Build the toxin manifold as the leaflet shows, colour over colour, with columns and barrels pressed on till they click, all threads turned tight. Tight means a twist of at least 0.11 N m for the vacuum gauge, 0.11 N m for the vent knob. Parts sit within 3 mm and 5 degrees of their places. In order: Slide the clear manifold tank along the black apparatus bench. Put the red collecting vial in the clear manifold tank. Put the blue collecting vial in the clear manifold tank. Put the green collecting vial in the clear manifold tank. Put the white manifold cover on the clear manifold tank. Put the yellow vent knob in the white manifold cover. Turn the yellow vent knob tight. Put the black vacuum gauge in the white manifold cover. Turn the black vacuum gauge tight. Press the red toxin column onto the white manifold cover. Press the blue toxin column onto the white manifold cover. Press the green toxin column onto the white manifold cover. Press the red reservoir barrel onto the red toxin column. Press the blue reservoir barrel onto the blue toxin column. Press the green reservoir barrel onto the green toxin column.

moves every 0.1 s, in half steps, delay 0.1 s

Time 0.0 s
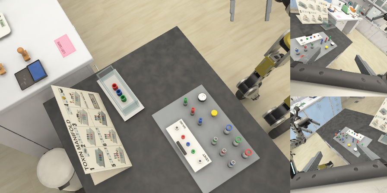C567 R571720410494560420400502509110e580714521 L607745336423543548542476588110e683785309

hold
B505500506
B515500519
B525501532
B527501533
B518500522
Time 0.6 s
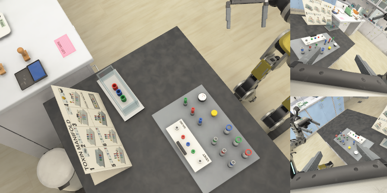C567 R564720398500560420400502502110e565714510 L606745328420543542535476591110e684785307

B505500513
B498500519
B498500536
R499500496 L500502497 B500500551
L500502497 B500500559
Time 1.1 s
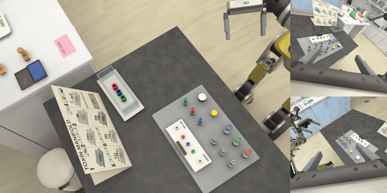C567 R566720388509560421401502490110e554713499 L615745323416543532524476594110e695785311

B500500559
B500500552
B500500537
B500500519
R500500503 L498498501
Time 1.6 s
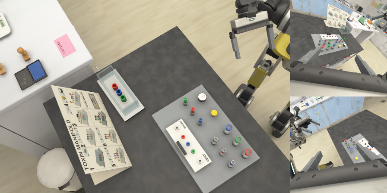C567 R572720375522560423403502474110e541713482 L631745318411543518508476597110e712785320

hold
hold
hold
hold
R497498500
R485492496496504498500
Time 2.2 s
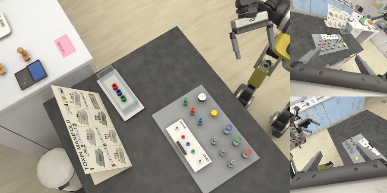C567 R571720375522560423403502474110e542714482 L631745319411543518509476597110e712785320

R464482495492510496500
R440472492488516494500
R417466492484522492500e496528508
R394462494480526490500e497534510
R370464499479532488500e493544508
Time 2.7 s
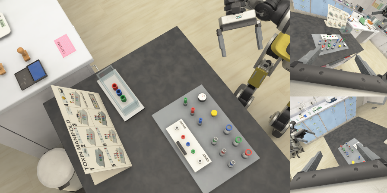C567 R553712374512548413401506490110e540721484 L631745319411543518509476597110e712785320

R346474504479536485500e488552501
R328488510481540481500e485560496
R317510515482542479500e483566487
R311538520486544478500e483568483 Le500498500
R310568519492544476500e480570473
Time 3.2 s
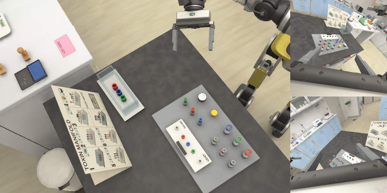C567 R507713377486533407406525523110e536737482 L631745319411543518509476597110e712785320

R320592511497544475500e478568459
R334622504504542475500e480560455
R354642494511536477500e480556445
R377654484517532480500e478546437
R401660474524528482500e481540430
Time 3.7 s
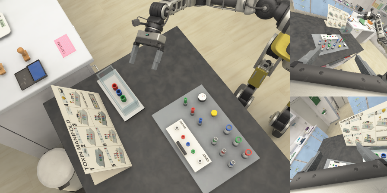C567 R464746377463544418427541555110e530753468 L631745319411543518509476597110e712785320

R423656467528524487500e483534426
R443646463531520492500e484524425
R458628464534516495500e487514425
R469606468534512499500e491506427
R477586472532508503500e493500433
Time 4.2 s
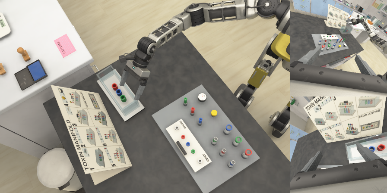C567 R450783368456567441440527576110e526759448 L631745318411543518509476597110e712785320

R481568477530506507500e495498439
R484550482529506509500e498496447
R487534485523504508500e500492456
R488522491519502509500e499492466
R491512494515502507500e501494474
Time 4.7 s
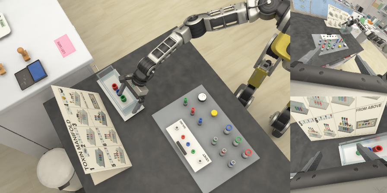C567 R445795363449576460442504582110e526758434 L631745319411543518509476597110e712785320

R495506496508502504500e499494486
hold
hold
hold
R500512500500500500460
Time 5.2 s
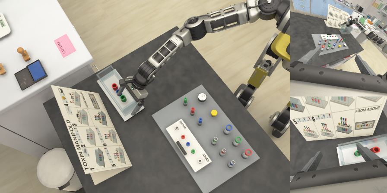C567 R444796363447577463443500582110e526757433 L631745319411543518509476597110e712785320

R501524502500500500460
R501534502500498500460
R501540502500500500463
R500544500500500500500
R500542500
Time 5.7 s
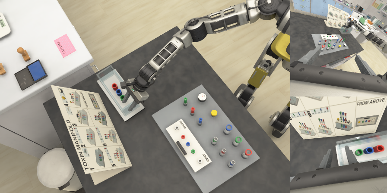C567 R445805363447577463443500582040e527760432 L631745319411543518509476597110e712785320

R500534500
R500526500
R500514500
hold
hold
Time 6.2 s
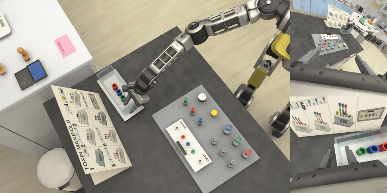C567 R445811363447577463443500582040e528762431 L631745319411543518509476597110e712785320

R500500500500500500460
hold
hold
hold
R501500502
R510500507500502500500
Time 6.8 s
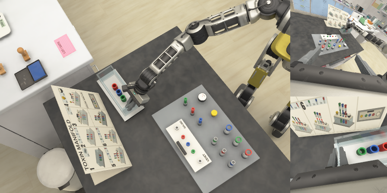C567 R445811363447577463443500582008e528762431 L631745319411543518509476597110e712785320

R520500517
R538500534500506500500
R550500550500514500500
R552500561504520502500
R552504571508524501500
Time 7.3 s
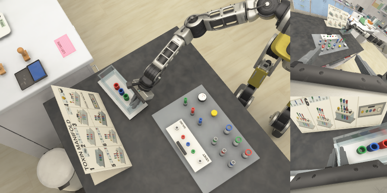C567 R453811367449576459441504581012e528763447 L631745318411543518509476597110e712785320

R550504575508524501500
R549506576510526500500
R552506574510526500500
R554506570508524501500
R556504563507522502500
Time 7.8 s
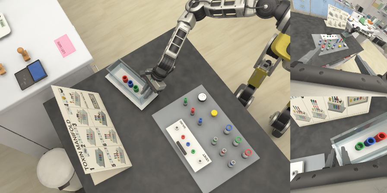C567 R466811381446576464448503585017e530758466 L631745318412543518509476597110e712785320

R558504562507522502500
R558504562506520501500
R557504560507520500500
R545504551508520501500
R531504539
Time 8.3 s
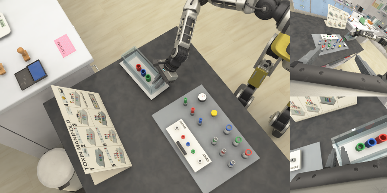C567 R480811393443576469455503589015e534749477 L631745318411543518509476597110e712785320

R519502526
R513502518
hold
R513502508
R512502506
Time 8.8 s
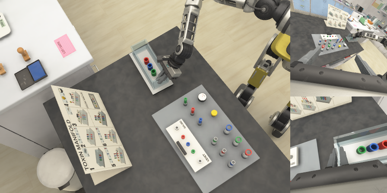C567 R481811397442576471456501590009e534747478 L631745319412543518509476597110e712785320

R507502502502506499500
R503502500500502500531
R500502500500502500500
hold
hold
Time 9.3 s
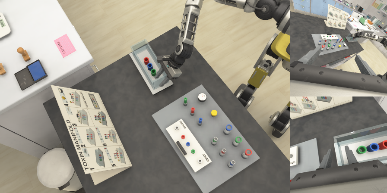C567 R481811397443577471456501590040e534747478 L631745319411543518509476597110e712785320

R500496500
R500488500500500500500
R500474500
R500448500
R504426495
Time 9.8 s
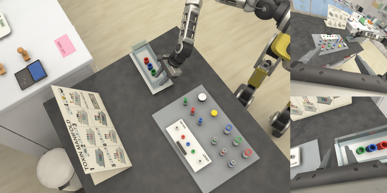C567 R481805397442576471456501590040e534745479 L631745319411543518509476597110e712785320

R521426472502492499500
R541440445503486498500
R556462424503482498500
R563480416503480498500
R564492415503478498500
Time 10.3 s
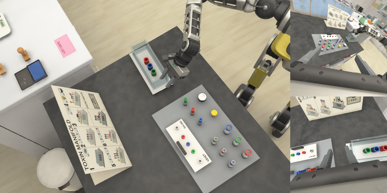C567 R493791382448578466445500584040e531751472 L631745319411543518509476597110e712785320

R566496414505478496500
R567500413505478496500e483540420
R565502412503478498500
R566502414503478498500
R567504416504480495504
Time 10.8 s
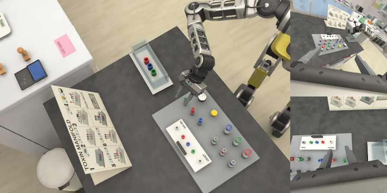C567 R511791358458581459429499570040e528762451 L631745319411543518509476597110e712785320

R566504414504480495500
R566504414503478498500
R567502416503478498500
R567502416503478498500
R567504416503478498500
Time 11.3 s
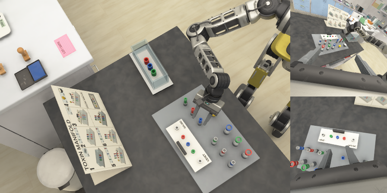C567 R529792334469584455416499555044e530767426 L631745319411543518509476597110e712785320

R567508416505478496500
R567514416505480496500
R564518418502480496500
R557528428502482496500
R547536443502484499500
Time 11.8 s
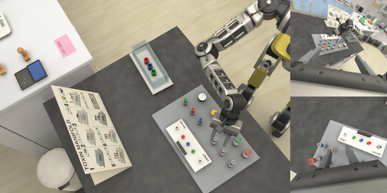C567 R546796312481587454407500538044e538768405 L631745319411543518509476597110e712785320

R529536466500490500500
R512530486
R502516496
hold
R498500501
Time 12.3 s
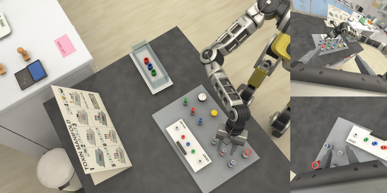C567 R550803307483587453406500534044e542769402 L631745319411543518509476597110e712785320

hold
hold
hold
R500508500
R500518500
R501534502
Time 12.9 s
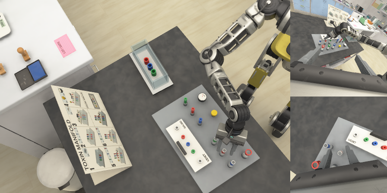C567 R550804308483587453406500534044e542770402 L631745319411543518509476597110e712785320

R501544502
R500542503
R498532501
R500522500
R502514499
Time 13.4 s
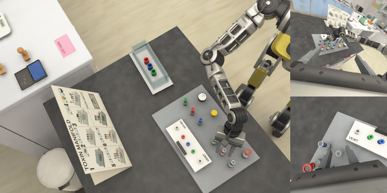C567 R550814308483587453406500534044e543774404 L631745319411543518509476597110e712785320

R500508500
hold
hold
R500500500502500499463
hold
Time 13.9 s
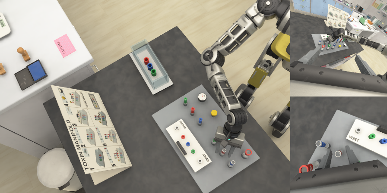C567 R550815308483587453406500534044e543774404 L631745319411543518509476597110e712785320

hold
hold
R500498500
R500488500
R500472500
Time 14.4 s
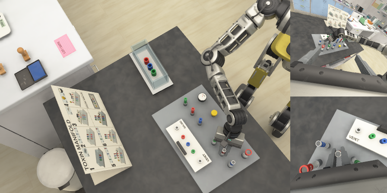C567 R550815308483587454406500534015e543774403 L631745319411543518509476597110e712785320

R498448501
R498424504
R491410514500504500500
R481408529500506500500
R467420549500510500500
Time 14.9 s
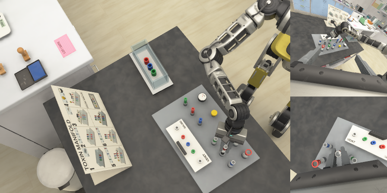C567 R549796310482587453407500535015e539766404 L631745318411543518509476597110e712785320

R456434565500516500500
R447454576500520500500
R443470584502520499500
R441486588502520499500
R441496588500522500500
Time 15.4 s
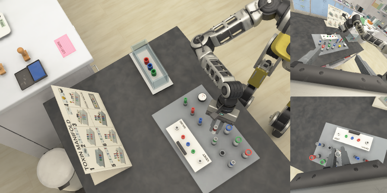C567 R536782330476587457413500550015e530762420 L631745319411543518509476597110e712785320

R439502590501522502500
R439502590502522499500
R439504590502522499500
R439504590500522500500
R442504590500522500500
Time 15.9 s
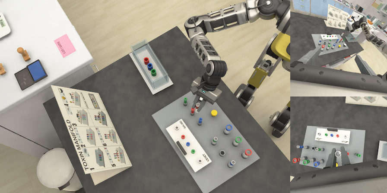C567 R519783354467587463425500566015e526760444 L631745319411543518509476597110e712785320

R442502590500522500500
R439502590503520500500
R439502590502520499500
R441504591500522500500
R441502591500522500500
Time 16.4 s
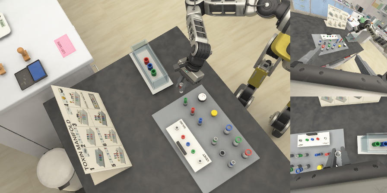C567 R503783379461587470440500580015e530751468 L631745319411543518509476597110e712785320

R442502590501522502500
R442502590501522502500
R442504590500522500500
R441504591500522500500
R441502591500522500500
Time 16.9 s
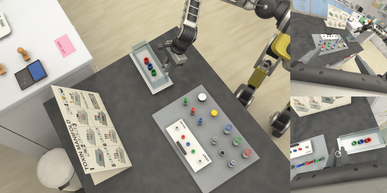C567 R487784404455587479458500591015e538735484 L631745319411543518509476597110e712785320

R442502590500520500500
R447502584500518500500
R453502572500518500500
R466502552500514500500
R479502533501508502500
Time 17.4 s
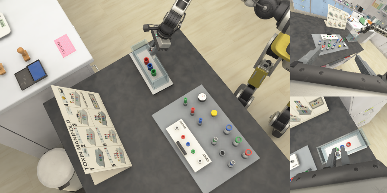C567 R473785426452587487475500597015e543726490 L631745319411543518509476597110e712785320

R491500514
hold
hold
R492508503
R485518506
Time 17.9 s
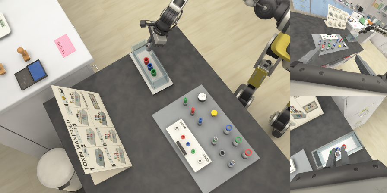C567 R471785429451586489477500597015e543726490 L631745319411543518509476597110e712785320

R473538510
R465556513
R470562513
R482560509500500500500
R491546504
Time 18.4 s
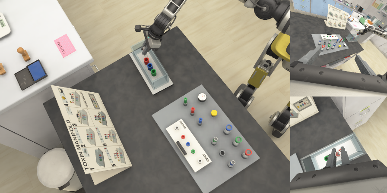C567 R464799432452587489477500597015e540732487 L631745319411543518509476597110e712785320

R497532500
R502526499
R501526502
R500534500
R499540498
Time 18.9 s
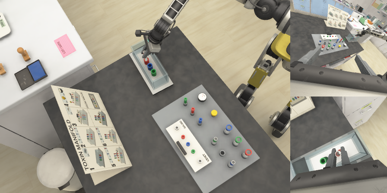C567 R463808432451587489477500597015e538735485 L631745319411543518509476597110e712785320

R498532501
R498518501
R500508500
R500504500
hold
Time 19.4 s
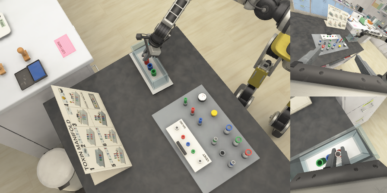C567 R463813432451587489477500597015e538737484 L631745319411543518509476597110e712785320

hold
R500500500500500500510
R500500500500500500509
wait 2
R499498498
R499486498
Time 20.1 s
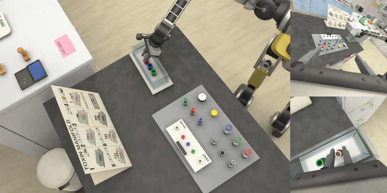C567 R463813432451587489477500597024e538737484 L631745319411543518509476597110e712785320

R500472500
R502446499
R507426490500498500500
R526428461500492500500
R546446434499486498500
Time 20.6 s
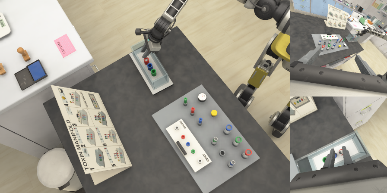C567 R466798428452587487474500597024e540732486 L631745319411543518509476597110e712785320

R555468417500482500500
R561482410500480500500
R564492408500478500500
R564496408500478500500
R561498408500480500500
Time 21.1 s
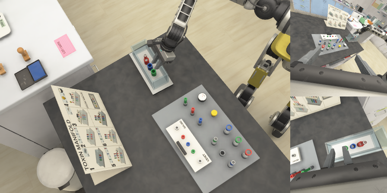C567 R482793404455587478456500590024e536739482 L631745319411543518509476597110e712785320

R561500408500480500500e474548455
R564502408499480498500e476544451
R564500408497480500500e478548444
R564502408500478500500
R562500409500478500500
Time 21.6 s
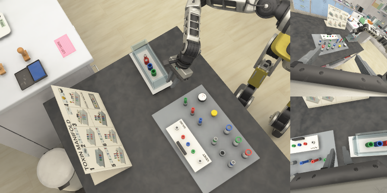C567 R499793379460586470440500580024e530753467 L631745319411543518509476597110e712785320

R562500409500480500500
R564500408500480500520
R564500408498480501500
R564500408498480501500
R563502411500480500500
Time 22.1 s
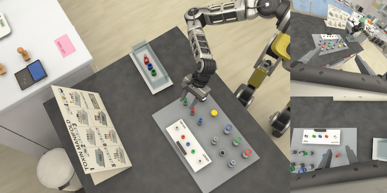C567 R517793354466586462426500567044e527763444 L631745319411543518509476597110e712785320

R563500411500478500500
R562500409498478501500
R565500410499480498500
R565500410499480498500
R564498408498480501500
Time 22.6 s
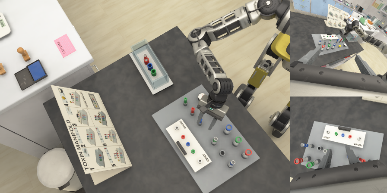C567 R534793329474586456414500551044e532767420 L631745319411543518509476597110e712785320

R565502410498478501500
R563504411498478501500
R563508411498480501500
R562516412500480500500
R556528421499482498500
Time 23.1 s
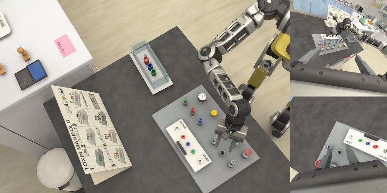C567 R551795304483586452406500533044e542766398 L631745319411543518509476597110e712785320

R545536437497486500500
R529536461498492501500
R513530483500496500500
R502516496
hold
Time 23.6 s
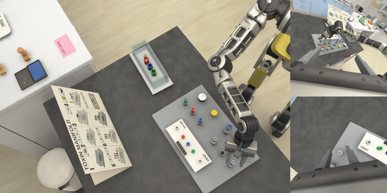C567 R558803295486586451404500526044e549767391 L631745319411543518509476597110e712785320

R498502501
hold
hold
hold
R500508500
R500518500
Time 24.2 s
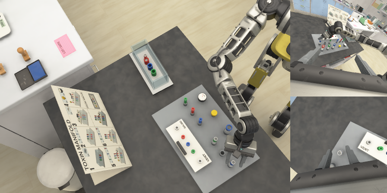C567 R558804295486586451404500526044e549767391 L631745319411543518509476597110e712785320

R500532500
R500542500
R500540500
R502530499
R500520500
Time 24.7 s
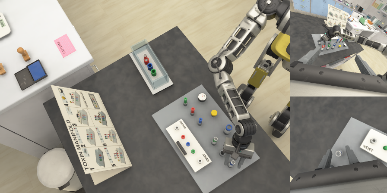C567 R558813295486586451404500526044e550771392 L631745319411543518509476597110e712785320

R500514500
R500508500
hold
hold
R500500500500500500463
hold
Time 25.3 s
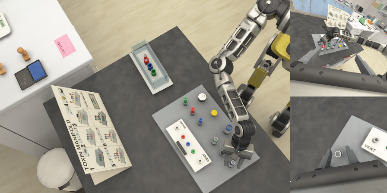C567 R558815295486586451404500526044e551772393 L631745319411543518509476597110e712785320

hold
hold
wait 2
R500494500
R500482500
R500460500
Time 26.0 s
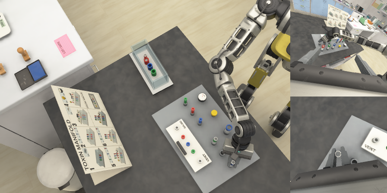C567 R558814295486586451404500526015e551771392 L631745319411543518509476597110e712785320

R500434503
R493416510500502500500
R484408522500504500500
R471412539500508500500
R459426555500514500500
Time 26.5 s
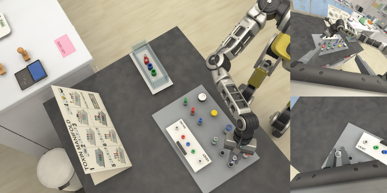C567 R556794298485586451404500528015e544763394 L631745319411543518509476597110e712785320

R449444570500516500500
R441462578502518499500
R437478584502520499500
R437492586502520499500
R437500589500520500500
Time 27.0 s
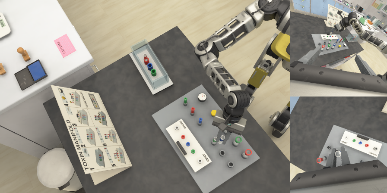C567 R541782319478586453410500544015e533761411 L631745319411543518509476597110e712785320

R435504590500520500500
R437504589502520499500
R437504586502520499500
R437504586501522502500
R437504589501520502500
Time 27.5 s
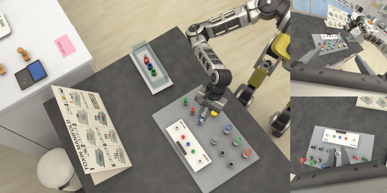C567 R524782343469586458420500560015e527761434 L631745319411543518509476597110e712785320

R437504589502520499500
R438504588502520499500
R438502588500520500500
R437502589500520500500
R438502588500520500500
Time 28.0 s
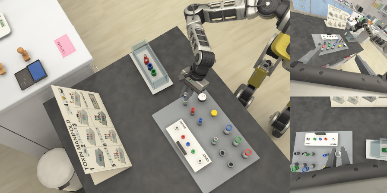C567 R507783367462586465433500574015e527755458 L631745319411543518509476597110e712785320

R438504588500520500500
R438502588500520500500
R437502589500520500500
R438502588501520502500
R438502588503520500500
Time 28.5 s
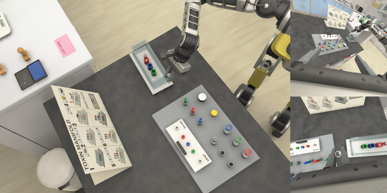C567 R490784392456586473448500585015e533744477 L631745319411543518509476597110e712785320

R438502588502520499500
R438502591500520500500
R441504586500520500500
R447502576500518500500
R458502561500514500500
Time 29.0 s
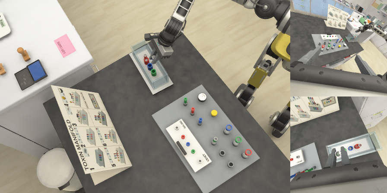C567 R473785415452586482465500594015e539733486 L631745319411543518509476597110e712785320

R471500541501510502500
R485500523
R494502509500502500500
hold
hold
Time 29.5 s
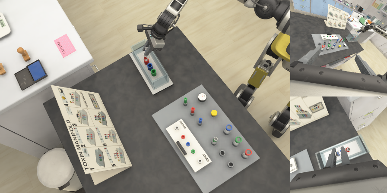C567 R468785423451586485471500596015e540731487 L631745319411543518509476597110e712785320

hold
R500510500
R500524500
R500544500
R500560500
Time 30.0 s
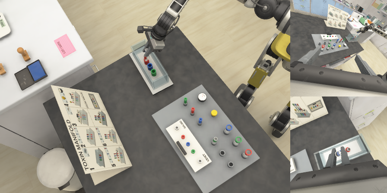C567 R468790423451586485471500596015e540732487 L631745319411543518509476597110e712785320

R499562498
R500554497
R502540499
R500530500
R500526500
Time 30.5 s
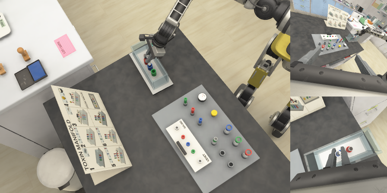C567 R468803423451586485471500596015e538735485 L631745319411543518509476597110e712785320

R501526502
R501532502
R500538500
R499532498
R500518500
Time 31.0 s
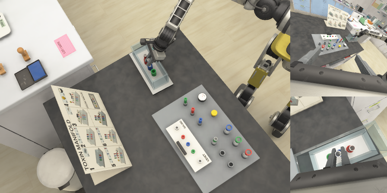C567 R468812423451586485471500596015e537738483 L631745319411543518509476597110e712785320

R500508500
hold
hold
R500500500500500500510
R500500500500500500509
hold
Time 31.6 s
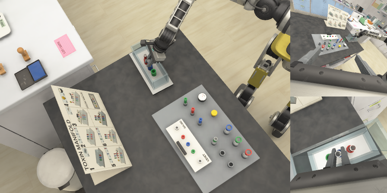C567 R468813423451586485471500596024e537739483 L631745319411543518509476597110e712785320

hold
R500498500
R500488500
R500472500
R502448499
R506428491500498500500
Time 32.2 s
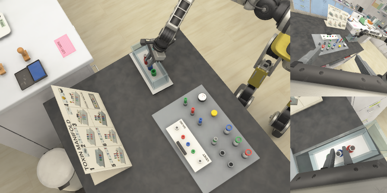C567 R468809423451586485471500596024e538736484 L631745319411543518509476597110e712785320

R524430465500492500500
R544446438500484500500
R556466421502482499500
R561480415502480499500
R563490411499480498500
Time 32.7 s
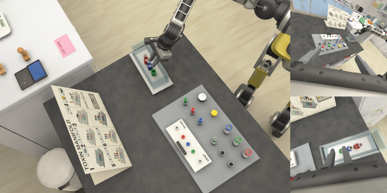C567 R478794409453586480460499592024e536738483 L631745319411543518509476597110e712785320

R563494411499480498500
R563498411502478499500
R563500411502478499500e476544448
R565502412500480500500e479542441
R563500414500480500500
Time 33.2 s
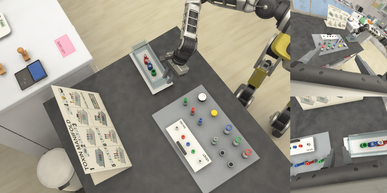C567 R495793385459586472443499582024e530751470 L631745319411543518509476597110e712785320

R565502412500480497500
R563500411500478497520
R563500411500478500500
R563500414500480500500
R565500412500480500500
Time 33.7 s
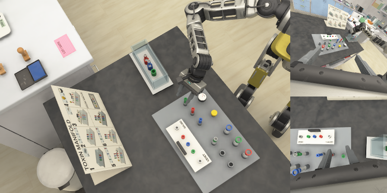C567 R513793361466587465428499569044e527762448 L631745319411543518509476597110e712785320

R565502412502480499500
R565502412500480500500
R563504414499480498500
R564510415499478498500
R563518416500480500500
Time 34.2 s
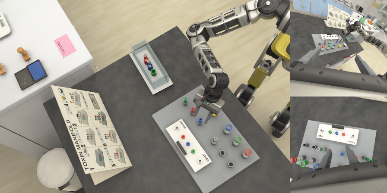C567 R530794337474587459416500554044e531767424 L631745319411543518509476597110e712785320

R557528426500482500500
R546536438500486500500
R527534463499490498500
R512526486
R503516498
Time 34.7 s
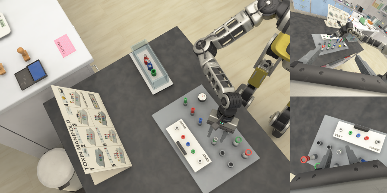C567 R542802321480588457409500542044e536770413 L631745318411543518509476597110e712785320

R500506500500500500500
hold
hold
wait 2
R500508500
R500518500
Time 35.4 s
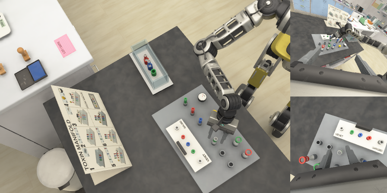C567 R542803321480588456409500542044e536771413 L631745319411543518509476597110e712785320

R500532500
R500542500
R503540500
R500530500
R500522500
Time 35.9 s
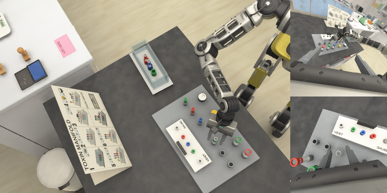C567 R542812321480588456409500542044e538774414 L631745319411543518509476597110e712785320

R500516500
R500508500
hold
hold
R500500500500500500463
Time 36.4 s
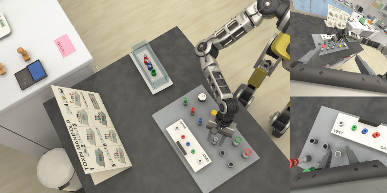C567 R542815321480588457409500542044e538775415 L631745319411543518509476597110e712785320

hold
hold
hold
R500496500
R500486500
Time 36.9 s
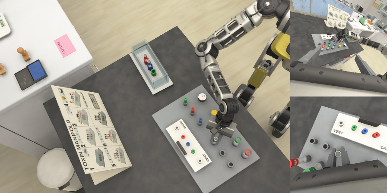C567 R542815321480588457409500542015e538775415 L631745319411543518509476597110e712785320

R500470500
R498444501
R496420505500502500500
R486406518500506500500
R473406535500510500500
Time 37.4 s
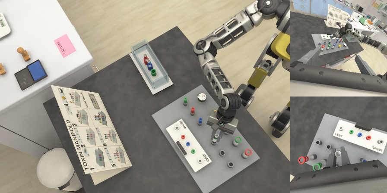C567 R541798323479588457410500544015e535769414 L631745318411543518509476597110e712785320

R458420554500516500500
R447438569502520499500
R439460580502522499500
R434476586500524500500
R432490590500526500500
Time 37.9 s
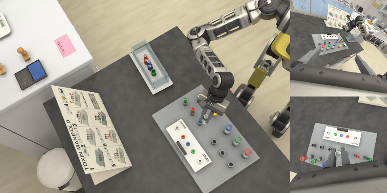C567 R526783342471587461420500560015e528762428 L631745319411543518509476597110e712785320

R432498590502526499500
R431504591503528500500
R431504591501528502500
R432504590500526500500
R432504590500526500500
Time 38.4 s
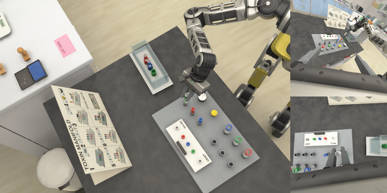C567 R508783367462588470438500578015e527758452 L631745319411543518509476597110e712785320

R432504590500526500500
R433504592500526500500
R433504592502526499500
R433502592503526500500
R433502592501526502500
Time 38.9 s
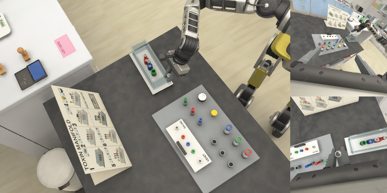C567 R489784392456588480459500591015e531749471 L631745319411543518509476597110e712785320

R433504592500526500500
R437504586500524500500
R446502575500522500500
R460502554500516500500
R475500533501510502500
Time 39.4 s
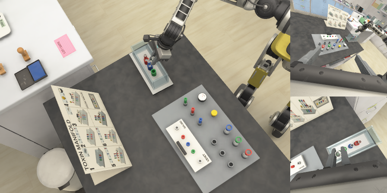C567 R474785413453588489478500598015e535739481 L631745319411543518509476597110e712785320

R489500516
hold
hold
hold
R500512500
R500526500
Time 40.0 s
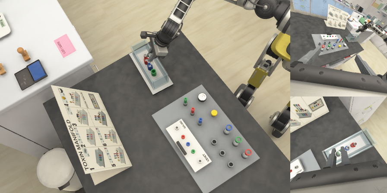C567 R473785415453588491480500598015e536739482 L631745319411543518509476597110e712785320

R500546500
R500560500
R500562500
R502554499
R502540499
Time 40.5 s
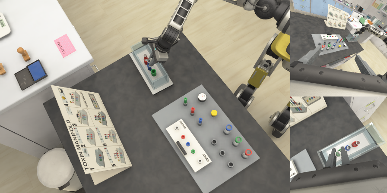C567 R473799415453588491480499598015e535741481 L631745319411543518509476597110e712785320

R500530500
R500526500
R500526500
R500532500
R500538500
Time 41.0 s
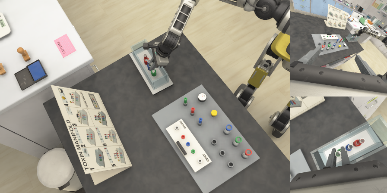C567 R473807415453588491480499598015e535743480 L631745319411543518509476597110e712785320

R500532500
R500518500
R500508500
hold
hold
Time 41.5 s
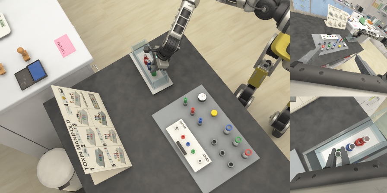C567 R473813415453588491480500598015e535745479 L631745319411543518509476597110e712785320

hold
R500500500499500498510
R500500500499500498509
hold
hold
R500492500
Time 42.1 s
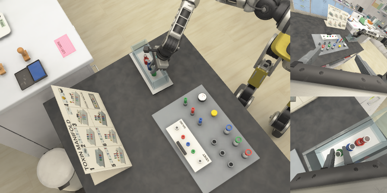C567 R473813415453588490480500598024e535745479 L631745319411543518509476597110e712785320

R500480500
R502460499
R502436496
R508430474500498500500
R519444439501494502500
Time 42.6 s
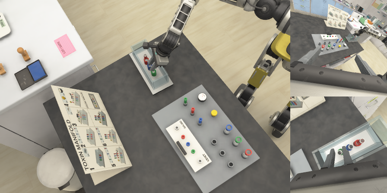C567 R474801412453588490479500598024e535743480 L631745319411543518509476597110e712785320

R529468411500490500500e477544452
R532488399498490501500
R533500396500490503500
R534508398500490503500
R534512398500490500500
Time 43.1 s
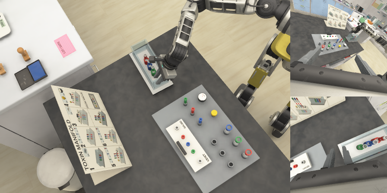C567 R482797386453587485470500596024e529756463 L631745319411543518509476597110e712785320

R534514398500490500500
R534514398498490501500
R535514399498490501500
R534514398498490501540
R534514398500488503540
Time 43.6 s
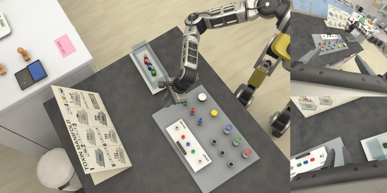C567 R491801358455587481462500592026e528765439 L631745319411543518509476597110e712785320

R535516399500488503540
R534516401498490501540
R532518399498490501532
R534520398498490501500
R533524406498490501500
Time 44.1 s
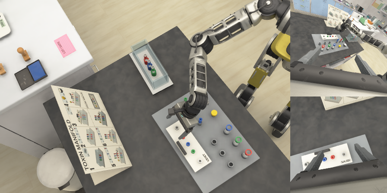C567 R500806330456586476453500588098e534768414 L631745319411543518509476597110e712785320

R530528416498490501500
R521530437
R513528463500496500500
R504520485
hold
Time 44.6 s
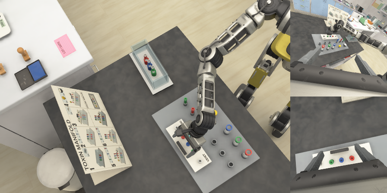C567 R505813316457586474448500585098e541768401 L631745319411543518509476597110e712785320

hold
hold
hold
R500512500
R500524500
R501534502
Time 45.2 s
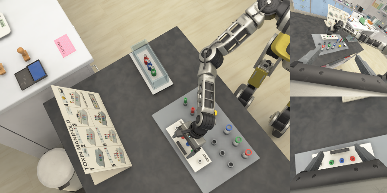C567 R505815316457586474448500585098e541769401 L631745319411543518509476597110e712785320

R501536502
R500528500
R500518500
R500510500
R500504500
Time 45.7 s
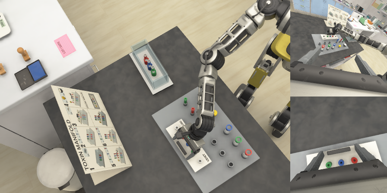C567 R505822316457586474448500585098e543771401 L631745319411543518509476597110e712785320

hold
R500500500500500500460
hold
hold
hold
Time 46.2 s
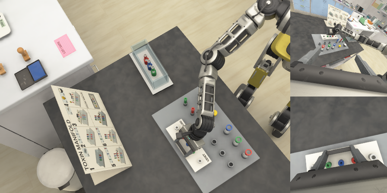C567 R505822316457586474448500585069e543771401 L631745319411543518509476597110e712785320

R500496500
R500486500
R498470501
R498444507
R493424520
R482416540
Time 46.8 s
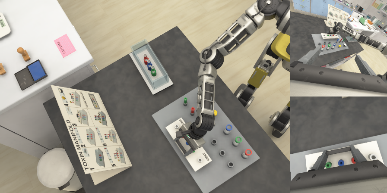C567 R505814317457586474448500585070e539768404 L631745318411543518509476597110e712785320

R474424562
R467438579500502500500
R461452589
R458466595500502500500
R458476598
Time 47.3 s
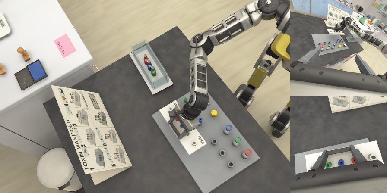C567 R497797336456586473448500586070e529764424 L631745318411543518509476597110e712785320

R458482598502502499500
R458484598
R458484598500502500500
R458486601500502500500
R459486600
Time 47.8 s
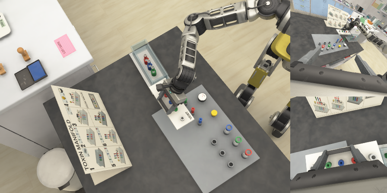C567 R486793363456586474450500586070e527760448 L631745319411543518509476597110e712785320

R458484598502502499500
R458484598
R458484598500502500500
R458488598
R460490597502502499500
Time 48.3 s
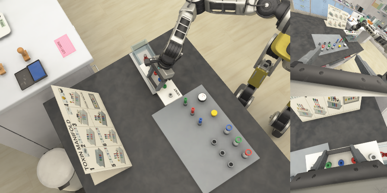C567 R474789390456586474451501587070e530750470 L631745319411543518509476597110e712785320

R459494600503504500500
R460500597
R464514589500502500500
R470524574
R482528546
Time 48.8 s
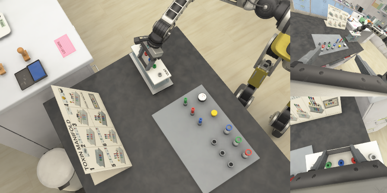C567 R464791415455586476453500588070e537738483 L631745319411543518509476597110e712785320

R493524520
R499514506
R501504502
hold
hold
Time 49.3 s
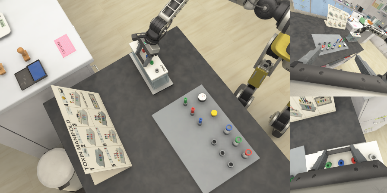C567 R462795419455586476453500588070e537737483 L631745319411543518509476597110e712785320

R502504499
R500510500
R500512500
R500512500
R503510500
R503510500
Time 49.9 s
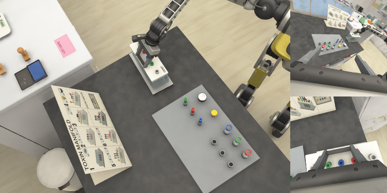C567 R462798419455586476453500588070e537738483 L631745319411543518509476597110e712785320

hold
hold
R500500500
hold
R500502500500500500518
hold
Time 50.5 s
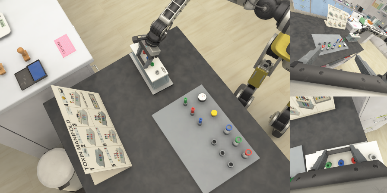C567 R462799419455586476453500588075e537738483 L631745319411543518509476597110e712785320

hold
R500500500
R500498500
R500486500
R502472499500498500500
R513454490502492499500
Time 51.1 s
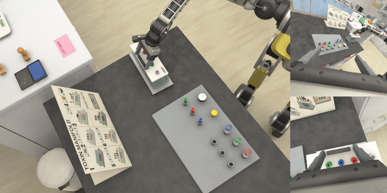C567 R462797419455586476453500588088e537738483 L631745319411543518509476597110e712785320

R528442477506486498500
R547456463509476498500
R562482452512468496500
R566500448514466495500
R568506447514464495500
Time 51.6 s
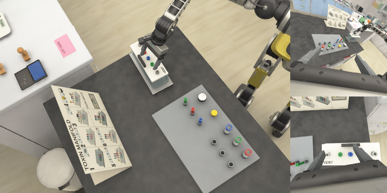C567 R475788409463589474433494574088e536738483 L631745319411543518509476597110e712785320

R569510449512464496500
R568514447512464496500
R566516448514466495500
R569518449514466495500
R569518449512464496500
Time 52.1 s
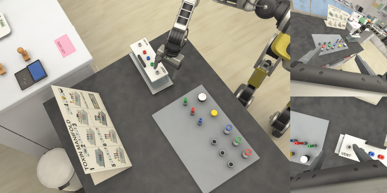C567 R494792395475594476412489547088e533746476 L631745319411543518509476597110e712785320

R568518450512464496500e484530457
R568518450514464495500
R568518450514464495470
R568518450514466495500
R568516450512466496500
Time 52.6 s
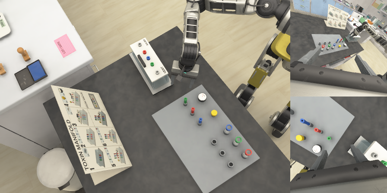C567 R512797381487597481402489514058e528755462 L631745319411543518509476597110e712785320

R568518450512464496500
R568520450514464495500
R566520451514466495500
R567522453512466496500
R567528453512464496500
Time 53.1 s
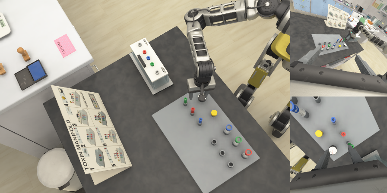C567 R531802368495599490402493479058e527763443 L631745319411543518509476597110e712785320

R566534451512464496500
R561540455512468496500
R553546464510474497500
R532542476506482498500
R514532489
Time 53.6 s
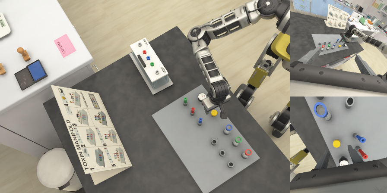C567 R545813357500600500411500453058e531769427 L631745318411543518509476597110e712785320

R505518496500498500500
hold
hold
hold
R500508500
R502518499
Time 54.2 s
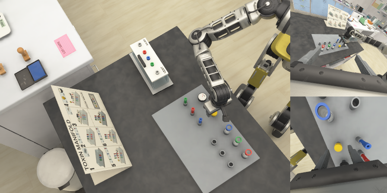C567 R546816357500600500412500453058e532770427 L631745319411543518509476597110e712785320

R502528499
R502530499
R500524500
R500518500
hold
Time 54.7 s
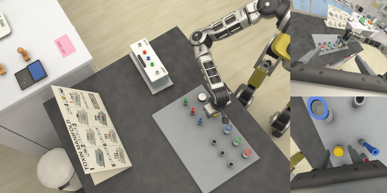C567 R546822356500600500412500453058e533773427 L631745319411543518509476597110e712785320

hold
R500500500500500500460
R500500500500500500460
R500500500500500500470
hold
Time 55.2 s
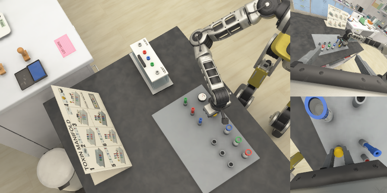C567 R546823356500600500412500453026e533773427 L631745319411543518509476597110e712785320

R500498500
R500488500
R497474502500498500500
R487454510500492500500
R473440520500484500500
R455440530500476500500
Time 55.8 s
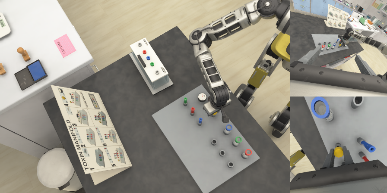C567 R544815358500600499414500449026e530769429 L631745318411543518509476597110e712785320

R444450542502468499500
R439460545502464499500
R437466546500464500500
R436470545500464500500
R436474545500464500500
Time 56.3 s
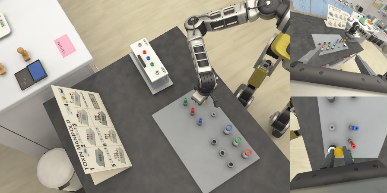C567 R528803369500600499434500425026e526760442 L631745319411543518509476597110e712785320

R436476545500464500500
R436476545501464502500
R437478546501464502500
R439480545500464500500
R436478545500464500500
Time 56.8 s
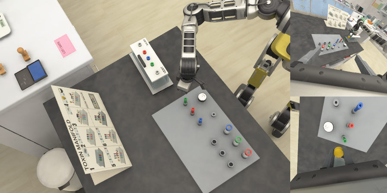C567 R511797382500600500463500407026e526753453 L631745319411543518509476597110e712785320

R436478545501464502500
R439480545501464502500
R439482545500464500500
R436484545500464500500
R438488544501464502500
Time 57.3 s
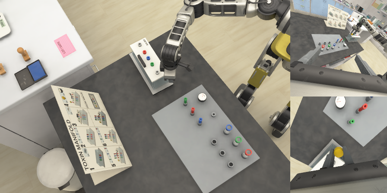C567 R494791394500600500496500400026e526749458 L631745319411543518509476597110e712785320

R444494542501468502500
R450500537500472500500
R465508523500480500500
R482514513501488502500
R494512505
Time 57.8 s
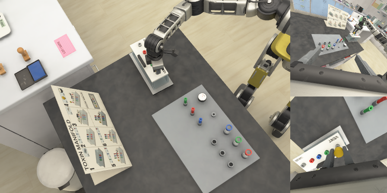C567 R481791403500600500520500402026e526748459 L631745319411543518509476597110e712785320

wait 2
R500500500
hold
R503504500
R504510499
R504512499
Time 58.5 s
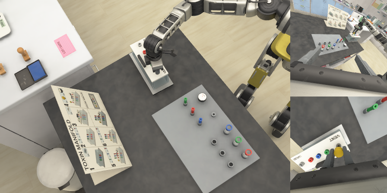C567 R481793404500600500522500402026e526748459 L631745319411543518509476597110e712785320

R503514500
R503512500
R500510500499508498500
R500508500499544498500
R502504499500584500500
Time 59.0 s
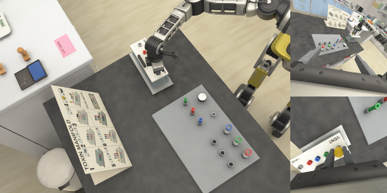C567 R482796404500600500515500401026e526749460 L631745319411543518509476597110e712785320

R500504500500604500500
R501504502500610500500
R501504502500610500500
R501504502500610500500
R501504502500610500500
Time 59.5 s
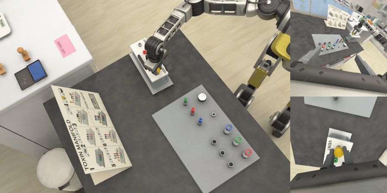C567 R482796403500600500427499431026e527750459 L631745318411543518509476597110e712785320

R502504503502610499500
R502504503500610497500
R504504502499610498500
R505504504500610500500
R505504504500610497500
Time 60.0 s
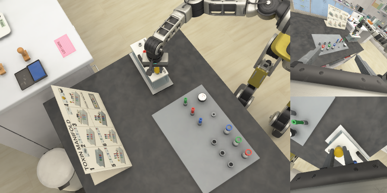C567 R481796403499600500404499527026e527751459 L631745318411543518509476597110e712785320

R505504504500610497500
R507504502500608497500
R507504502500608497500
R507504502500610497500
R507504500500610497500
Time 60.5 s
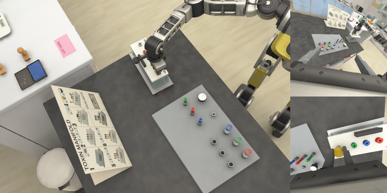C567 R481796404499600499472500596026e527752459 L631745319411543518509476597110e712785320

R507504500500608497500
R507504500500608497500
R507504500500610497500
R507504500500610497500
R506504498500610497500
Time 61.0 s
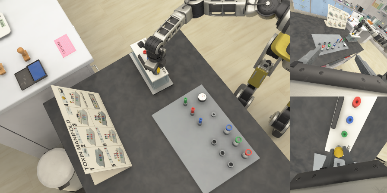C567 R481796404499600500567501574026e527753459 L631745319411543518509476597110e712785320

R506504498500608497500
R504504499500608497500
R504504499499610498500
R503502498500602500500
R503502498500564500500
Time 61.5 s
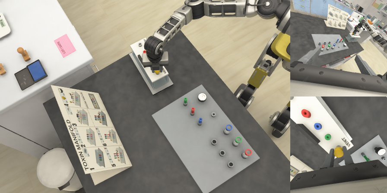C567 R482796404500600500598500482026e527754458 L631745319411543518509476597110e712785320

hold
R503502498500504500500
hold
hold
R502502499500500500513
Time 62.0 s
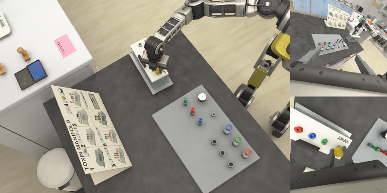C567 R482796404500600500593500464026e527755458 L631745319411543518509476597110e712785320

hold
hold
R500500500
R500500500500492500500
R500500500500454500500
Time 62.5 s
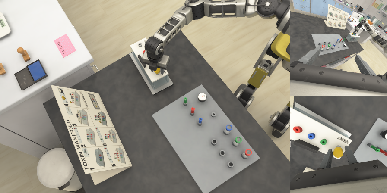C567 R482796404500600500593500464039e527755458 L631745319411543518509476597110e712785320

R500500500500414500500
R500500500500394500500
R500500500500390500500
R500500500500390500500
R500498500500390500500
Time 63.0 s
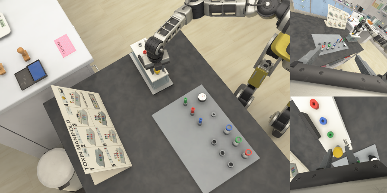C567 R482796404500600500589500546039e527753459 L631745319411543518509476597110e712785320

R500500500500390500500
R499500498500390500500
R497500500500392500500
R500500500500392500500
R500500500500390500500
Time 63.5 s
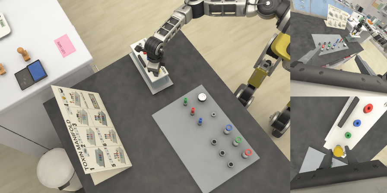C567 R482796404500600500506500600039e527752459 L631745319411543518509476597110e712785320

R500498500500390500500
R500500500500390500500
R500500500498390501500
R500500500500390500500
R500500500500390500500
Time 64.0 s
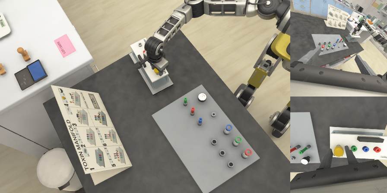C567 R482796404500600500417500556039e527751459 L631745319411543518509476597110e712785320

R500500500500390500500
R498498501500390500500
R500500500500390500500
R500500500500392500500
R500500500500392500500
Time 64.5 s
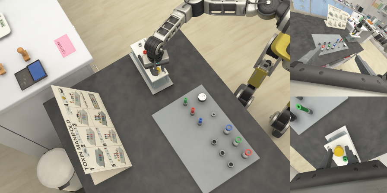C567 R482796404500600500409500458039e527750459 L631745319411543518509476597110e712785320

R500500500500390500500
R500500500500390500500
R500500500500390500500
R499500498500390500500
R499500498500390500500
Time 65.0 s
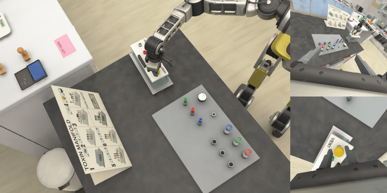C567 R482796404500600500489500401039e527750460 L631745319411543518509476597110e712785320

R500500500500390500500
R498500501500398500500
R500500500500436500500
R500500500
hold
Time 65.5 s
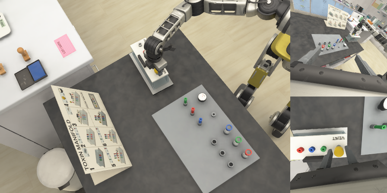C567 R481796403500600499564499423039e526749460 L631745319411543518509476597110e712785320

R500500500500500500477
hold
R500500500
hold
R500500500500508500500
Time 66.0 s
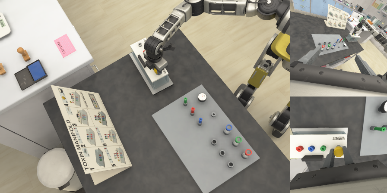C567 R481796403500600499564500423026e526749460 L631745319411543518509476597110e712785320

R500500500500546500500
R500500500500588500500
R500500500502606499500
R500500500502610499500
R500500500500610500500
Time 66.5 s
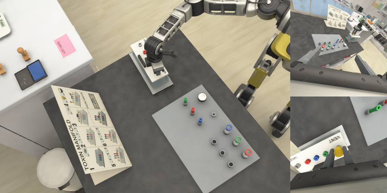C567 R481796403500600500505500400026e526750459 L631745319411543518509476597110e712785320

R501500502500610500500
R501500502500610500500
R500500500502610499500
R500500500500610500500
R501500502500610500500e500496503
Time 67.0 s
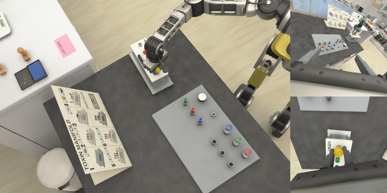C567 R481796403500600500417500445026e527751459 L631745319411543518509476597110e712785320

R501500502500610500500
R501500502499610498500
R501500502499610498500
R501500502500610500500
R503500500500610500500
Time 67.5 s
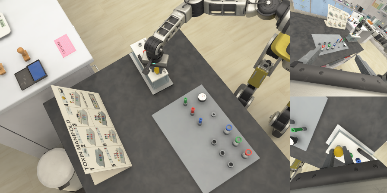C567 R481796403500600500410500543026e527751459 L631745318411543518509476597110e712785319

R503500500499610498500
R503500500499610498500
R503500500499610498500
R502500499499610498500
R502500499499610498500
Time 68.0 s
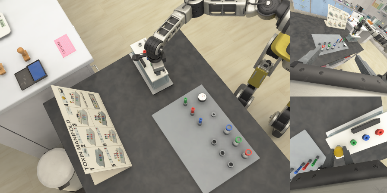C567 R481796404499600500491500600026e527752459 L631745319411543518509476597110e712785319

R502500499499610498500
R502500499500610500500
R502500499500610500500
R502500499500610500500
R500500500500610500500
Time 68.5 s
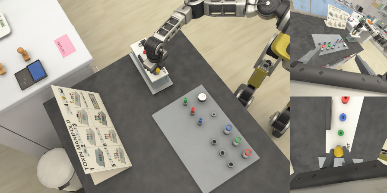C567 R481796404500600500581500558026e527753458 L631745319411543518509476597110e712785319

R500500500500610500500
R500500500500610500500
R500500500500602500500
R500500500500564500500
R500500500501524502500
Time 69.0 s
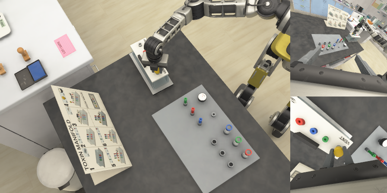C567 R481796403501600500594499466026e527754458 L631745319411543518509476597110e712785319

hold
hold
R500500500500500500513
hold
hold
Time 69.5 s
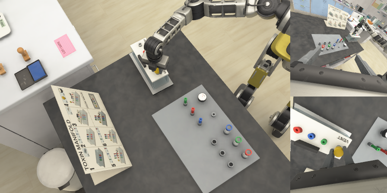C567 R482796403501600500592499462039e527754458 L631745319411543518509476597110e712785319

hold
R500500500501492502500
R500500500501454502500
R500500500500412500500
R500500500500394500500
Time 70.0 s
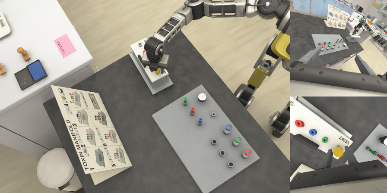C567 R482796403500600500600500495039e527754458 L631745319411543518509476597110e712785319

R498500501500390500500
R500500500500390500500
R500500500500390500500
R500500500500390500500
R500500500500390500500
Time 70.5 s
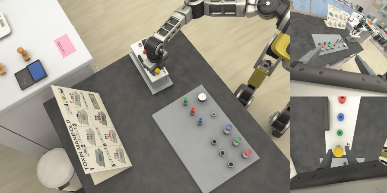C567 R481796404500600500555500583039e527753458 L631745319411543518509476597110e712785319

R500500500500390500500
R500500500500390500500
R500500500500390500500
R500498500500390500500
R500498500500390500500
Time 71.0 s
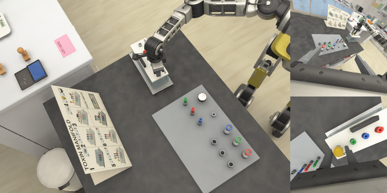C567 R481796404500600500457500590039e527752459 L631745319411543518509476597110e712785319

R500500500500390500500
R500500500500390500500
R500500500500390500500
R500500500500390500500
R500500500500390500500
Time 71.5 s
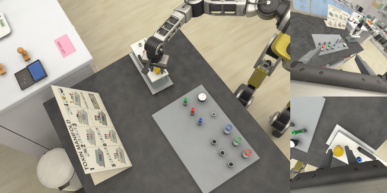C567 R481796404500600500400500509039e527751459 L631745319411543518509476597110e712785319

R500500500500390500500
R500500500500390500500
R500500500500390500500
R500500500500390500500
R500500500500390500500
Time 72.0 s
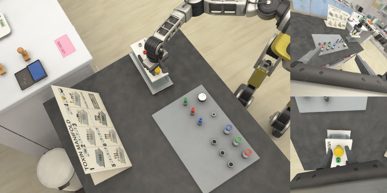C567 R481796404500600500442500419039e527750459 L631745319411543518509476597110e712785319

R500500500500390500500
R500500500500390500500
R500500500502390499500
R500500500502390499500
R500500500500398500500
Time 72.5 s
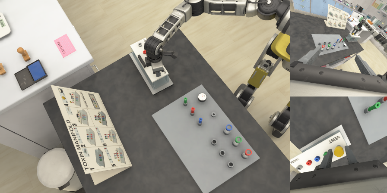C567 R481796404500600500540500408039e526750459 L631745319411543518509476597110e712785319

R500500500498436501500
hold
hold
R500500500502500499476
hold
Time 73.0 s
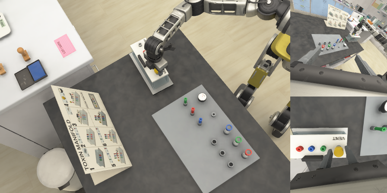C567 R482796404500600500564500423031e526749459 L631745319411543518509476597110e712785319

hold
hold
R500500500500508500500
R500500500500546500500
R500500500500588500500
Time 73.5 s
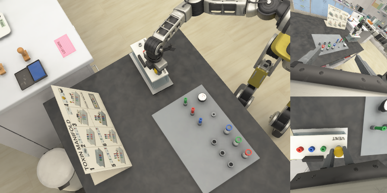C567 R482796404500600500553500415026e526749459 L631745319411543518509476597110e712785319

R500500500500606500500
R500500500500610500500
R500500500500610500500
R500500500500610500500
R500500500500610500500
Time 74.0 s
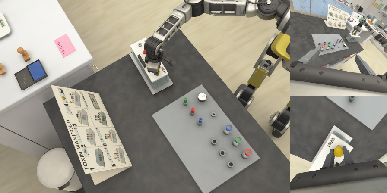C567 R481796403500600500455500411026e526750459 L631745319411543518509476597110e712785319

R500500500500610500500
R501500502500610500500
R501500502500610500500
R501500502500610500500
R501500502502610499500e500496500
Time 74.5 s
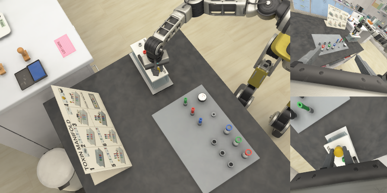C567 R481796403500600500400500493026e527751459 L631745318411543518509476597110e712785319

R501500502502610499500
R501500502500610500500
R501500502500610500500
R501500502500610500500
R503500500502610499500
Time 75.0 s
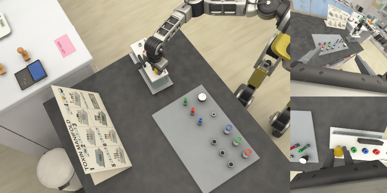C567 R481796403499600500443500582026e527751459 L631745319411543518509476597110e712785320

R503500500502610499500
R503500500499610498500
R503500500500610500500
R503500500500610500500
R503500500499610498500
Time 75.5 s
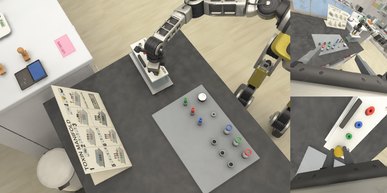C567 R481796404499600500542500591026e527752459 L631745319411543518509476597110e712785320

R503500500499610498500
R502500499500610500500
R502500499500610500500
R502500499499610498500
R500500500500610500500
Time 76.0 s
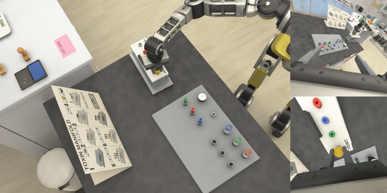C567 R481796404500600500599500511026e527754458 L631745319411543518509476597110e712785320

R500500500500602500500
R500500500500564500500
R500500500500524500500
hold
hold
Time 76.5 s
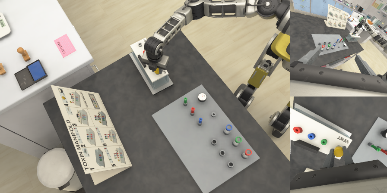C567 R481796404500600500592500462026e527754458 L631745319411543518509476597110e712785320

R500500500500498500513
hold
hold
hold
R500500500500494500500
R500500500500456500500
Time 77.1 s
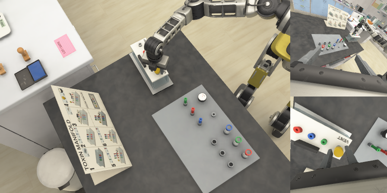C567 R482796404500600500593500463039e527754458 L631745319411543518509476597110e712785320

R500500500500414500500
R500500500500394500500
R500500500500390500500
R500500500500390500500
R500500500500390500500
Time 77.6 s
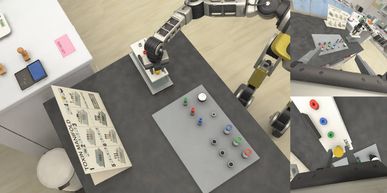C567 R481796404500600500589500545039e527753458 L631745319411543518509476597110e712785320

R500500500500390500500
R500500500500390500500
R500500500500390500500
R500500500500390500500
R500500500500392500500
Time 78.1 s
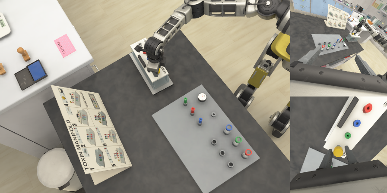C567 R482797404500600500507500600039e527752459 L631745319411543518509476597110e712785320

R500500500500392500500
R500500500500390500500
R500500500499390498500
R500500500499390498500
R500500500500390500500
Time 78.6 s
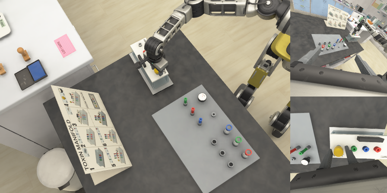C567 R482796404500600500418500558039e527751459 L631745319411543518509476597110e712785320

R500500500500390500500
R500500500500392500500
R500500500500392500500
R500500500500398500500
R500500500500436500500
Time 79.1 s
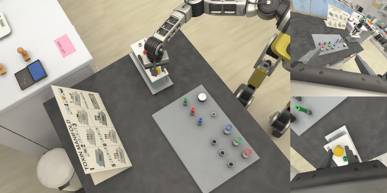C567 R482796404500600500408500461039e527750459 L631745319411543518509476597110e712785320

R500500500500476500500
hold
R500500500500500500477
hold
hold
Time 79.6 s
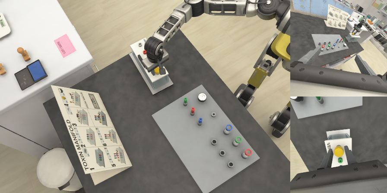C567 R481796404500600500418500443027e526750459 L631745319411543518509476597110e712785320

hold
R500500500500508500500
R500500500500544500500
R500500500500584500500
R500500500498600501500
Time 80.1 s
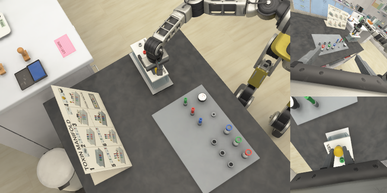C567 R481796404500600500404500473026e526751459 L631745319411543518509476597110e712785320

R500500500498602501500
R500500500500604500500
R500500500500604500500
R500500500500604500500
R500500500500604500500
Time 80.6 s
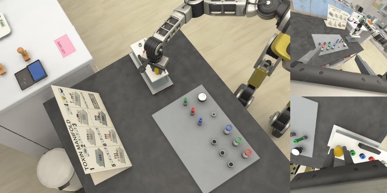C567 R482797404501600500423501564026e527752459 L631745319411543518509476597110e712785320

R500500500501604502500
R500500500501604502500
R500500500500604500500
R500500500500598500500
R501500502500562500500
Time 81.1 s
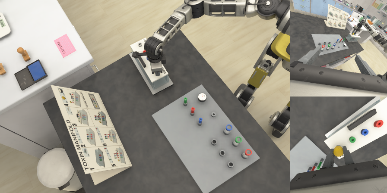C567 R482797403500600500506500600027e527753459 L631745319411543518509476597110e712785320

R500500503500526500500
hold
R498500501
R498500501500502500513
hold
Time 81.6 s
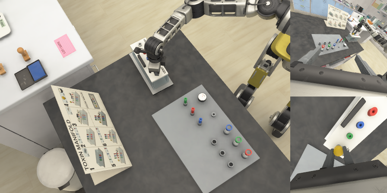C567 R482797404500600500516500599035e527753459 L631745319411543518509476597110e712785320

hold
R502500499500502500500
R502498499
R500488500
R502474499500498500500
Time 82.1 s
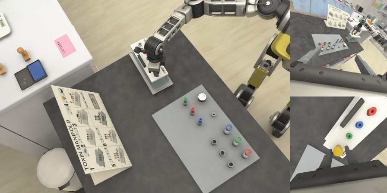C567 R481796404500600500518500598039e527752459 L631745319411543518509476597110e712785320

R514458492500492500500
R528452484500484500500
R546470478500474500500
R560492470500466500500
R565510467502462499500
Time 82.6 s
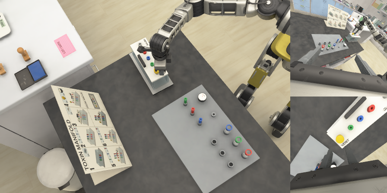C567 R491787399499600500499500600039e527751459 L631745319411543518509476597110e712785320

R565518467502462499500
R565522467500462500500
R563524468499464498500
R563528468499464498500e500508493
R565530467500462500533e499508488
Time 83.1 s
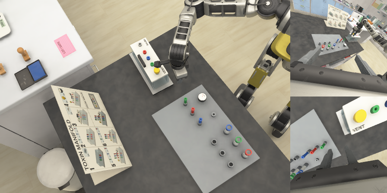C567 R509794390500600500464500593039e527754458 L631745319411543518509476597110e712785319

R564530465500462500500
R565534467499464498500
R563540468499464498500
R563544468500464500500
R557552470500466500500
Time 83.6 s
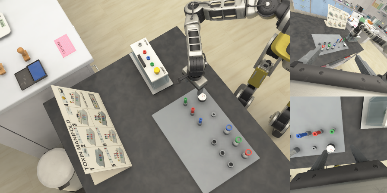C567 R526804381500600500434500575072e527759452 L631745319411543518509476597110e712785320

R548554474500472500500
R531546485500484500500
R512532493500492500500
R503518498
hold
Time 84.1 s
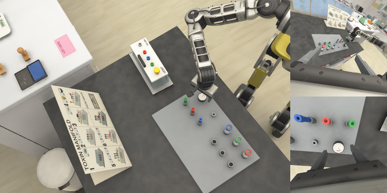C567 R533814377500600500424500564072e528764449 L631745319411543518509476597110e712785320

hold
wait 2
R500510500
R501522502
R501532502
R500534500
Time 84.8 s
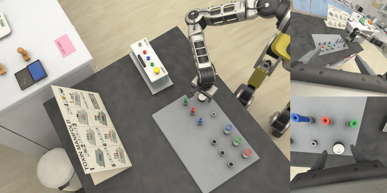C567 R533817377500600500424500565072e529765449 L631745319411543518509476597110e712785320

R500528500
R500518500
R500510500
hold
hold
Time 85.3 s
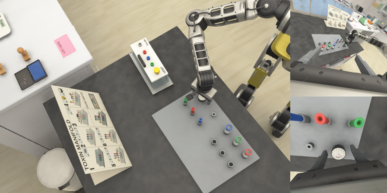C567 R533823377500600500424500565072e529767449 L631745319411543518509476597110e712785320

R500498500500500500460
R500498500500500500460
R500500500500500500475
hold
R500498500
R500488500
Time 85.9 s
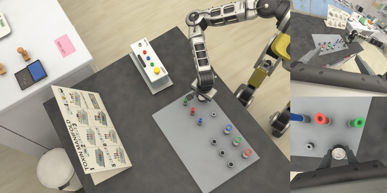C567 R533823377500600500424500565040e529767449 L631745319411543518509476597110e712785320

R498472501
R490450507500496500500
R482430516500488500500
R464426532500478500500
R450434547500470500500
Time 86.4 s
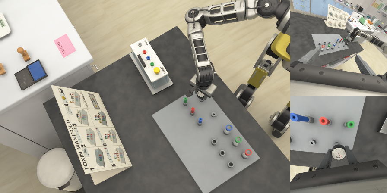C567 R531810380500600500420500560040e527760453 L631745319411543518509476597110e712785320

R440446554502466499500
R439456555502464499500
R439466555500464500500
R439470555500464500500
R439474555500464500500
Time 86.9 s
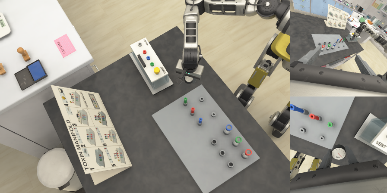C567 R514798394500600500405500531040e529750466 L631745319411543518509476597110e712785320

R439476555500464500500
R439478555500462500500
R437478556501462502500
R439476555501464502500
R439476555500464500500
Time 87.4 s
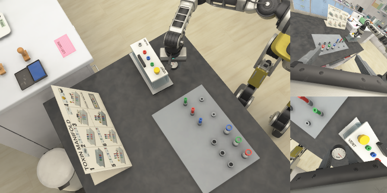C567 R498791410500600500400500497040e531745473 L631745319411543518509476597110e712785320

R440478557500462500500
R440480557500462500500
R439480555501464502500
R439480555501464502500
R439484555501462502500
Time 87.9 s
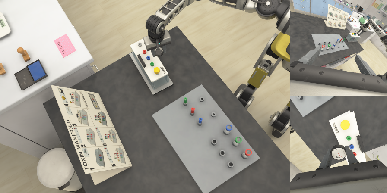C567 R481785425500600500407500463040e532743474 L631745319411543518509476597110e712785320

R439488555501462502500
R438496554500462500500
R439506552500464500500
R447526546501468502500
R457540539501474502500
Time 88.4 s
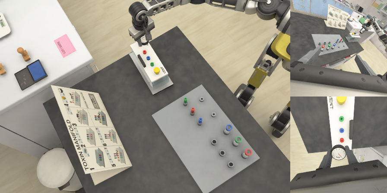C567 R465785440501600500425500434040e529744468 L631745319411543518509476597110e712785320

R473540525501484502500
R489532508
R498518501501498502500
hold
hold
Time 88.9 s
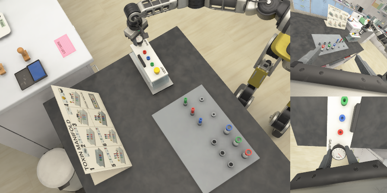C567 R460793444500600500432500427040e528746466 L631745319411543518509476597110e712785320

hold
R500506500
R500514500
R500518500
R500516500500506500500
R500510500500544500500
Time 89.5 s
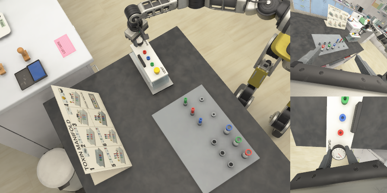C567 R460796444500600500432500427040e528747467 L631745319411543518509476597110e712785320

R500504500500586500500
R500504500500606500500
R500504500500610500500
R500504500500610500500
R500504500500610500500
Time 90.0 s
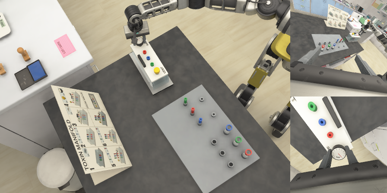C567 R460796444500600500400500501040e528747466 L631745319411543518509476597110e712785320

R500504500500610500500
R500504500500610500500
R502504499500610500500
R502504499500610500500
R502504499500610500500
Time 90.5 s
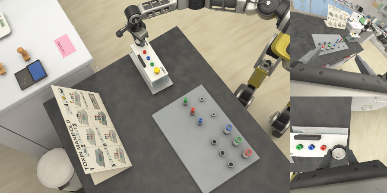C567 R460796444500600500449500586040e528748466 L631745319411543518509476597110e712785320

R502504499500610500500
R502504499500610500500
R502504499500610500500
R502504499500608500500
R502504499500608500500
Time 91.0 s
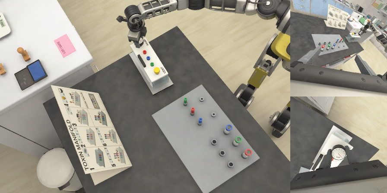C567 R460796444500600500547500588040e528748466 L631745319411543518509476597110e712785320

R500504497500610500500
R500504497500610500500
R500504497500610500500
R500504497500610500500
R500504497500610500500
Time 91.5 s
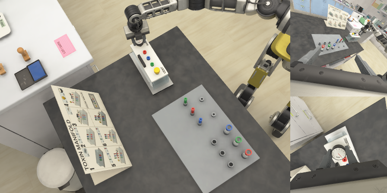C567 R460796444500600500600500506040e528749466 L631745319411543518509476597110e712785320

R500504497500610500500
R499504498500610500500
R499504498500602500500
R499504498500564500500
hold
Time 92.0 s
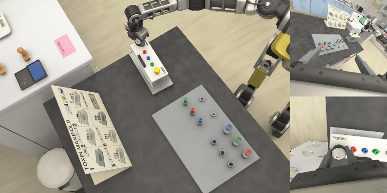C567 R460796444500600500562500421040e528749466 L631745319411543518509476597110e712785320

R499502498500504500500
hold
R499504498500500500513
hold
hold
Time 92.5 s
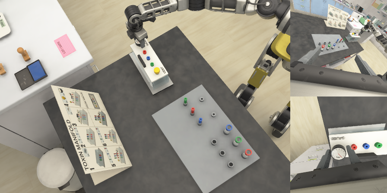C567 R460796444500600500559500419053e528750465 L631745319411543518509476597110e712785320

hold
R500498500500492500500
R500498500500454500500
R500500500500414500500
R500500500500394500500
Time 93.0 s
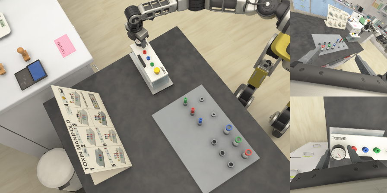C567 R460796444500600500582500443053e528749465 L631745319411543518509476597110e712785320

R500500500500392500500
R500500500500390500500
R500500500500390500500
R500500500500390500500
R500500500500390500500
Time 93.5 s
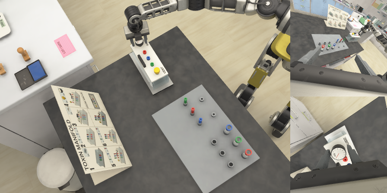C567 R460796444500600500591500541053e528749466 L631745319411543518509476597110e712785320

R500498500500390500500
R500498500500392500500
R500500500500392500500
R500500500500390500500
R500500500498390501500
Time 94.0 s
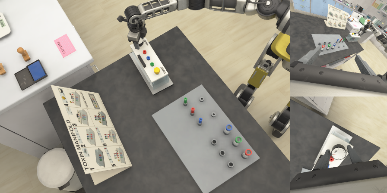C567 R460796444500600500512500599053e528748466 L631745319411543518509476597110e712785320

R500500500500390500500
R500500500500390500500
R499500498500390500500
R500500500500392500500
R500500500500392500500
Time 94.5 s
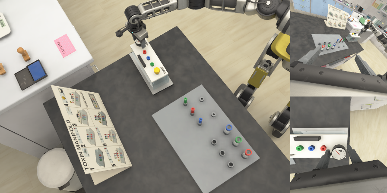C567 R460796444500600500421500562053e528747466 L631745319411543518509476597110e712785320

R500500500500390500500
R500500500500390500500
R500500500500390500500
R500500500500390500500
R500500500500390500500
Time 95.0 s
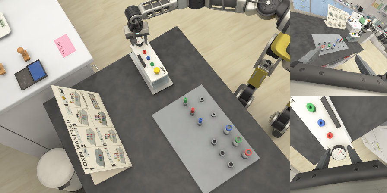C567 R460796444500600500407500464053e528747467 L631745319411543518509476597110e712785320

R500498500500392500500
R501498502500392500500
R501500502500390500500
R500502500502390499500
R499500498502398499500
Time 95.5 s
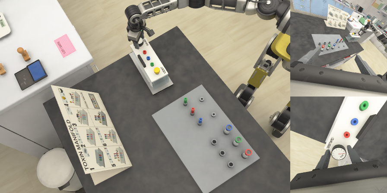C567 R460796444500600500483500401053e528746467 L631745319411543518509476597110e712785320

R500500500500436500500
hold
R500500500500496500500
R499500498500500500495
hold
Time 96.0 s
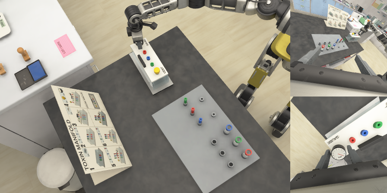C567 R460796444500600500512500401048e528746467 L631745319411543518509476597110e712785320

R500500500500500500495
hold
R500500500500500500495
hold
R500500500500500500495
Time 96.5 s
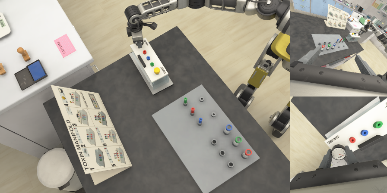C567 R460796444500600500512500401040e528746467 L631745319411543518509476597110e712785320

hold
R500500500500508500495
R500500500500546500504
R500500500500588500500
R500500500500606500500
R500500500500610500500
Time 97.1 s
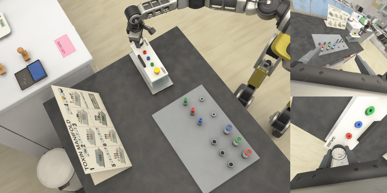C567 R460796444500600500459500409040e528746466 L631745319411543518509476597110e712785320

R500500500500610500500
R500500500500610500500
R500500500500610500500
R500500500500610500500
R500500500500610500500
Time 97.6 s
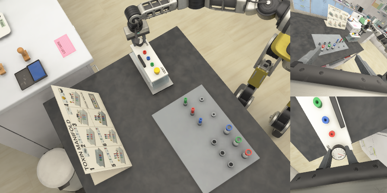C567 R460796444500600500401500489040e528747466 L631745319411543518509476597110e712785320

R500500500500610500500
R500500500500610500500
R500500500500610500500
R500500500500610500500
R500500500500610500500
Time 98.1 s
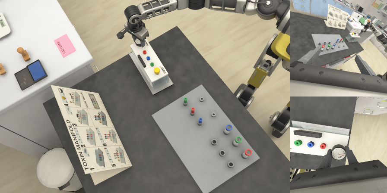C567 R460796444500600500440500580040e528747466 L631745319411543518509476597110e712785320

R500500500500610500500
R500500500500610500500
R500500500500610500500
R500500500500610500500
R500500500500610500500
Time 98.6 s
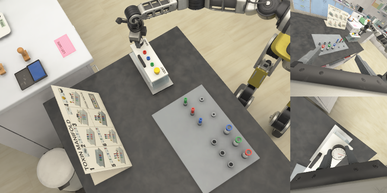C567 R460796444500600500538500593040e528748466 L631745319411543518509476597110e712785320

R500500500500610500500
R500500500500610500500
R500500500500610500500
R500500500500610500500
R500500500500610500500
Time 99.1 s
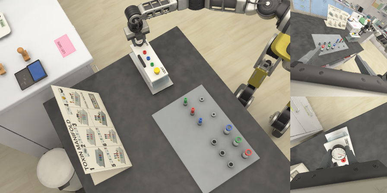C567 R460796444500600500599500515040e528749466 L631745319411543518509476597110e712785320

R500500500500610500500
R500500500500610500500
R500500500500610500500
R500500500500602500500
R500500500500564500500
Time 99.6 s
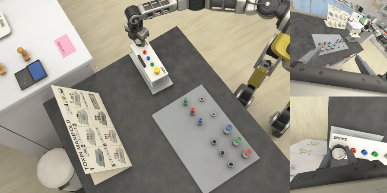C567 R460796444500600500565500424040e528749466 L631745319411543518509476597110e712785320

R500500500500524500500
hold
hold
R500500500500500500513
hold
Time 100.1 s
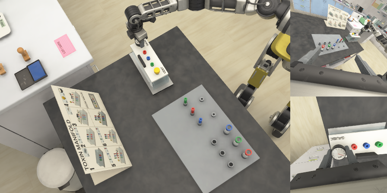C567 R460796444500600500557500418042e528749466 L631745319411543518509476597110e712785320

hold
hold
R500500500500492500500
R500500500500454500500
R500500500500412500500
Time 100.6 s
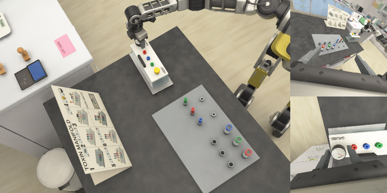C567 R460796444500600500568500427053e528749466 L631745319411543518509476597110e712785320

R500500500500394500500
R500500500500390500500
R500500500500390500500
R500500500500390500500
R500500500500390500500
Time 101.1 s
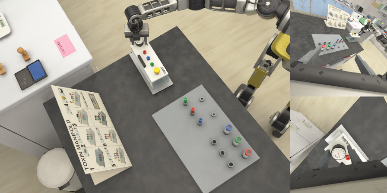C567 R460796444500600500598500519053e528748466 L631745319411543518509476597110e712785320

R500500500500390500500
R500500500500390500500
R500500500500390500500
R500500500500390500500
R500500500500390500500
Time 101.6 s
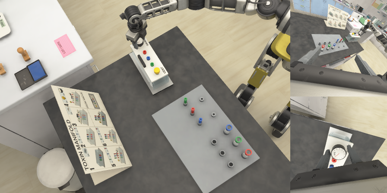C567 R460796444500600500533500594053e528748466 L631745319411543518509476597110e712785320

R500500500500390500500
R500500500500390500500
R500500500500390500500
R500500500498390501500
R500500500498390501500
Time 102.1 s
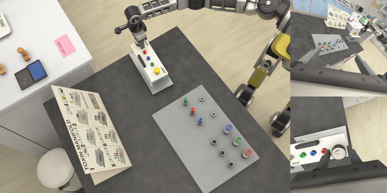C567 R460796444500600500436500577053e528747466 L631745319411543518509476597110e712785320

R500500500500390500500
R500500500500390500500
R500500500500390500500
R498498501500390500500
R500500500500390500500
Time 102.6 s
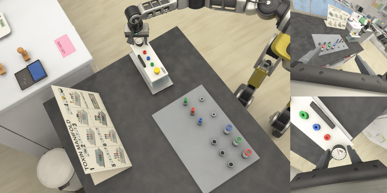C567 R460796444500600500401500484053e528747466 L631745319411543518509476597110e712785320

R500500500500390500500
R500500500500390500500
R500500500500390500500
R500500500500390500500
R500500500500390500500
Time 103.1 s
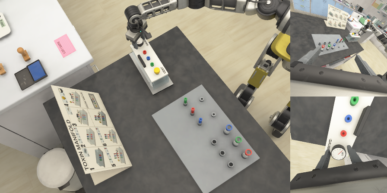C567 R460796444500600500464500407053e528746466 L631745319411543518509476597110e712785320

R500500500500396500500
R500500500500434500500
hold
hold
R500500500500500500495
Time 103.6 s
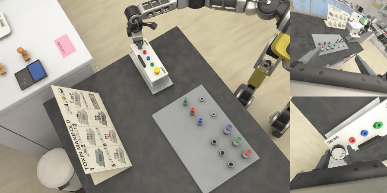C567 R460796444500600500513500401053e528746467 L631745319411543518509476597110e712785320

hold
R500500500500500500495
hold
R500500500500500500495
hold
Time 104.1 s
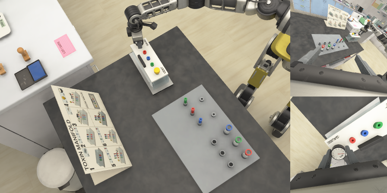C567 R460796444500600500513500401041e528746467 L631745319411543518509476597110e712785320

R500500500500500500495
hold
R500500500500508500495
R500500500500546500504
R500500500500588500500
R500500500500606500500
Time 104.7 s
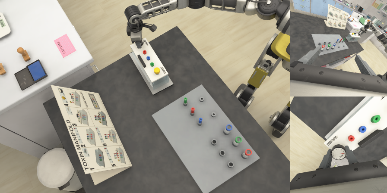C567 R460796444500600500479500402040e528746467 L631745319411543518509476597110e712785320

R500500500500610500500
R500500500500610500500
R500500500500610500500
R500500500500610500500
R500500500500610500500
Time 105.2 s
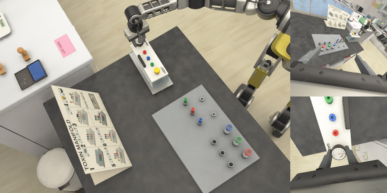C567 R460796444500600500405500468040e528747466 L631745319411543518509476597110e712785320

R500500500500610500500
R500500500500610500500
R500500500500610500500
R500500500500610500500
R500500500500610500500
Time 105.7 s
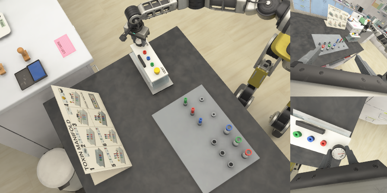C567 R460796444500600500424500565040e528747466 L631745319411543518509476597110e712785320

R500500500500610500500
R500500500500610500500
R500500500500610500500
R500500500500610500500
R500500500500610500500
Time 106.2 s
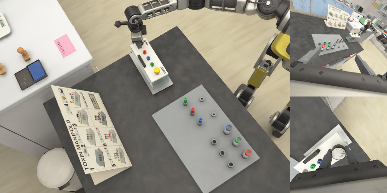C567 R460796444500600500517500599040e528748466 L631745319411543518509476597110e712785320

R500500500500610500500
R500500500500610500500
R500500500500610500500
R500500500500610500500
R500500500500610500500
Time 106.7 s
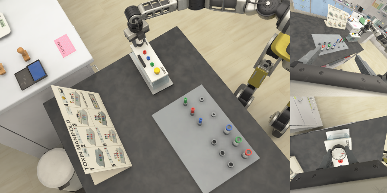C567 R460796444500600500593500536040e528748466 L631745319411543518509476597110e712785320

R500500500500610500500
R500500500500610500500
R500500500500610500500
R500500500500610500500
R500500500500602500500
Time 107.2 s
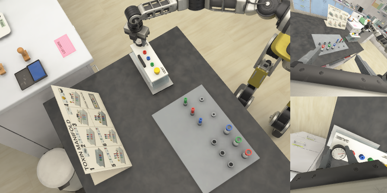C567 R460796444500600500578500438040e528749466 L631745319411543518509476597110e712785320

R500500500500564500500
R500500500500524500500
hold
hold
R500500500500500500513
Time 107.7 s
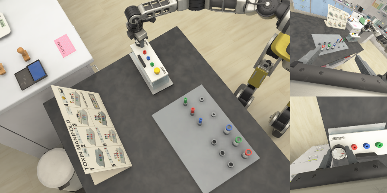C567 R460796444500600500557500418040e528749466 L631745319411543518509476597110e712785320

hold
hold
hold
R500500500500492500500
R500500500500454500500
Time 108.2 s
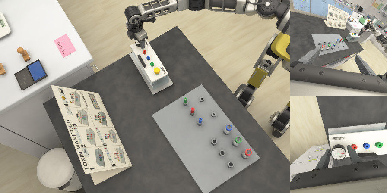C567 R460796444500600500559500419053e528749466 L631745319411543518509476597110e712785320

R500500500500414500500
R500500500500394500500
R500500500500392500500
R500500500500392500500
R501500502500390500500
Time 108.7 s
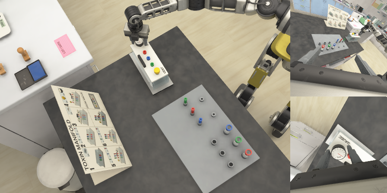C567 R460796444500600500600500499053e528749466 L631745319411543518509476597110e712785320

R500500500500390500500
R500500500500392500500
R500500500500392500500
R500500500500390500500
R500500500500390500500
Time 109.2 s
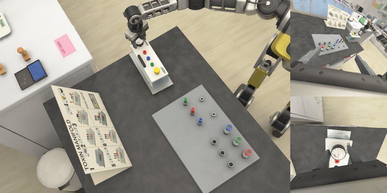C567 R460796444500600500553500585053e528748466 L631745319411543518509476597110e712785320

R500500500500392500500
R500500500500392500500
R499500498498390501500
R499500498498390501500
R500500500500392500500
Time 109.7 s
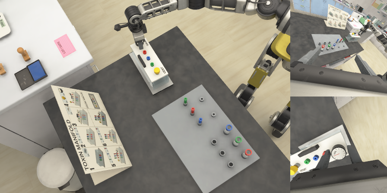C567 R460797444500600500454500589053e528747467 L631745319411543518509476597110e712785320

R501500502500392500500
R500500500500392500500
R498500501500390500500
R500500500500390500500
R500500500500392500500
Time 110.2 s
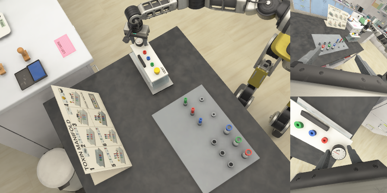C567 R460797444500600500400500507053e528747466 L631745319411543518509476597110e712785320

R500498500500400500500
R500500500500436500500
hold
hold
R500500500500500500495
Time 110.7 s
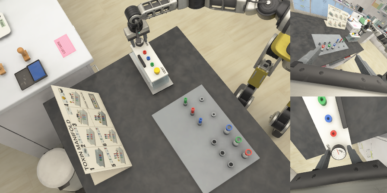C567 R460796444500600500408500460053e528747466 L631745319411543518509476597110e712785320

hold
R500500500500500500495
R500500500500500500495
hold
R500500500500500500495
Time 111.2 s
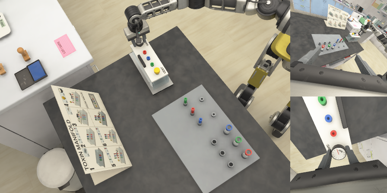C567 R460796444500600500409500459043e528747467 L631745319411543518509476597110e712785320

hold
R500500500500500500495
hold
R500500500500500500495
R500500500500508500504
R500500500500544500500
R500500500500582500500
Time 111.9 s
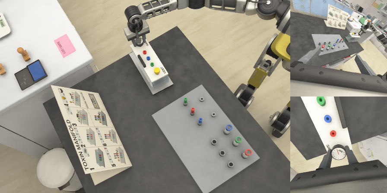C567 R460796444500600500404500473041e528747467 L631745319411543518509476597110e712785320

R500500500500600500500
R500500500500604500500
R500500500500604500500
R500500500500604500500
R500500500500604500500
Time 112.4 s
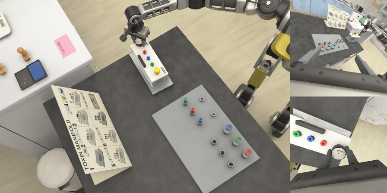C567 R460797444500600500423500563041e528747466 L631745319411543518509476597110e712785320

R500500500500604500500
R500500500500604500500
R500500500500602500500
R500500500500602500500
R500500500500604500500
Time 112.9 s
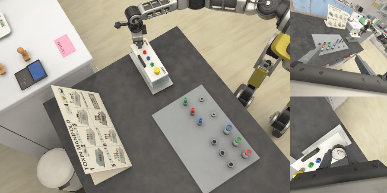C567 R460797444500600500508500600041e528748466 L631745319411543518509476597110e712785320

R500500500500604500500
R500500500500598500500
R500500500500564500500
hold
R500500500500508500504
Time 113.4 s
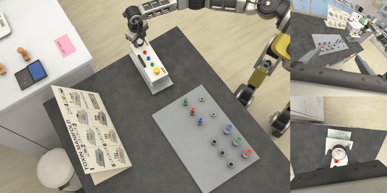C567 R460797444500600500567500574041e528748466 L631745319411543518509476597110e712785320

hold
hold
hold
R500500500500502500512
hold
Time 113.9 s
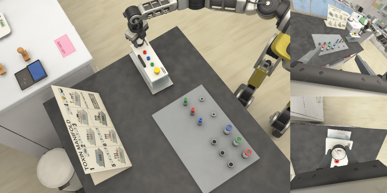C567 R460797444500600500567500574053e528748466 L631745319411543518509476597110e712785320

hold
hold
R500492500
R500480500
R504460495500498500500
R510438483500492503500
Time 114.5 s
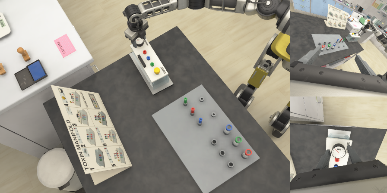C567 R460792444500600500567500574053e528747466 L631745319411543518509476597110e712785320

R522434466500482507500
R536452448500472510500
R544474435498468511500
R546492431498466511500
R548502430500464513500
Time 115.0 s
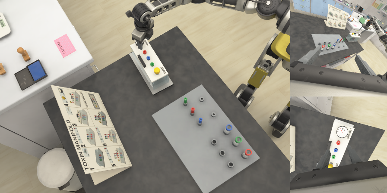C567 R470781430490600499547506588053e531744473 L631745319411543518509476597110e712785320

R551508430500464513500
R549510432498464511500
R548514430498464511500
R547516428500464513500
R547516428500464513500
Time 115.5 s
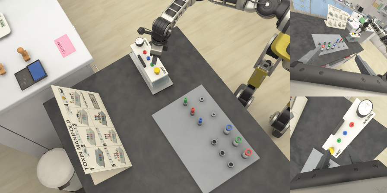C567 R483784410479598493513510599053e532744474 L631745319411543518509476597110e712785320

R548516430498464511500
R548516430498464511500
R548514430500464513489
R549514429500466513500
R549514429500466513500
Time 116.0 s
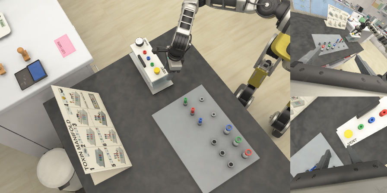C567 R496788391471595485479509597053e529750468 L631745319411543518509476597110e712785320

R547516428500464513500e491520467
R547516428500464513500
R549518429500464513500
R549524429497464512500
R549528429497464512500
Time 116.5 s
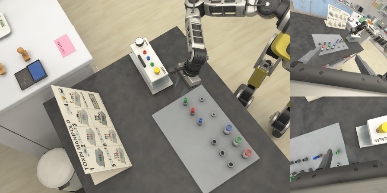C567 R509793371467591473447505584042e527756457 L631745319411543518509476597110e712785320

R547534433500466513500
R544544438501470512500
R534546455499478508500
R519538476498488504500
R507524492498494501500
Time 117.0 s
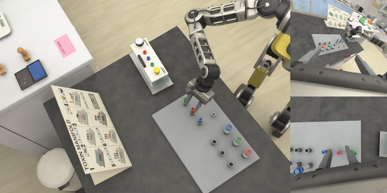C567 R519804358466588465428500569042e528764448 L631745319411543518509476597110e712785320

R500510497500498500500
hold
hold
hold
R500512500
R500526500
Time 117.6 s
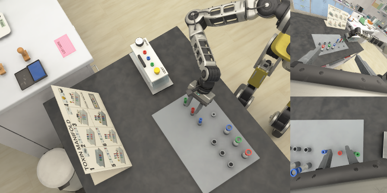C567 R519805357467587465427500569042e528765448 L631745319411543518509476597110e712785320

R503538500
R500542500
R500536500
R500524500
hold
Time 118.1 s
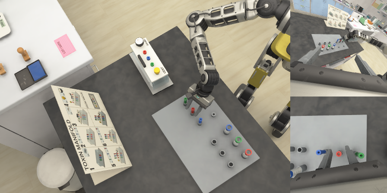C567 R519815357467588465427500569042e530768448 L631745319411543518509476597110e712785320

hold
R500500500
R500500500500500500465
hold
hold
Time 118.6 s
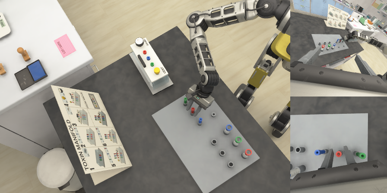C567 R519816357467588465427500569014e530768448 L631745319411543518509476597110e712785320

hold
R500492500
R500480500
R498458501
R497434502
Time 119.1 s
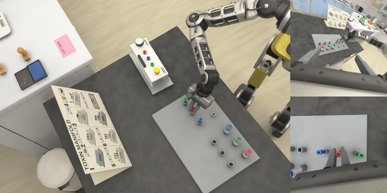C567 R519811357467587465427500569014e529767448 L631745319411543518509476597110e712785320

R491414512500504500500
R482404523500508500500
R471408539500512500500
R459420555500516500500
R448436568500518500500e498452548
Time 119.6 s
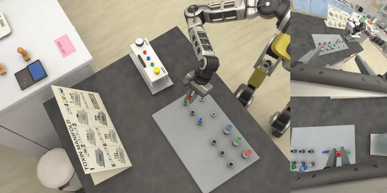C567 R513787366464587467434500575014e527757453 L631745318411543518509476597110e712785320

R441450576502522499500
R438462581502524499500
R434472586500526500500
R434480589500526500500
R434484589501526502500
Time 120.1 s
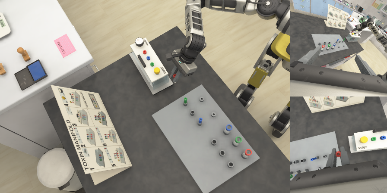C567 R496777388458588477452500588014e530746470 L631745319411543518509476597110e712785320

R434486589501526502500
R434486589500526500500
R434488589500526500500
R434490589500526500500
R434498589501526502500
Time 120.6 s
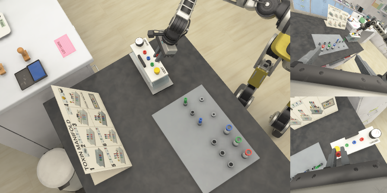C567 R478774413453588488475500597014e536737483 L631745319411543518509476597110e712785320

R435508588501526502500
R442524580500522500500
R453544567500518500500
R469548545501512502500
R485540521501506502500
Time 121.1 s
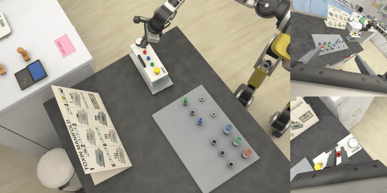C567 R464782432452587497493500600014e540733487 L631745319411543518509476597110e712785320

R496524505
R500510500
hold
hold
R499506498
R499512498
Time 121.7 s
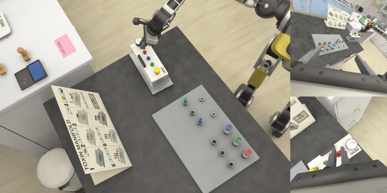C567 R464785433451587497494500600014e540734487 L631745319411543518509476597110e712785320

R499516498
R500516500
R500514500
R500510500
R500506500
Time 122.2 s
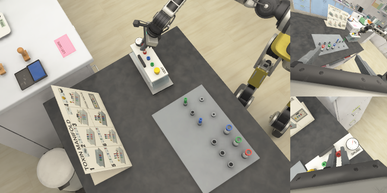C567 R463789432451587498494500600014e539734486 L631745319411543518509476597110e712785320

R500506500499500498500
hold
hold
R500512500
R500518500
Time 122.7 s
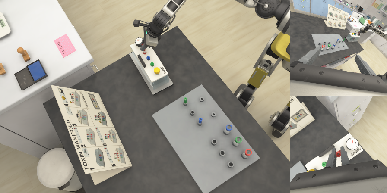C567 R463789433451587497494500600014e539734486 L631745319411543518509476597110e712785320

R500524500
R500528500
R500528500
hold
hold
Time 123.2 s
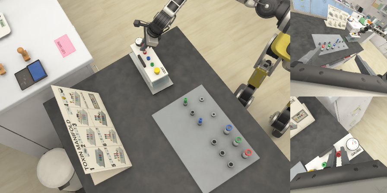C567 R463789432450586497494501600014e539734486 L632745318411542518509476597110e712785320

R500518500
R500510500502500496513
hold
R500508500
R500498500
R502496499
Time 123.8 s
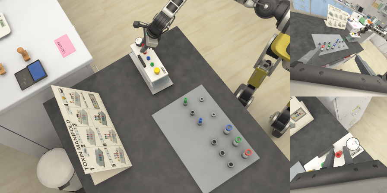C567 R463790433451587498494500600027e539734486 L631745319411543518509476597110e712785319

R500488500
R500474500
R502448496
R507430490500498500500
R525434464500490500500
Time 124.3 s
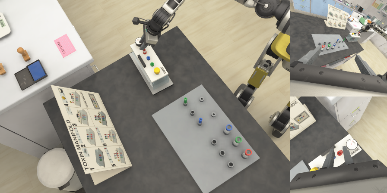C567 R464780432451587497494500600027e539733486 L631745319411543518509476597110e712785319

R544450438500482500500
R555476422500478500500
R560498416500476500500
R563514414500474500500
R561520415499476498500
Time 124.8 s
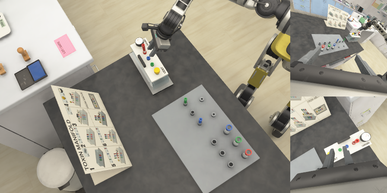C567 R479774411453587487473500596027e536738482 L631745319411543518509476597110e712785320

R560524416500476497500
R560526413502476499500e476532461
R561528415500476500500
R561526415500476500515
R561528418499476498500
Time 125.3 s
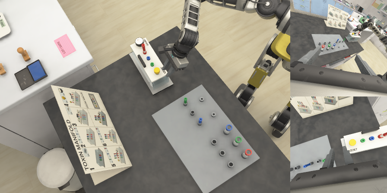C567 R495781388457588478452499588042e530747470 L631745319411543518509476597110e712785320

R560528416499476498500
R561528418500476500500
R563526416500476500500
R563530416500476500500
R561532418500476500500
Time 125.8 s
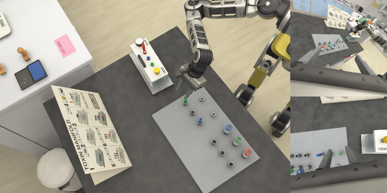C567 R512789365464588469434500575042e526757452 L631745319411543518509476597110e712785320

R558538420500476500500
R556542424499478498500
R550548436499480498500
R539552449498484501500
R525544469498492501500
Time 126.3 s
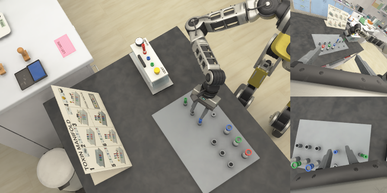C567 R526801346471588462421500561042e529766437 L631745319411543518509476597110e712785320

R510530487500496500500
R502514496
R500506500
hold
hold
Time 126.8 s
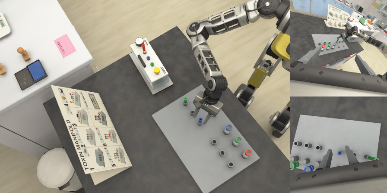C567 R527805344471588462420500559042e529768435 L631745319411543518509476597110e712785320

hold
hold
R500512500
R500526500
R500538500
R500542500
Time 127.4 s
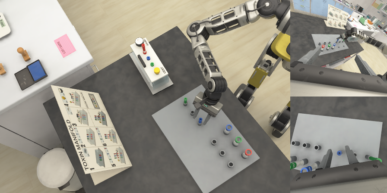C567 R527810344471588462420500560042e530770436 L631745319411543518509476597110e712785320

R500536500
R500522500
R500510500
hold
hold
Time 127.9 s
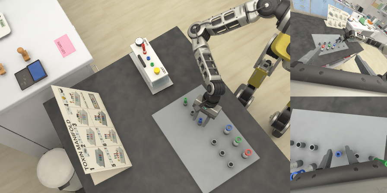C567 R527816344471588462420500560042e531772437 L631745319411543518509476597110e712785320

R500500500500500500465
hold
hold
hold
R500498500
R500488500e494490499
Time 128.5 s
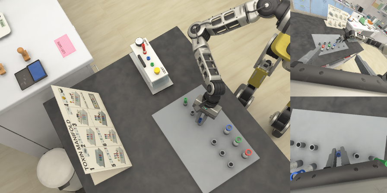C567 R527816344471588462420500560014e531772437 L631745319411543518509476597110e712785320

R500474500e492484499
R500450503
R498428504500502500500
R490412513500504500500
R481408524500508500500
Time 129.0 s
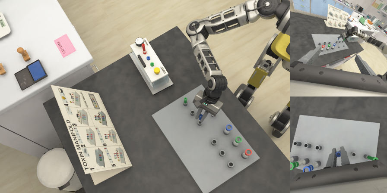C567 R526800346471588462420500561014e528766436 L631745318411543518509476597110e712785319

R468414541500512500500
R458426554500516500500
R449440565500520500500
R443454574502522499500
R439466580502524499500
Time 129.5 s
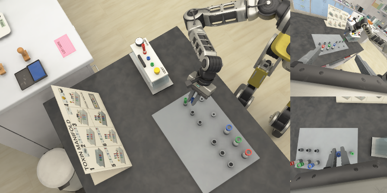C567 R514781361465588467431500573014e525756447 L631745319411543518509476597110e712785319

R438476581500524500500
R437484584500524500500
R436486585500524500500
R436486585500526500500
R435486583500526500500
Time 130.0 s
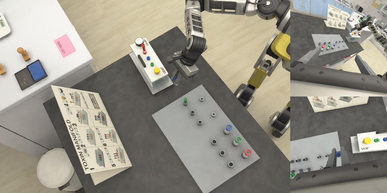C567 R497776384459588476450500586014e528748466 L631745319411543518509476597110e712785319

R436488585501526502500
R436488585501524502500
R436492585500524500500
R437496584500524500500
R437506584500526500500
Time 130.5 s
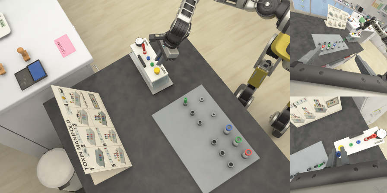C567 R480774407454588486471500596014e534740479 L631745319411543518509476597110e712785319

R441518581500524500500
R451536568500520500500
R464548552501514502500
R479544528501508502500
R493532510
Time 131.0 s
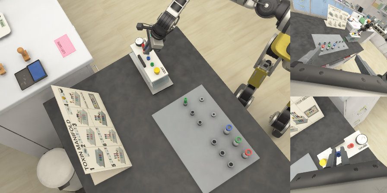C567 R468783423452588494487500599014e538736484 L631745319411543518509476597110e712785319

R498516501
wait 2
R502500499
hold
R500506500
R500512500
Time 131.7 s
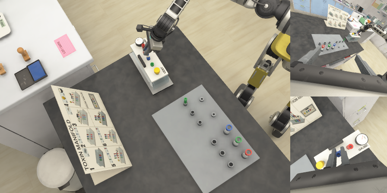C567 R468785423452588494487500599014e538736484 L631745319411543518509476597110e712785319

R499514498
R502514499
R502514499
R500512500
hold
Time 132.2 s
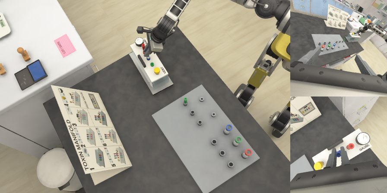C567 R468789423452587494487500599014e538736484 L631745319411543518509476597110e712785319

R500506500
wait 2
R500512500
R500518500
R500524500500500497500
R500530500
hold
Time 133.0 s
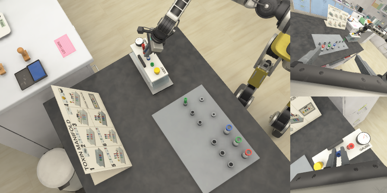C567 R468789423451587494487500599014e538736484 L631745319411542518509476597110e712785320

hold
hold
R500520500
R500512500500500497513
R500510500
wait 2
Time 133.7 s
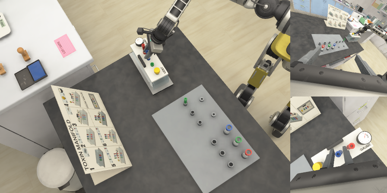C567 R468790423452588494487500599027e538736484 L631745319411543518509476597110e712785319

R500496500
R500488500
R500474500
R502452499
R506434491500498500500
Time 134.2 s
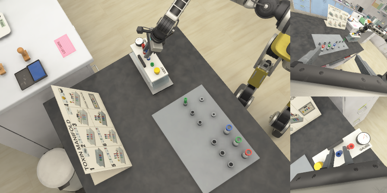C567 R468786423452588494487500599027e538736484 L631745319411543518509476597110e712785319

R525440467500490500500
R547458443502482499500
R559486429502480499500
R560510423500478500500
R562526422500476500500
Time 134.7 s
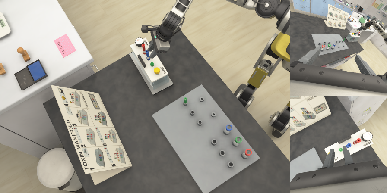C567 R479775410454588488475500597027e535740480 L631745319411543518509476597110e712785319

R563534424499478498500e484522475
R561538425499478498500e483524467
R560540426500478500515e483530463
R561544428500478500500e484534457
R558544427500478500500
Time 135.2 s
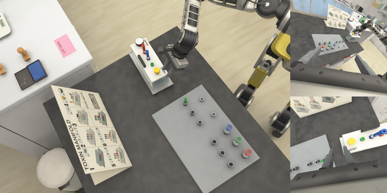C567 R495785390457588479455500589042e530747471 L631745319411543518509476597110e712785319

R558550430500478500500
R554556435500480500500
R545558447499484498500
R536556458499488498500
R521546475500492500500
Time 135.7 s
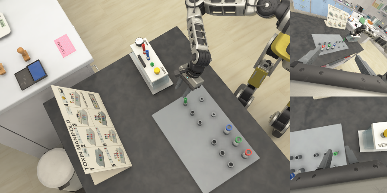C567 R509799373462588471440500580042e528758460 L631745319411543518509476597110e712785320

R509530488
R503514498
hold
R500500500
hold
R498502501
R498512501
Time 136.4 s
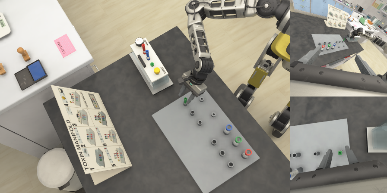C567 R511805370463588470438500578042e529760459 L631745319411543518509476597110e712785320

R500526500
R502538499
R501544502
R501536502
R500522500
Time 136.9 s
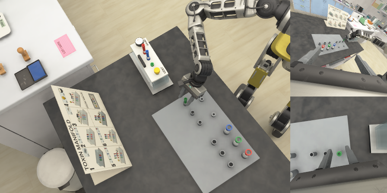C567 R511814371463588471438500578042e530763459 L631745319411543518509476597110e712785320

R500510500
hold
hold
R500500500500500500465
hold
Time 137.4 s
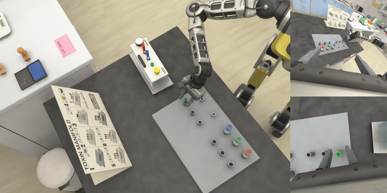C567 R511816371463588470438500578042e530763459 L631745319411543518509476597110e712785320

hold
hold
R500498500
R500488500
R500474500
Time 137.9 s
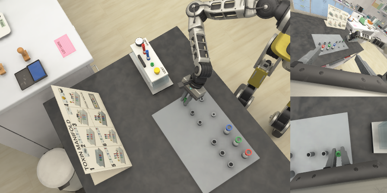C567 R511815370463588470438500578014e530763459 L631745319411543518509476597110e712785320

R498452501
R497430502
R492414509500502500500
R485408516500506500500
R473412530500510500500
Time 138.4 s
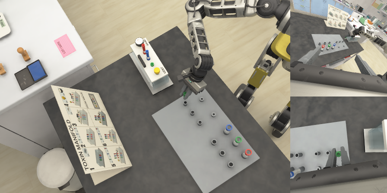C567 R509796373462588471439500580014e528757460 L631745319411543518509476597110e712785320

R462420543502514499500
R450430554502516499500
R444442562500520500500
R438458568500522500500
R435468573500522500500
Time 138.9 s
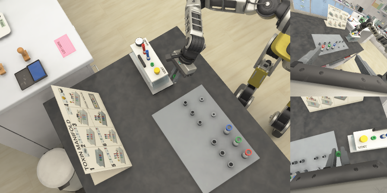C567 R496778388458588478453500588014e529747469 L631745319411543518509476597110e712785320

R431478575500524500500
R433486577500524500500
R433496577501524502500
R436510575501524502500
R447532559500518500500
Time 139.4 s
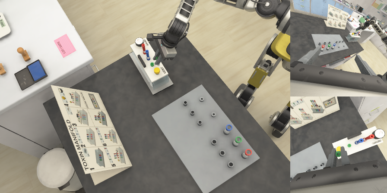C567 R478776408454588488474500597014e534740479 L631745319411543518509476597110e712785320

R462548543500512500500
R479544523501508502500
R493530508
R500514500
hold
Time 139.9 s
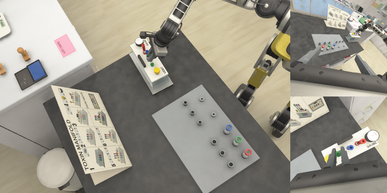C567 R473785414453588491480499598014e535739481 L631745319411543518509476597110e712785320

R501500502
hold
R500502500
R502506499
R502512499
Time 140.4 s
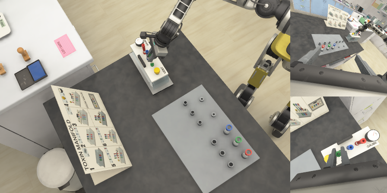C567 R473785414454588491480499598014e535739481 L631745319411543518509476597110e712785320

R500514500
R499514498
R500512500
R500512500
hold
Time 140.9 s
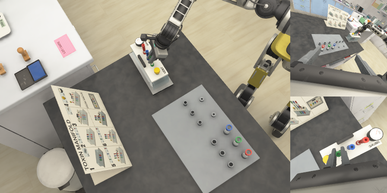C567 R473789414453588491480499598014e535740481 L631745319411543518509476597110e712785320

hold
R500504500499500498500
hold
hold
R500512500
R500518500
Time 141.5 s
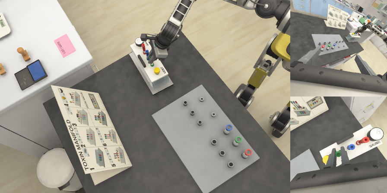C567 R473789414453588490480500598014e536739481 L631745319411543518509476597110e712785320

R500526500
R500532500
hold
hold
hold
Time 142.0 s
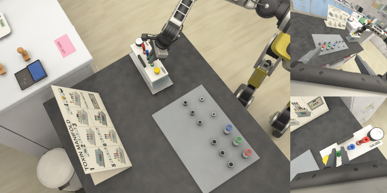C567 R473789414452587490480501598014e536739482 L632745319411542518509476597110e712785320

R500520500
R500512500502500496512
R502510499
R500508500
hold
R500496500
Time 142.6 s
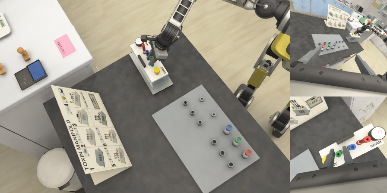C567 R473790414453588491480500598026e536740481 L631745319411543518509476597110e712785319

R500488500
R502472499
R503446498500498500500
R509428488500496500500
R531432467500488500500
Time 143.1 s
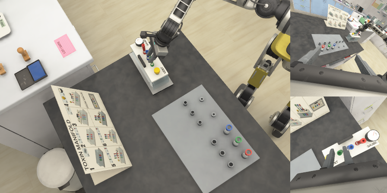C567 R474779413454588490479500598026e535739481 L631745319411543518509476597110e712785320

R552448442500478500500
R565470427498472501500
R572490422498470501500e485512476
R573504421500470500500
R575510420500470500500
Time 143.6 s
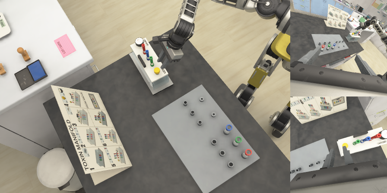C567 R491772395457587478455500590026e531743474 L631745319411543518509476597110e712785320

R575518420497468500500
R573520421497468500500
R575520423498470501500
R573518421498470501500
R573518421498470501500
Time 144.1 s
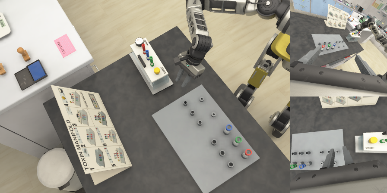C567 R511777373464587465432501573026e527751460 L631745319411543518509476597110e712785320

R575518423498470501500e490524436
R576518421499468498500
R575518423499468498521
R575520423498470501500
R576520424498470501500
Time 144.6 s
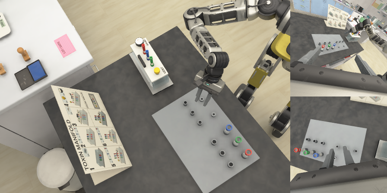C567 R532782351475586456413501550047e526759441 L631745319411543518509476597110e712785319

R577518423498470501500
R575518423497470500500
R575518423497470500500
R576518424498470501500
R577520426498468501500
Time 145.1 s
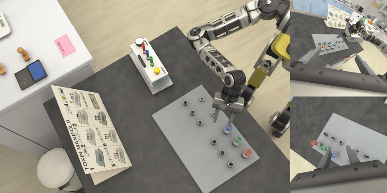C567 R552787330489586450403501524047e530764420 L631745319411543518509476597110e712785319

R574524425498468501500
R574528425497470500500
R572534429497472500500
R562542439498476501500
R549548452498480501500
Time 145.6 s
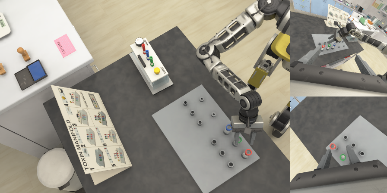C567 R572796311502585448400500496047e540767402 L631745319411543518509476597110e712785319

R529542471497488500500
R512532489
R503516498
R500506500500500500500
hold
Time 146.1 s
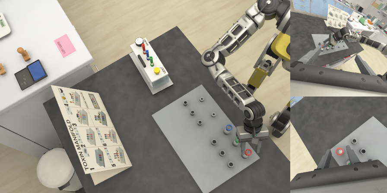C567 R576803307505585447400500491047e543770400 L631745319411543518509476597110e712785319

hold
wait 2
R500510500
R500522500
R500540500
R500554500
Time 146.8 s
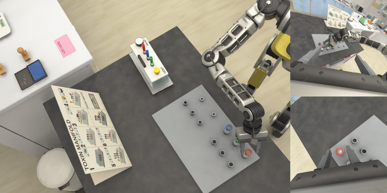C567 R576808307505585447400500491047e544772401 L631745319411543518509476597110e712785319

R500552500
R500540500
R500528500
R500518500
R501508502
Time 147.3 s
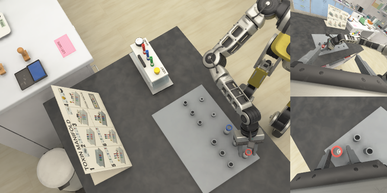C567 R576818307505585447400500491047e546776402 L631745319411543518509476597110e712785319

hold
R500500500
R499500498500500500463
hold
hold
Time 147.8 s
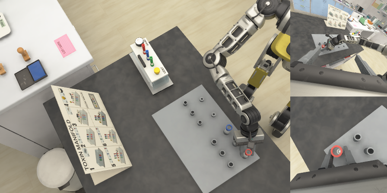C567 R576818307505585447400500491021e546776402 L631745319411543518509476597110e712785319

hold
R500498500
R500488500
R500472500
R498448501
R496426505
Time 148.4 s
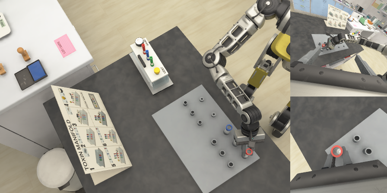C567 R576812307505585447400500491021e544774402 L631745319411543518509476597110e712785319

R488410514500506500500
R476406525500510500500
R461414541502516499500
R449426555502520499500
R439442565500524500500
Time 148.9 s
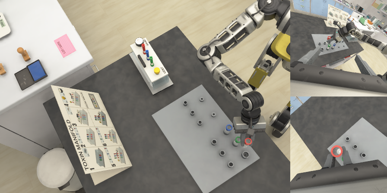C567 R568789316499585447400500502021e537765406 L631745319411543518509476597110e712785319

R433456572501528502500
R429470575501530502500
R427480576502530499500
R425488580502530499500
R426488582500530500500
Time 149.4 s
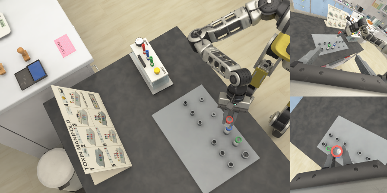C567 R549780336485585449404500529021e528761425 L631745319411543518509476597110e712785319

R426488582500530500500
R425488580502530499500
R425488580503530500500
R428490581501530502500
R428488581500530500500
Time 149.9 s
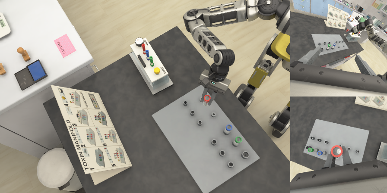C567 R529777359471585456416500555021e526756448 L631745319411543518509476597110e712785319

R426488582500530500500
R426488582500530500500
R428488581500530500500
R428488581500530500500
R427488583503530500500
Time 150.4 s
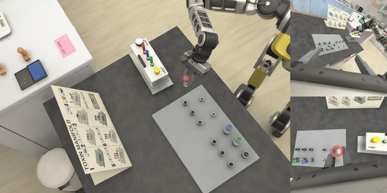C567 R509774381460585465435501576021e530747470 L631745319411543518509476597110e712785319

R427486583503532500500
R429486582500530500500
R429488582500530500500
R427488583500530500500
R429488582500530500500
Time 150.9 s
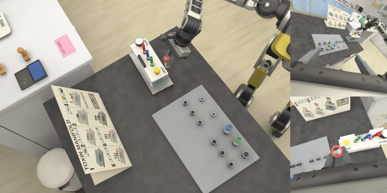C567 R489770404452585478460500591021e537736483 L631745319411543518509476597110e712785319

R429490582501530502500
R429492582501530502500
R430496584500530500500
R435504578500528500500
R444510566501524502500
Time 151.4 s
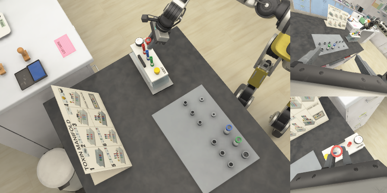C567 R470769426448585492486500599021e541731488 L631745319411543518509476597110e712785319

R463516545501516502500
R482518523500510500500
R494512509
hold
R500500500
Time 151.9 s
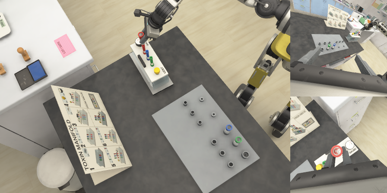C567 R465772433447585497495500600021e541731488 L631745319411543518509476597110e712785319

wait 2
R500506500
R499512498
R499516498
R500514500
R500514500
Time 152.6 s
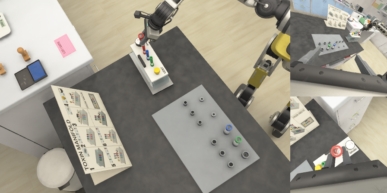C567 R465775433447585497495500600021e541731488 L631745319411543518509476597110e712785319

R500512500
R500508500
hold
hold
R500512500
R500518500
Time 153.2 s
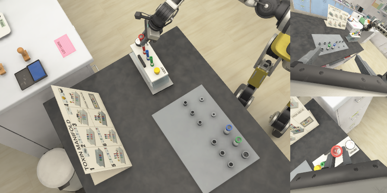C567 R465776433447585497495500600021e542731489 L631745319411543518509476597110e712785320

R500526500
R500532500
hold
R498532501
hold
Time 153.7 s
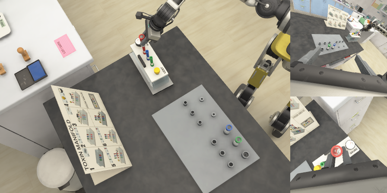C567 R465776433445584496495501600021e542730489 L632745318411542518509476597110e712785320

hold
R497522500
R497512500502500496510
R498510501502500496508
hold
hold
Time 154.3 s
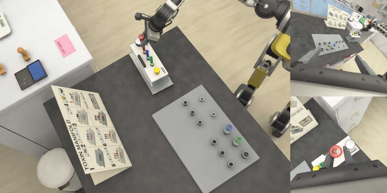C567 R465778433447585497495500600029e541731488 L631745319411543518509476597110e712785319

R502496499
R507488500e504500505
R517474500e506500508
R531450502e512492513
R545436497500498500500e516486515
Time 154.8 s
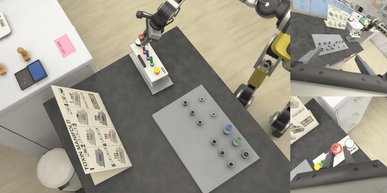C567 R469772433447585497495500600029e543730490 L631745319411543518509476597110e712785320

R560456470500490500500e514488512
R570488441500480500500
R572512422500474500500
R573522414499472498500
R573524414499470498500
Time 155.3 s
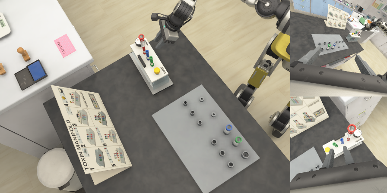C567 R487768417448585488477500597029e543730490 L631745319411543518509476597110e712785319

R573524414500470500500
R573526414500472500500
R573528414499472498500
R571528415500470500500
R573526417500470500500
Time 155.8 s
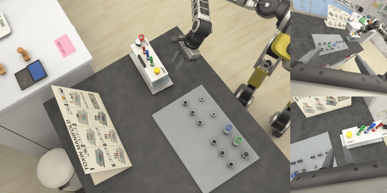C567 R507775394453585474451500587029e534740479 L631745319411543518509476597110e712785319

R574526415500472500500e467552425
R573526414500472500519
R573524414499470498500
R574526415499470498500
R574526415500472500500
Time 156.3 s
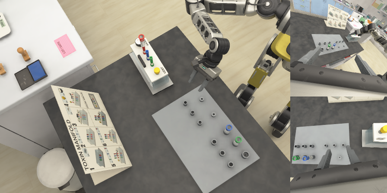C567 R527782370463585462429500570048e527755457 L631745319411543518509476597110e712785319

R574526415500472500500
R574528415500472500500
R574530418500472500500
R572534419500472500500
R571540421499472498500
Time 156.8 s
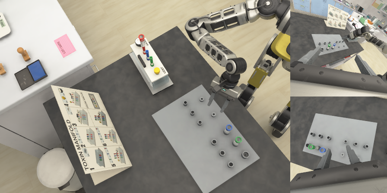C567 R547790347474585455413499549048e529766433 L631745319411543518509476597110e712785319

R563548431499476498500
R551554445498480501500
R532546466498488501500
R514534485499494498500
R503518498
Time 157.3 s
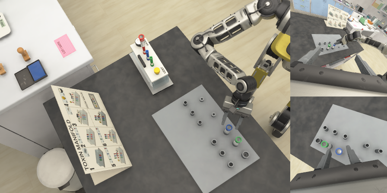C567 R559802334481585451407500535048e534773422 L631745319411543518509476597110e712785319

R498506501
hold
hold
R500510500
R500522500
R500540500
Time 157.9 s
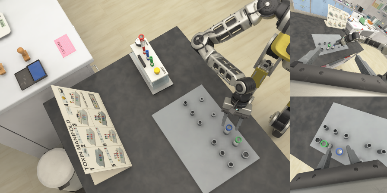C567 R559805335482585450406500535048e534774423 L631745319411543518509476597110e712785320

R500554500e506514511
R500552500
R501540502
R501528502
R500518500
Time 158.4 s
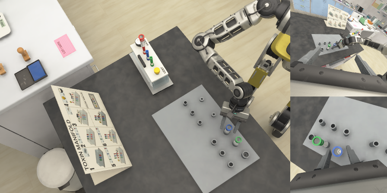C567 R559816335481585450406500535048e536778426 L631745319411543518509476597110e712785320

R500510500
hold
hold
R500498500500500500462
hold
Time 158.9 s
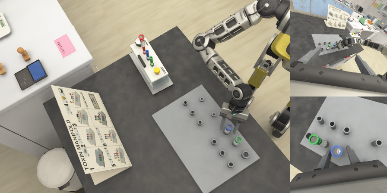C567 R559818335482585450406500535045e536778426 L631745319411543518509476597110e712785320

hold
hold
R499498498
R500488500
R500470500
R497442502500502500500
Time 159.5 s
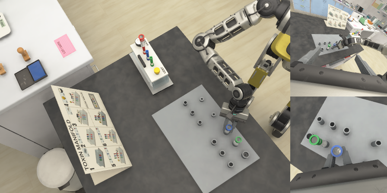C567 R559816335482585450406500535021e535777425 L631745319411543518509476597110e712785320

R493420508500504500500
R477410522500512500500
R459412538500520500500
R442424553501526502500
R432438563503532500500
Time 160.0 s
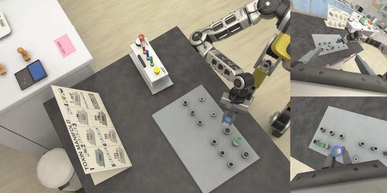C567 R552794341476584452411500545021e530768428 L631745319411543518509476597110e712785320

R425450570502536499500
R421460575500538500500
R420468577500538500500
R418472578500538500500e492466570
R421474578500538500500e497466570
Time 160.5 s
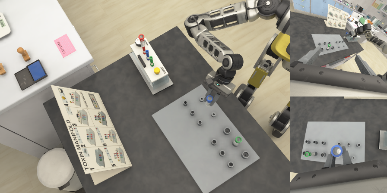C567 R531782361462585463431501572021e526759446 L631745319411543518509476597110e712785320

R421476578501540502500e500468567
R421476578503540500500e502464560
R421474578502538499500e506466562
R421474578500538500500
R421476578500538500500
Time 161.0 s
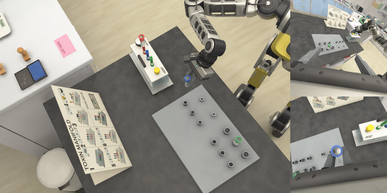C567 R510775382452585480462500592021e528750463 L631745319411543518509476597110e712785320

R423474577501538502500
R424474579501538502500
R422476580500538500500
R422478580500538500500
R424482579501538502500
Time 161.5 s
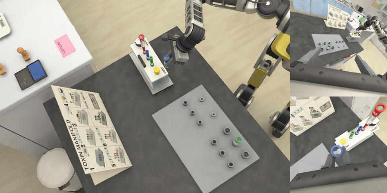C567 R489769404448585498497500600021e531744473 L631745319411543518509476597110e712785320

R427490576501538502500
R432502573501536502500
R440516564501532502500
R462524540500520500500
R483526517500508500500
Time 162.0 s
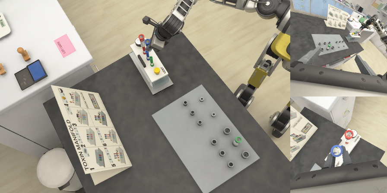C567 R471769423450585515529500596021e532742475 L631745319411543518509476597110e712785320

R495516504
hold
hold
R502506499
R502512499
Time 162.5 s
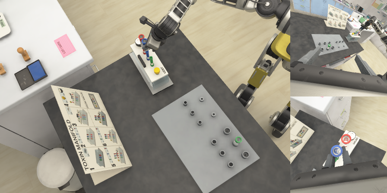C567 R469772424450585516530500595021e532742476 L631745319411543518509476597110e712785320

R502516499
R500514500
R500512500
R501512502
hold
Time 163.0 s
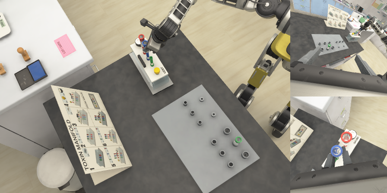C567 R470776424449585516530500595021e533742477 L631745319411543518509476597110e712785320

R500504500
hold
hold
R500512500
R500518500
R500526500
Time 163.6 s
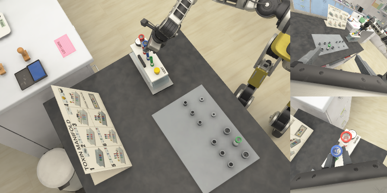C567 R470776424449584516530500595021e533742477 L631745319411543518509476597110e712785320

R500532500500500497500
R498532501
hold
hold
R497520500
R497512500501500494510
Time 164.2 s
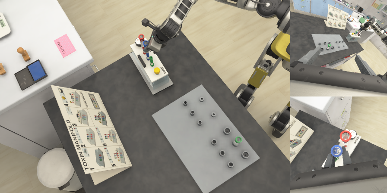C567 R470776424448584516531501595021e533742477 L632745318411542518509476597110e712785320

R500510500502500496508
R500500500
R508486497
R514474495
R526454491
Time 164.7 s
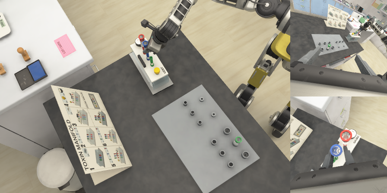C567 R471776424449585517531500595029e533742477 L631745319411543518509476597110e712785320

R540438483500498500500
R554454462500488500500
R565482440500476500500
R570504426500468500500
R571516421499464498500
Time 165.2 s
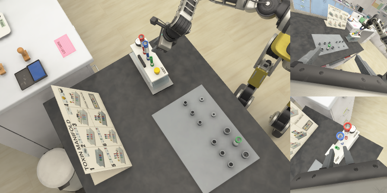C567 R484766413447584510518500598029e531744473 L631745319411543518509476597110e712785320

R569524419499462498500
R569526419500462500500e488518467
R569524419500464500500
R569522419500464500500
R569526419500462497500
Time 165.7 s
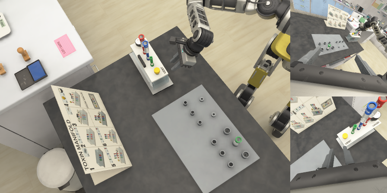C567 R503772391447584491484500599029e527750463 L631745319411543518509476597110e712785320

R568524420499462498500
R571524421500462500500
R572524419500462500519
R571524418500464500500
R571524421500464500500
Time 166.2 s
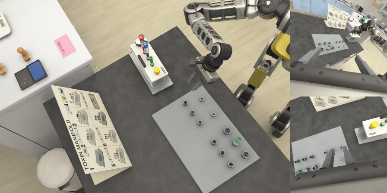C567 R523778369454585474450500587043e526758445 L631745319411543518509476597110e712785320

R571524421499462498500
R571524421499462498500
R572524422500464500500
R573524421500464500500
R573526421497462500500
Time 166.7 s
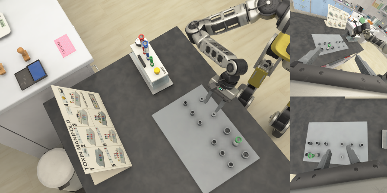C567 R542785347466585460424499565048e529765426 L631745319411543518509476597110e712785320

R572528422497462500500e519510441
R571534425500462500500
R570540426500464500500
R561546435499470498500
R549552449499476498500
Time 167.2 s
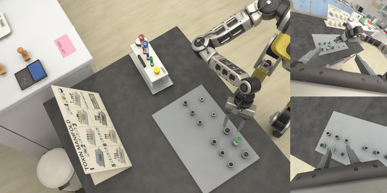C567 R562794326481585451406500535048e536769411 L631745319411543518509476597110e712785319

R530546470499484498500
R513532488
R500516497500498500500
R500506500
hold
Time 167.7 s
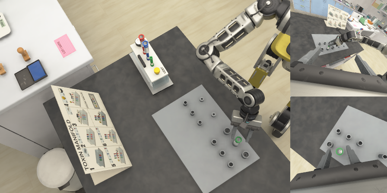C567 R567803321487585449403500525048e538772409 L631745319411543518509476597110e712785319

hold
R500510500
R500522500
R500542500
R500554500
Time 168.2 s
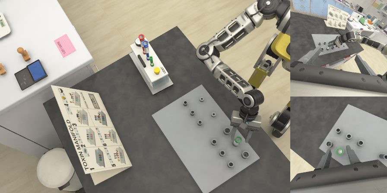C567 R567806321487585449403500525048e539774410 L631745319411543518509476597110e712785319

R500552500
R500540500
R501528502
R500516500
R500508500
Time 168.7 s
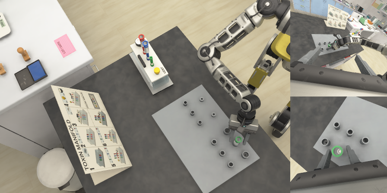C567 R567818321487585449403500525048e541778412 L631745319411543518509476597110e712785319

hold
hold
R500500500500500500462
hold
hold
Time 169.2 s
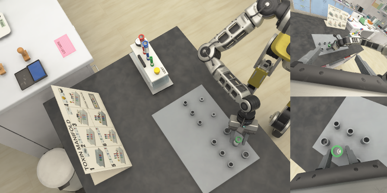C567 R567818321487585449403500525021e541778412 L631745319411543518509476597110e712785319

hold
R500498500
R500486500
R500470500
R498444501
R494420505500502500500
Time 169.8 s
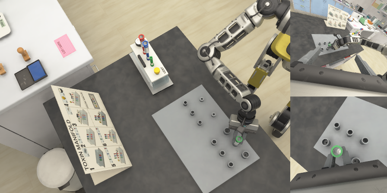C567 R567814321487585449403500525021e540776411 L631745319411543518509476597110e712785319

R483408515500508500500
R470404527500516500500
R455414543500522500500
R442428556500528500500
R429444565500534500500
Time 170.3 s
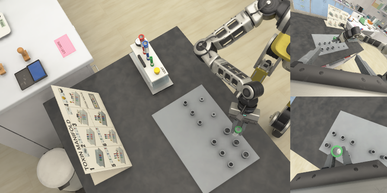C567 R559790328480585451407500538021e533766414 L631745319411543518509476597110e712785319

R423458571500538500500
R423470574503538500500
R421480575503538500500
R421486575500540500500
R421488575500540500500
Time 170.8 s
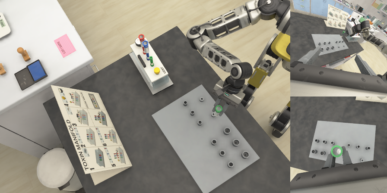C567 R539780348465585461426500567021e527761430 L631745319411543518509476597110e712785319

R424488576500538500500
R424488576500538500500
R424488576503538500500
R424488576503538500500
R424488576500538500500
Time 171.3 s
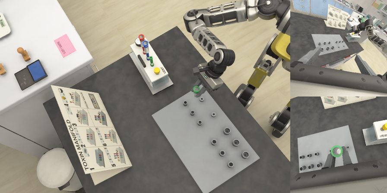C567 R518777369453585476455500589021e526757448 L631745319411543518509476597110e712785319

R425488577500538500500
R425486577500538500500
R426486575501538502500
R427488576501538502500
R427488576500538500500
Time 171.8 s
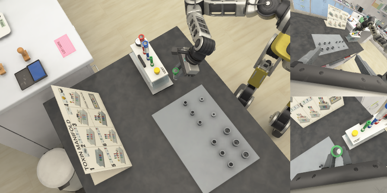C567 R498773390447585494489500599021e527751462 L631745319411543518509476597110e712785320

R427490576500538500500
R429490575501538502500
R433494572501534502500
R442498563500530500500
R459502545500522500500
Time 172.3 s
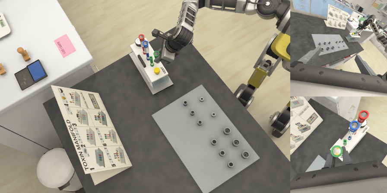C567 R479771410449585512523500597021e529747468 L631745319411543518509476597110e712785319

R476506525501514502500
R490506513
hold
R500500500
hold
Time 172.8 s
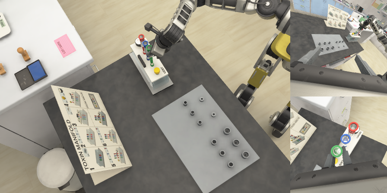C567 R474772415450585517532500595021e529747469 L631745319411543518509476597110e712785319

hold
R502506499
R502512499
R502514499
R500514500
R500514500
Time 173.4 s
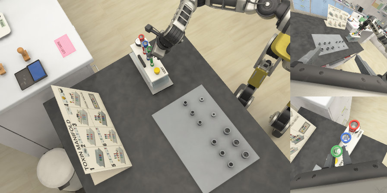C567 R474774415450585517532500595021e530747470 L631745319411543518509476597110e712785319

R500512500
R500506500
R500504500499500498500
hold
hold
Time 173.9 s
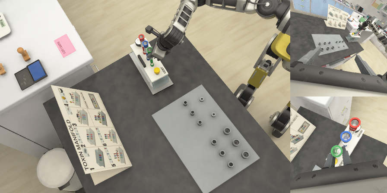C567 R474776415449585517532500595021e530747470 L631745319411543518509476597110e712785320

R500512500
R500518500
R500526500
R500532500
hold
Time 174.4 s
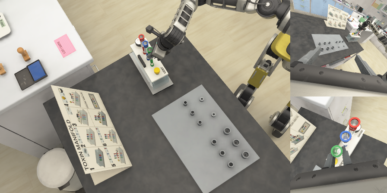C567 R474776415448584516532501595021e530747471 L631745319411542518509476597110e712785320

hold
hold
R499520498
R499512498501500494510
R500510500502500496508
hold
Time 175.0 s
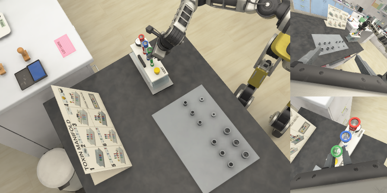C567 R475777415449585517532500595030e530748470 L631745319411543518509476597110e712785319

hold
R502496499
R505490496e499492498
R511480494
R522464493
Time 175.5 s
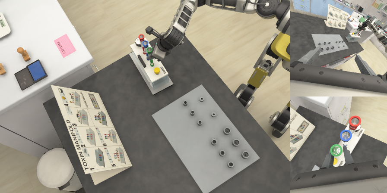C567 R475776415450585517532500595029e530746470 L631745319411543518509476597110e712785320

R532450489
R533446488
R532448489
R532452489e492482486
R536460488e495462496
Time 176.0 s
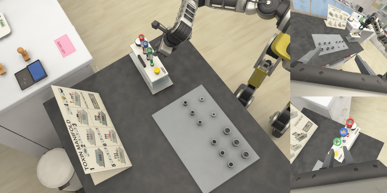C567 R483763412449585517532500595029e528744466 L631745319411543518509476597110e712785320

R540470488e499450506 Le502500503
R540478488499500498540e501452504 Le503500500
R534486489499500498540e502468503
R522494493500500500533e503478500
R510500497
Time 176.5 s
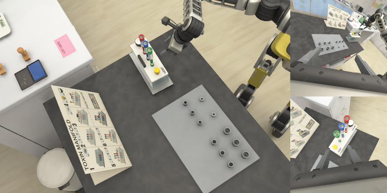C567 R493756409450585517532500595069e528734467 L631745319411543518509476597110e712785320

hold
R500500500
hold
hold
hold
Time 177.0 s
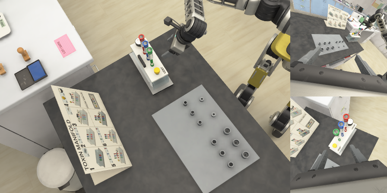C567 R494756409450585517532500595070e528734467 L631745319411543518509476597110e712785320

hold
hold
hold
hold
hold
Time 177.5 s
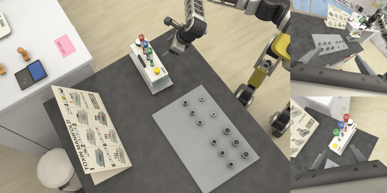C567 R494756409450585517532500595070e528734467 L631745319411543518509476597110e712785320

done
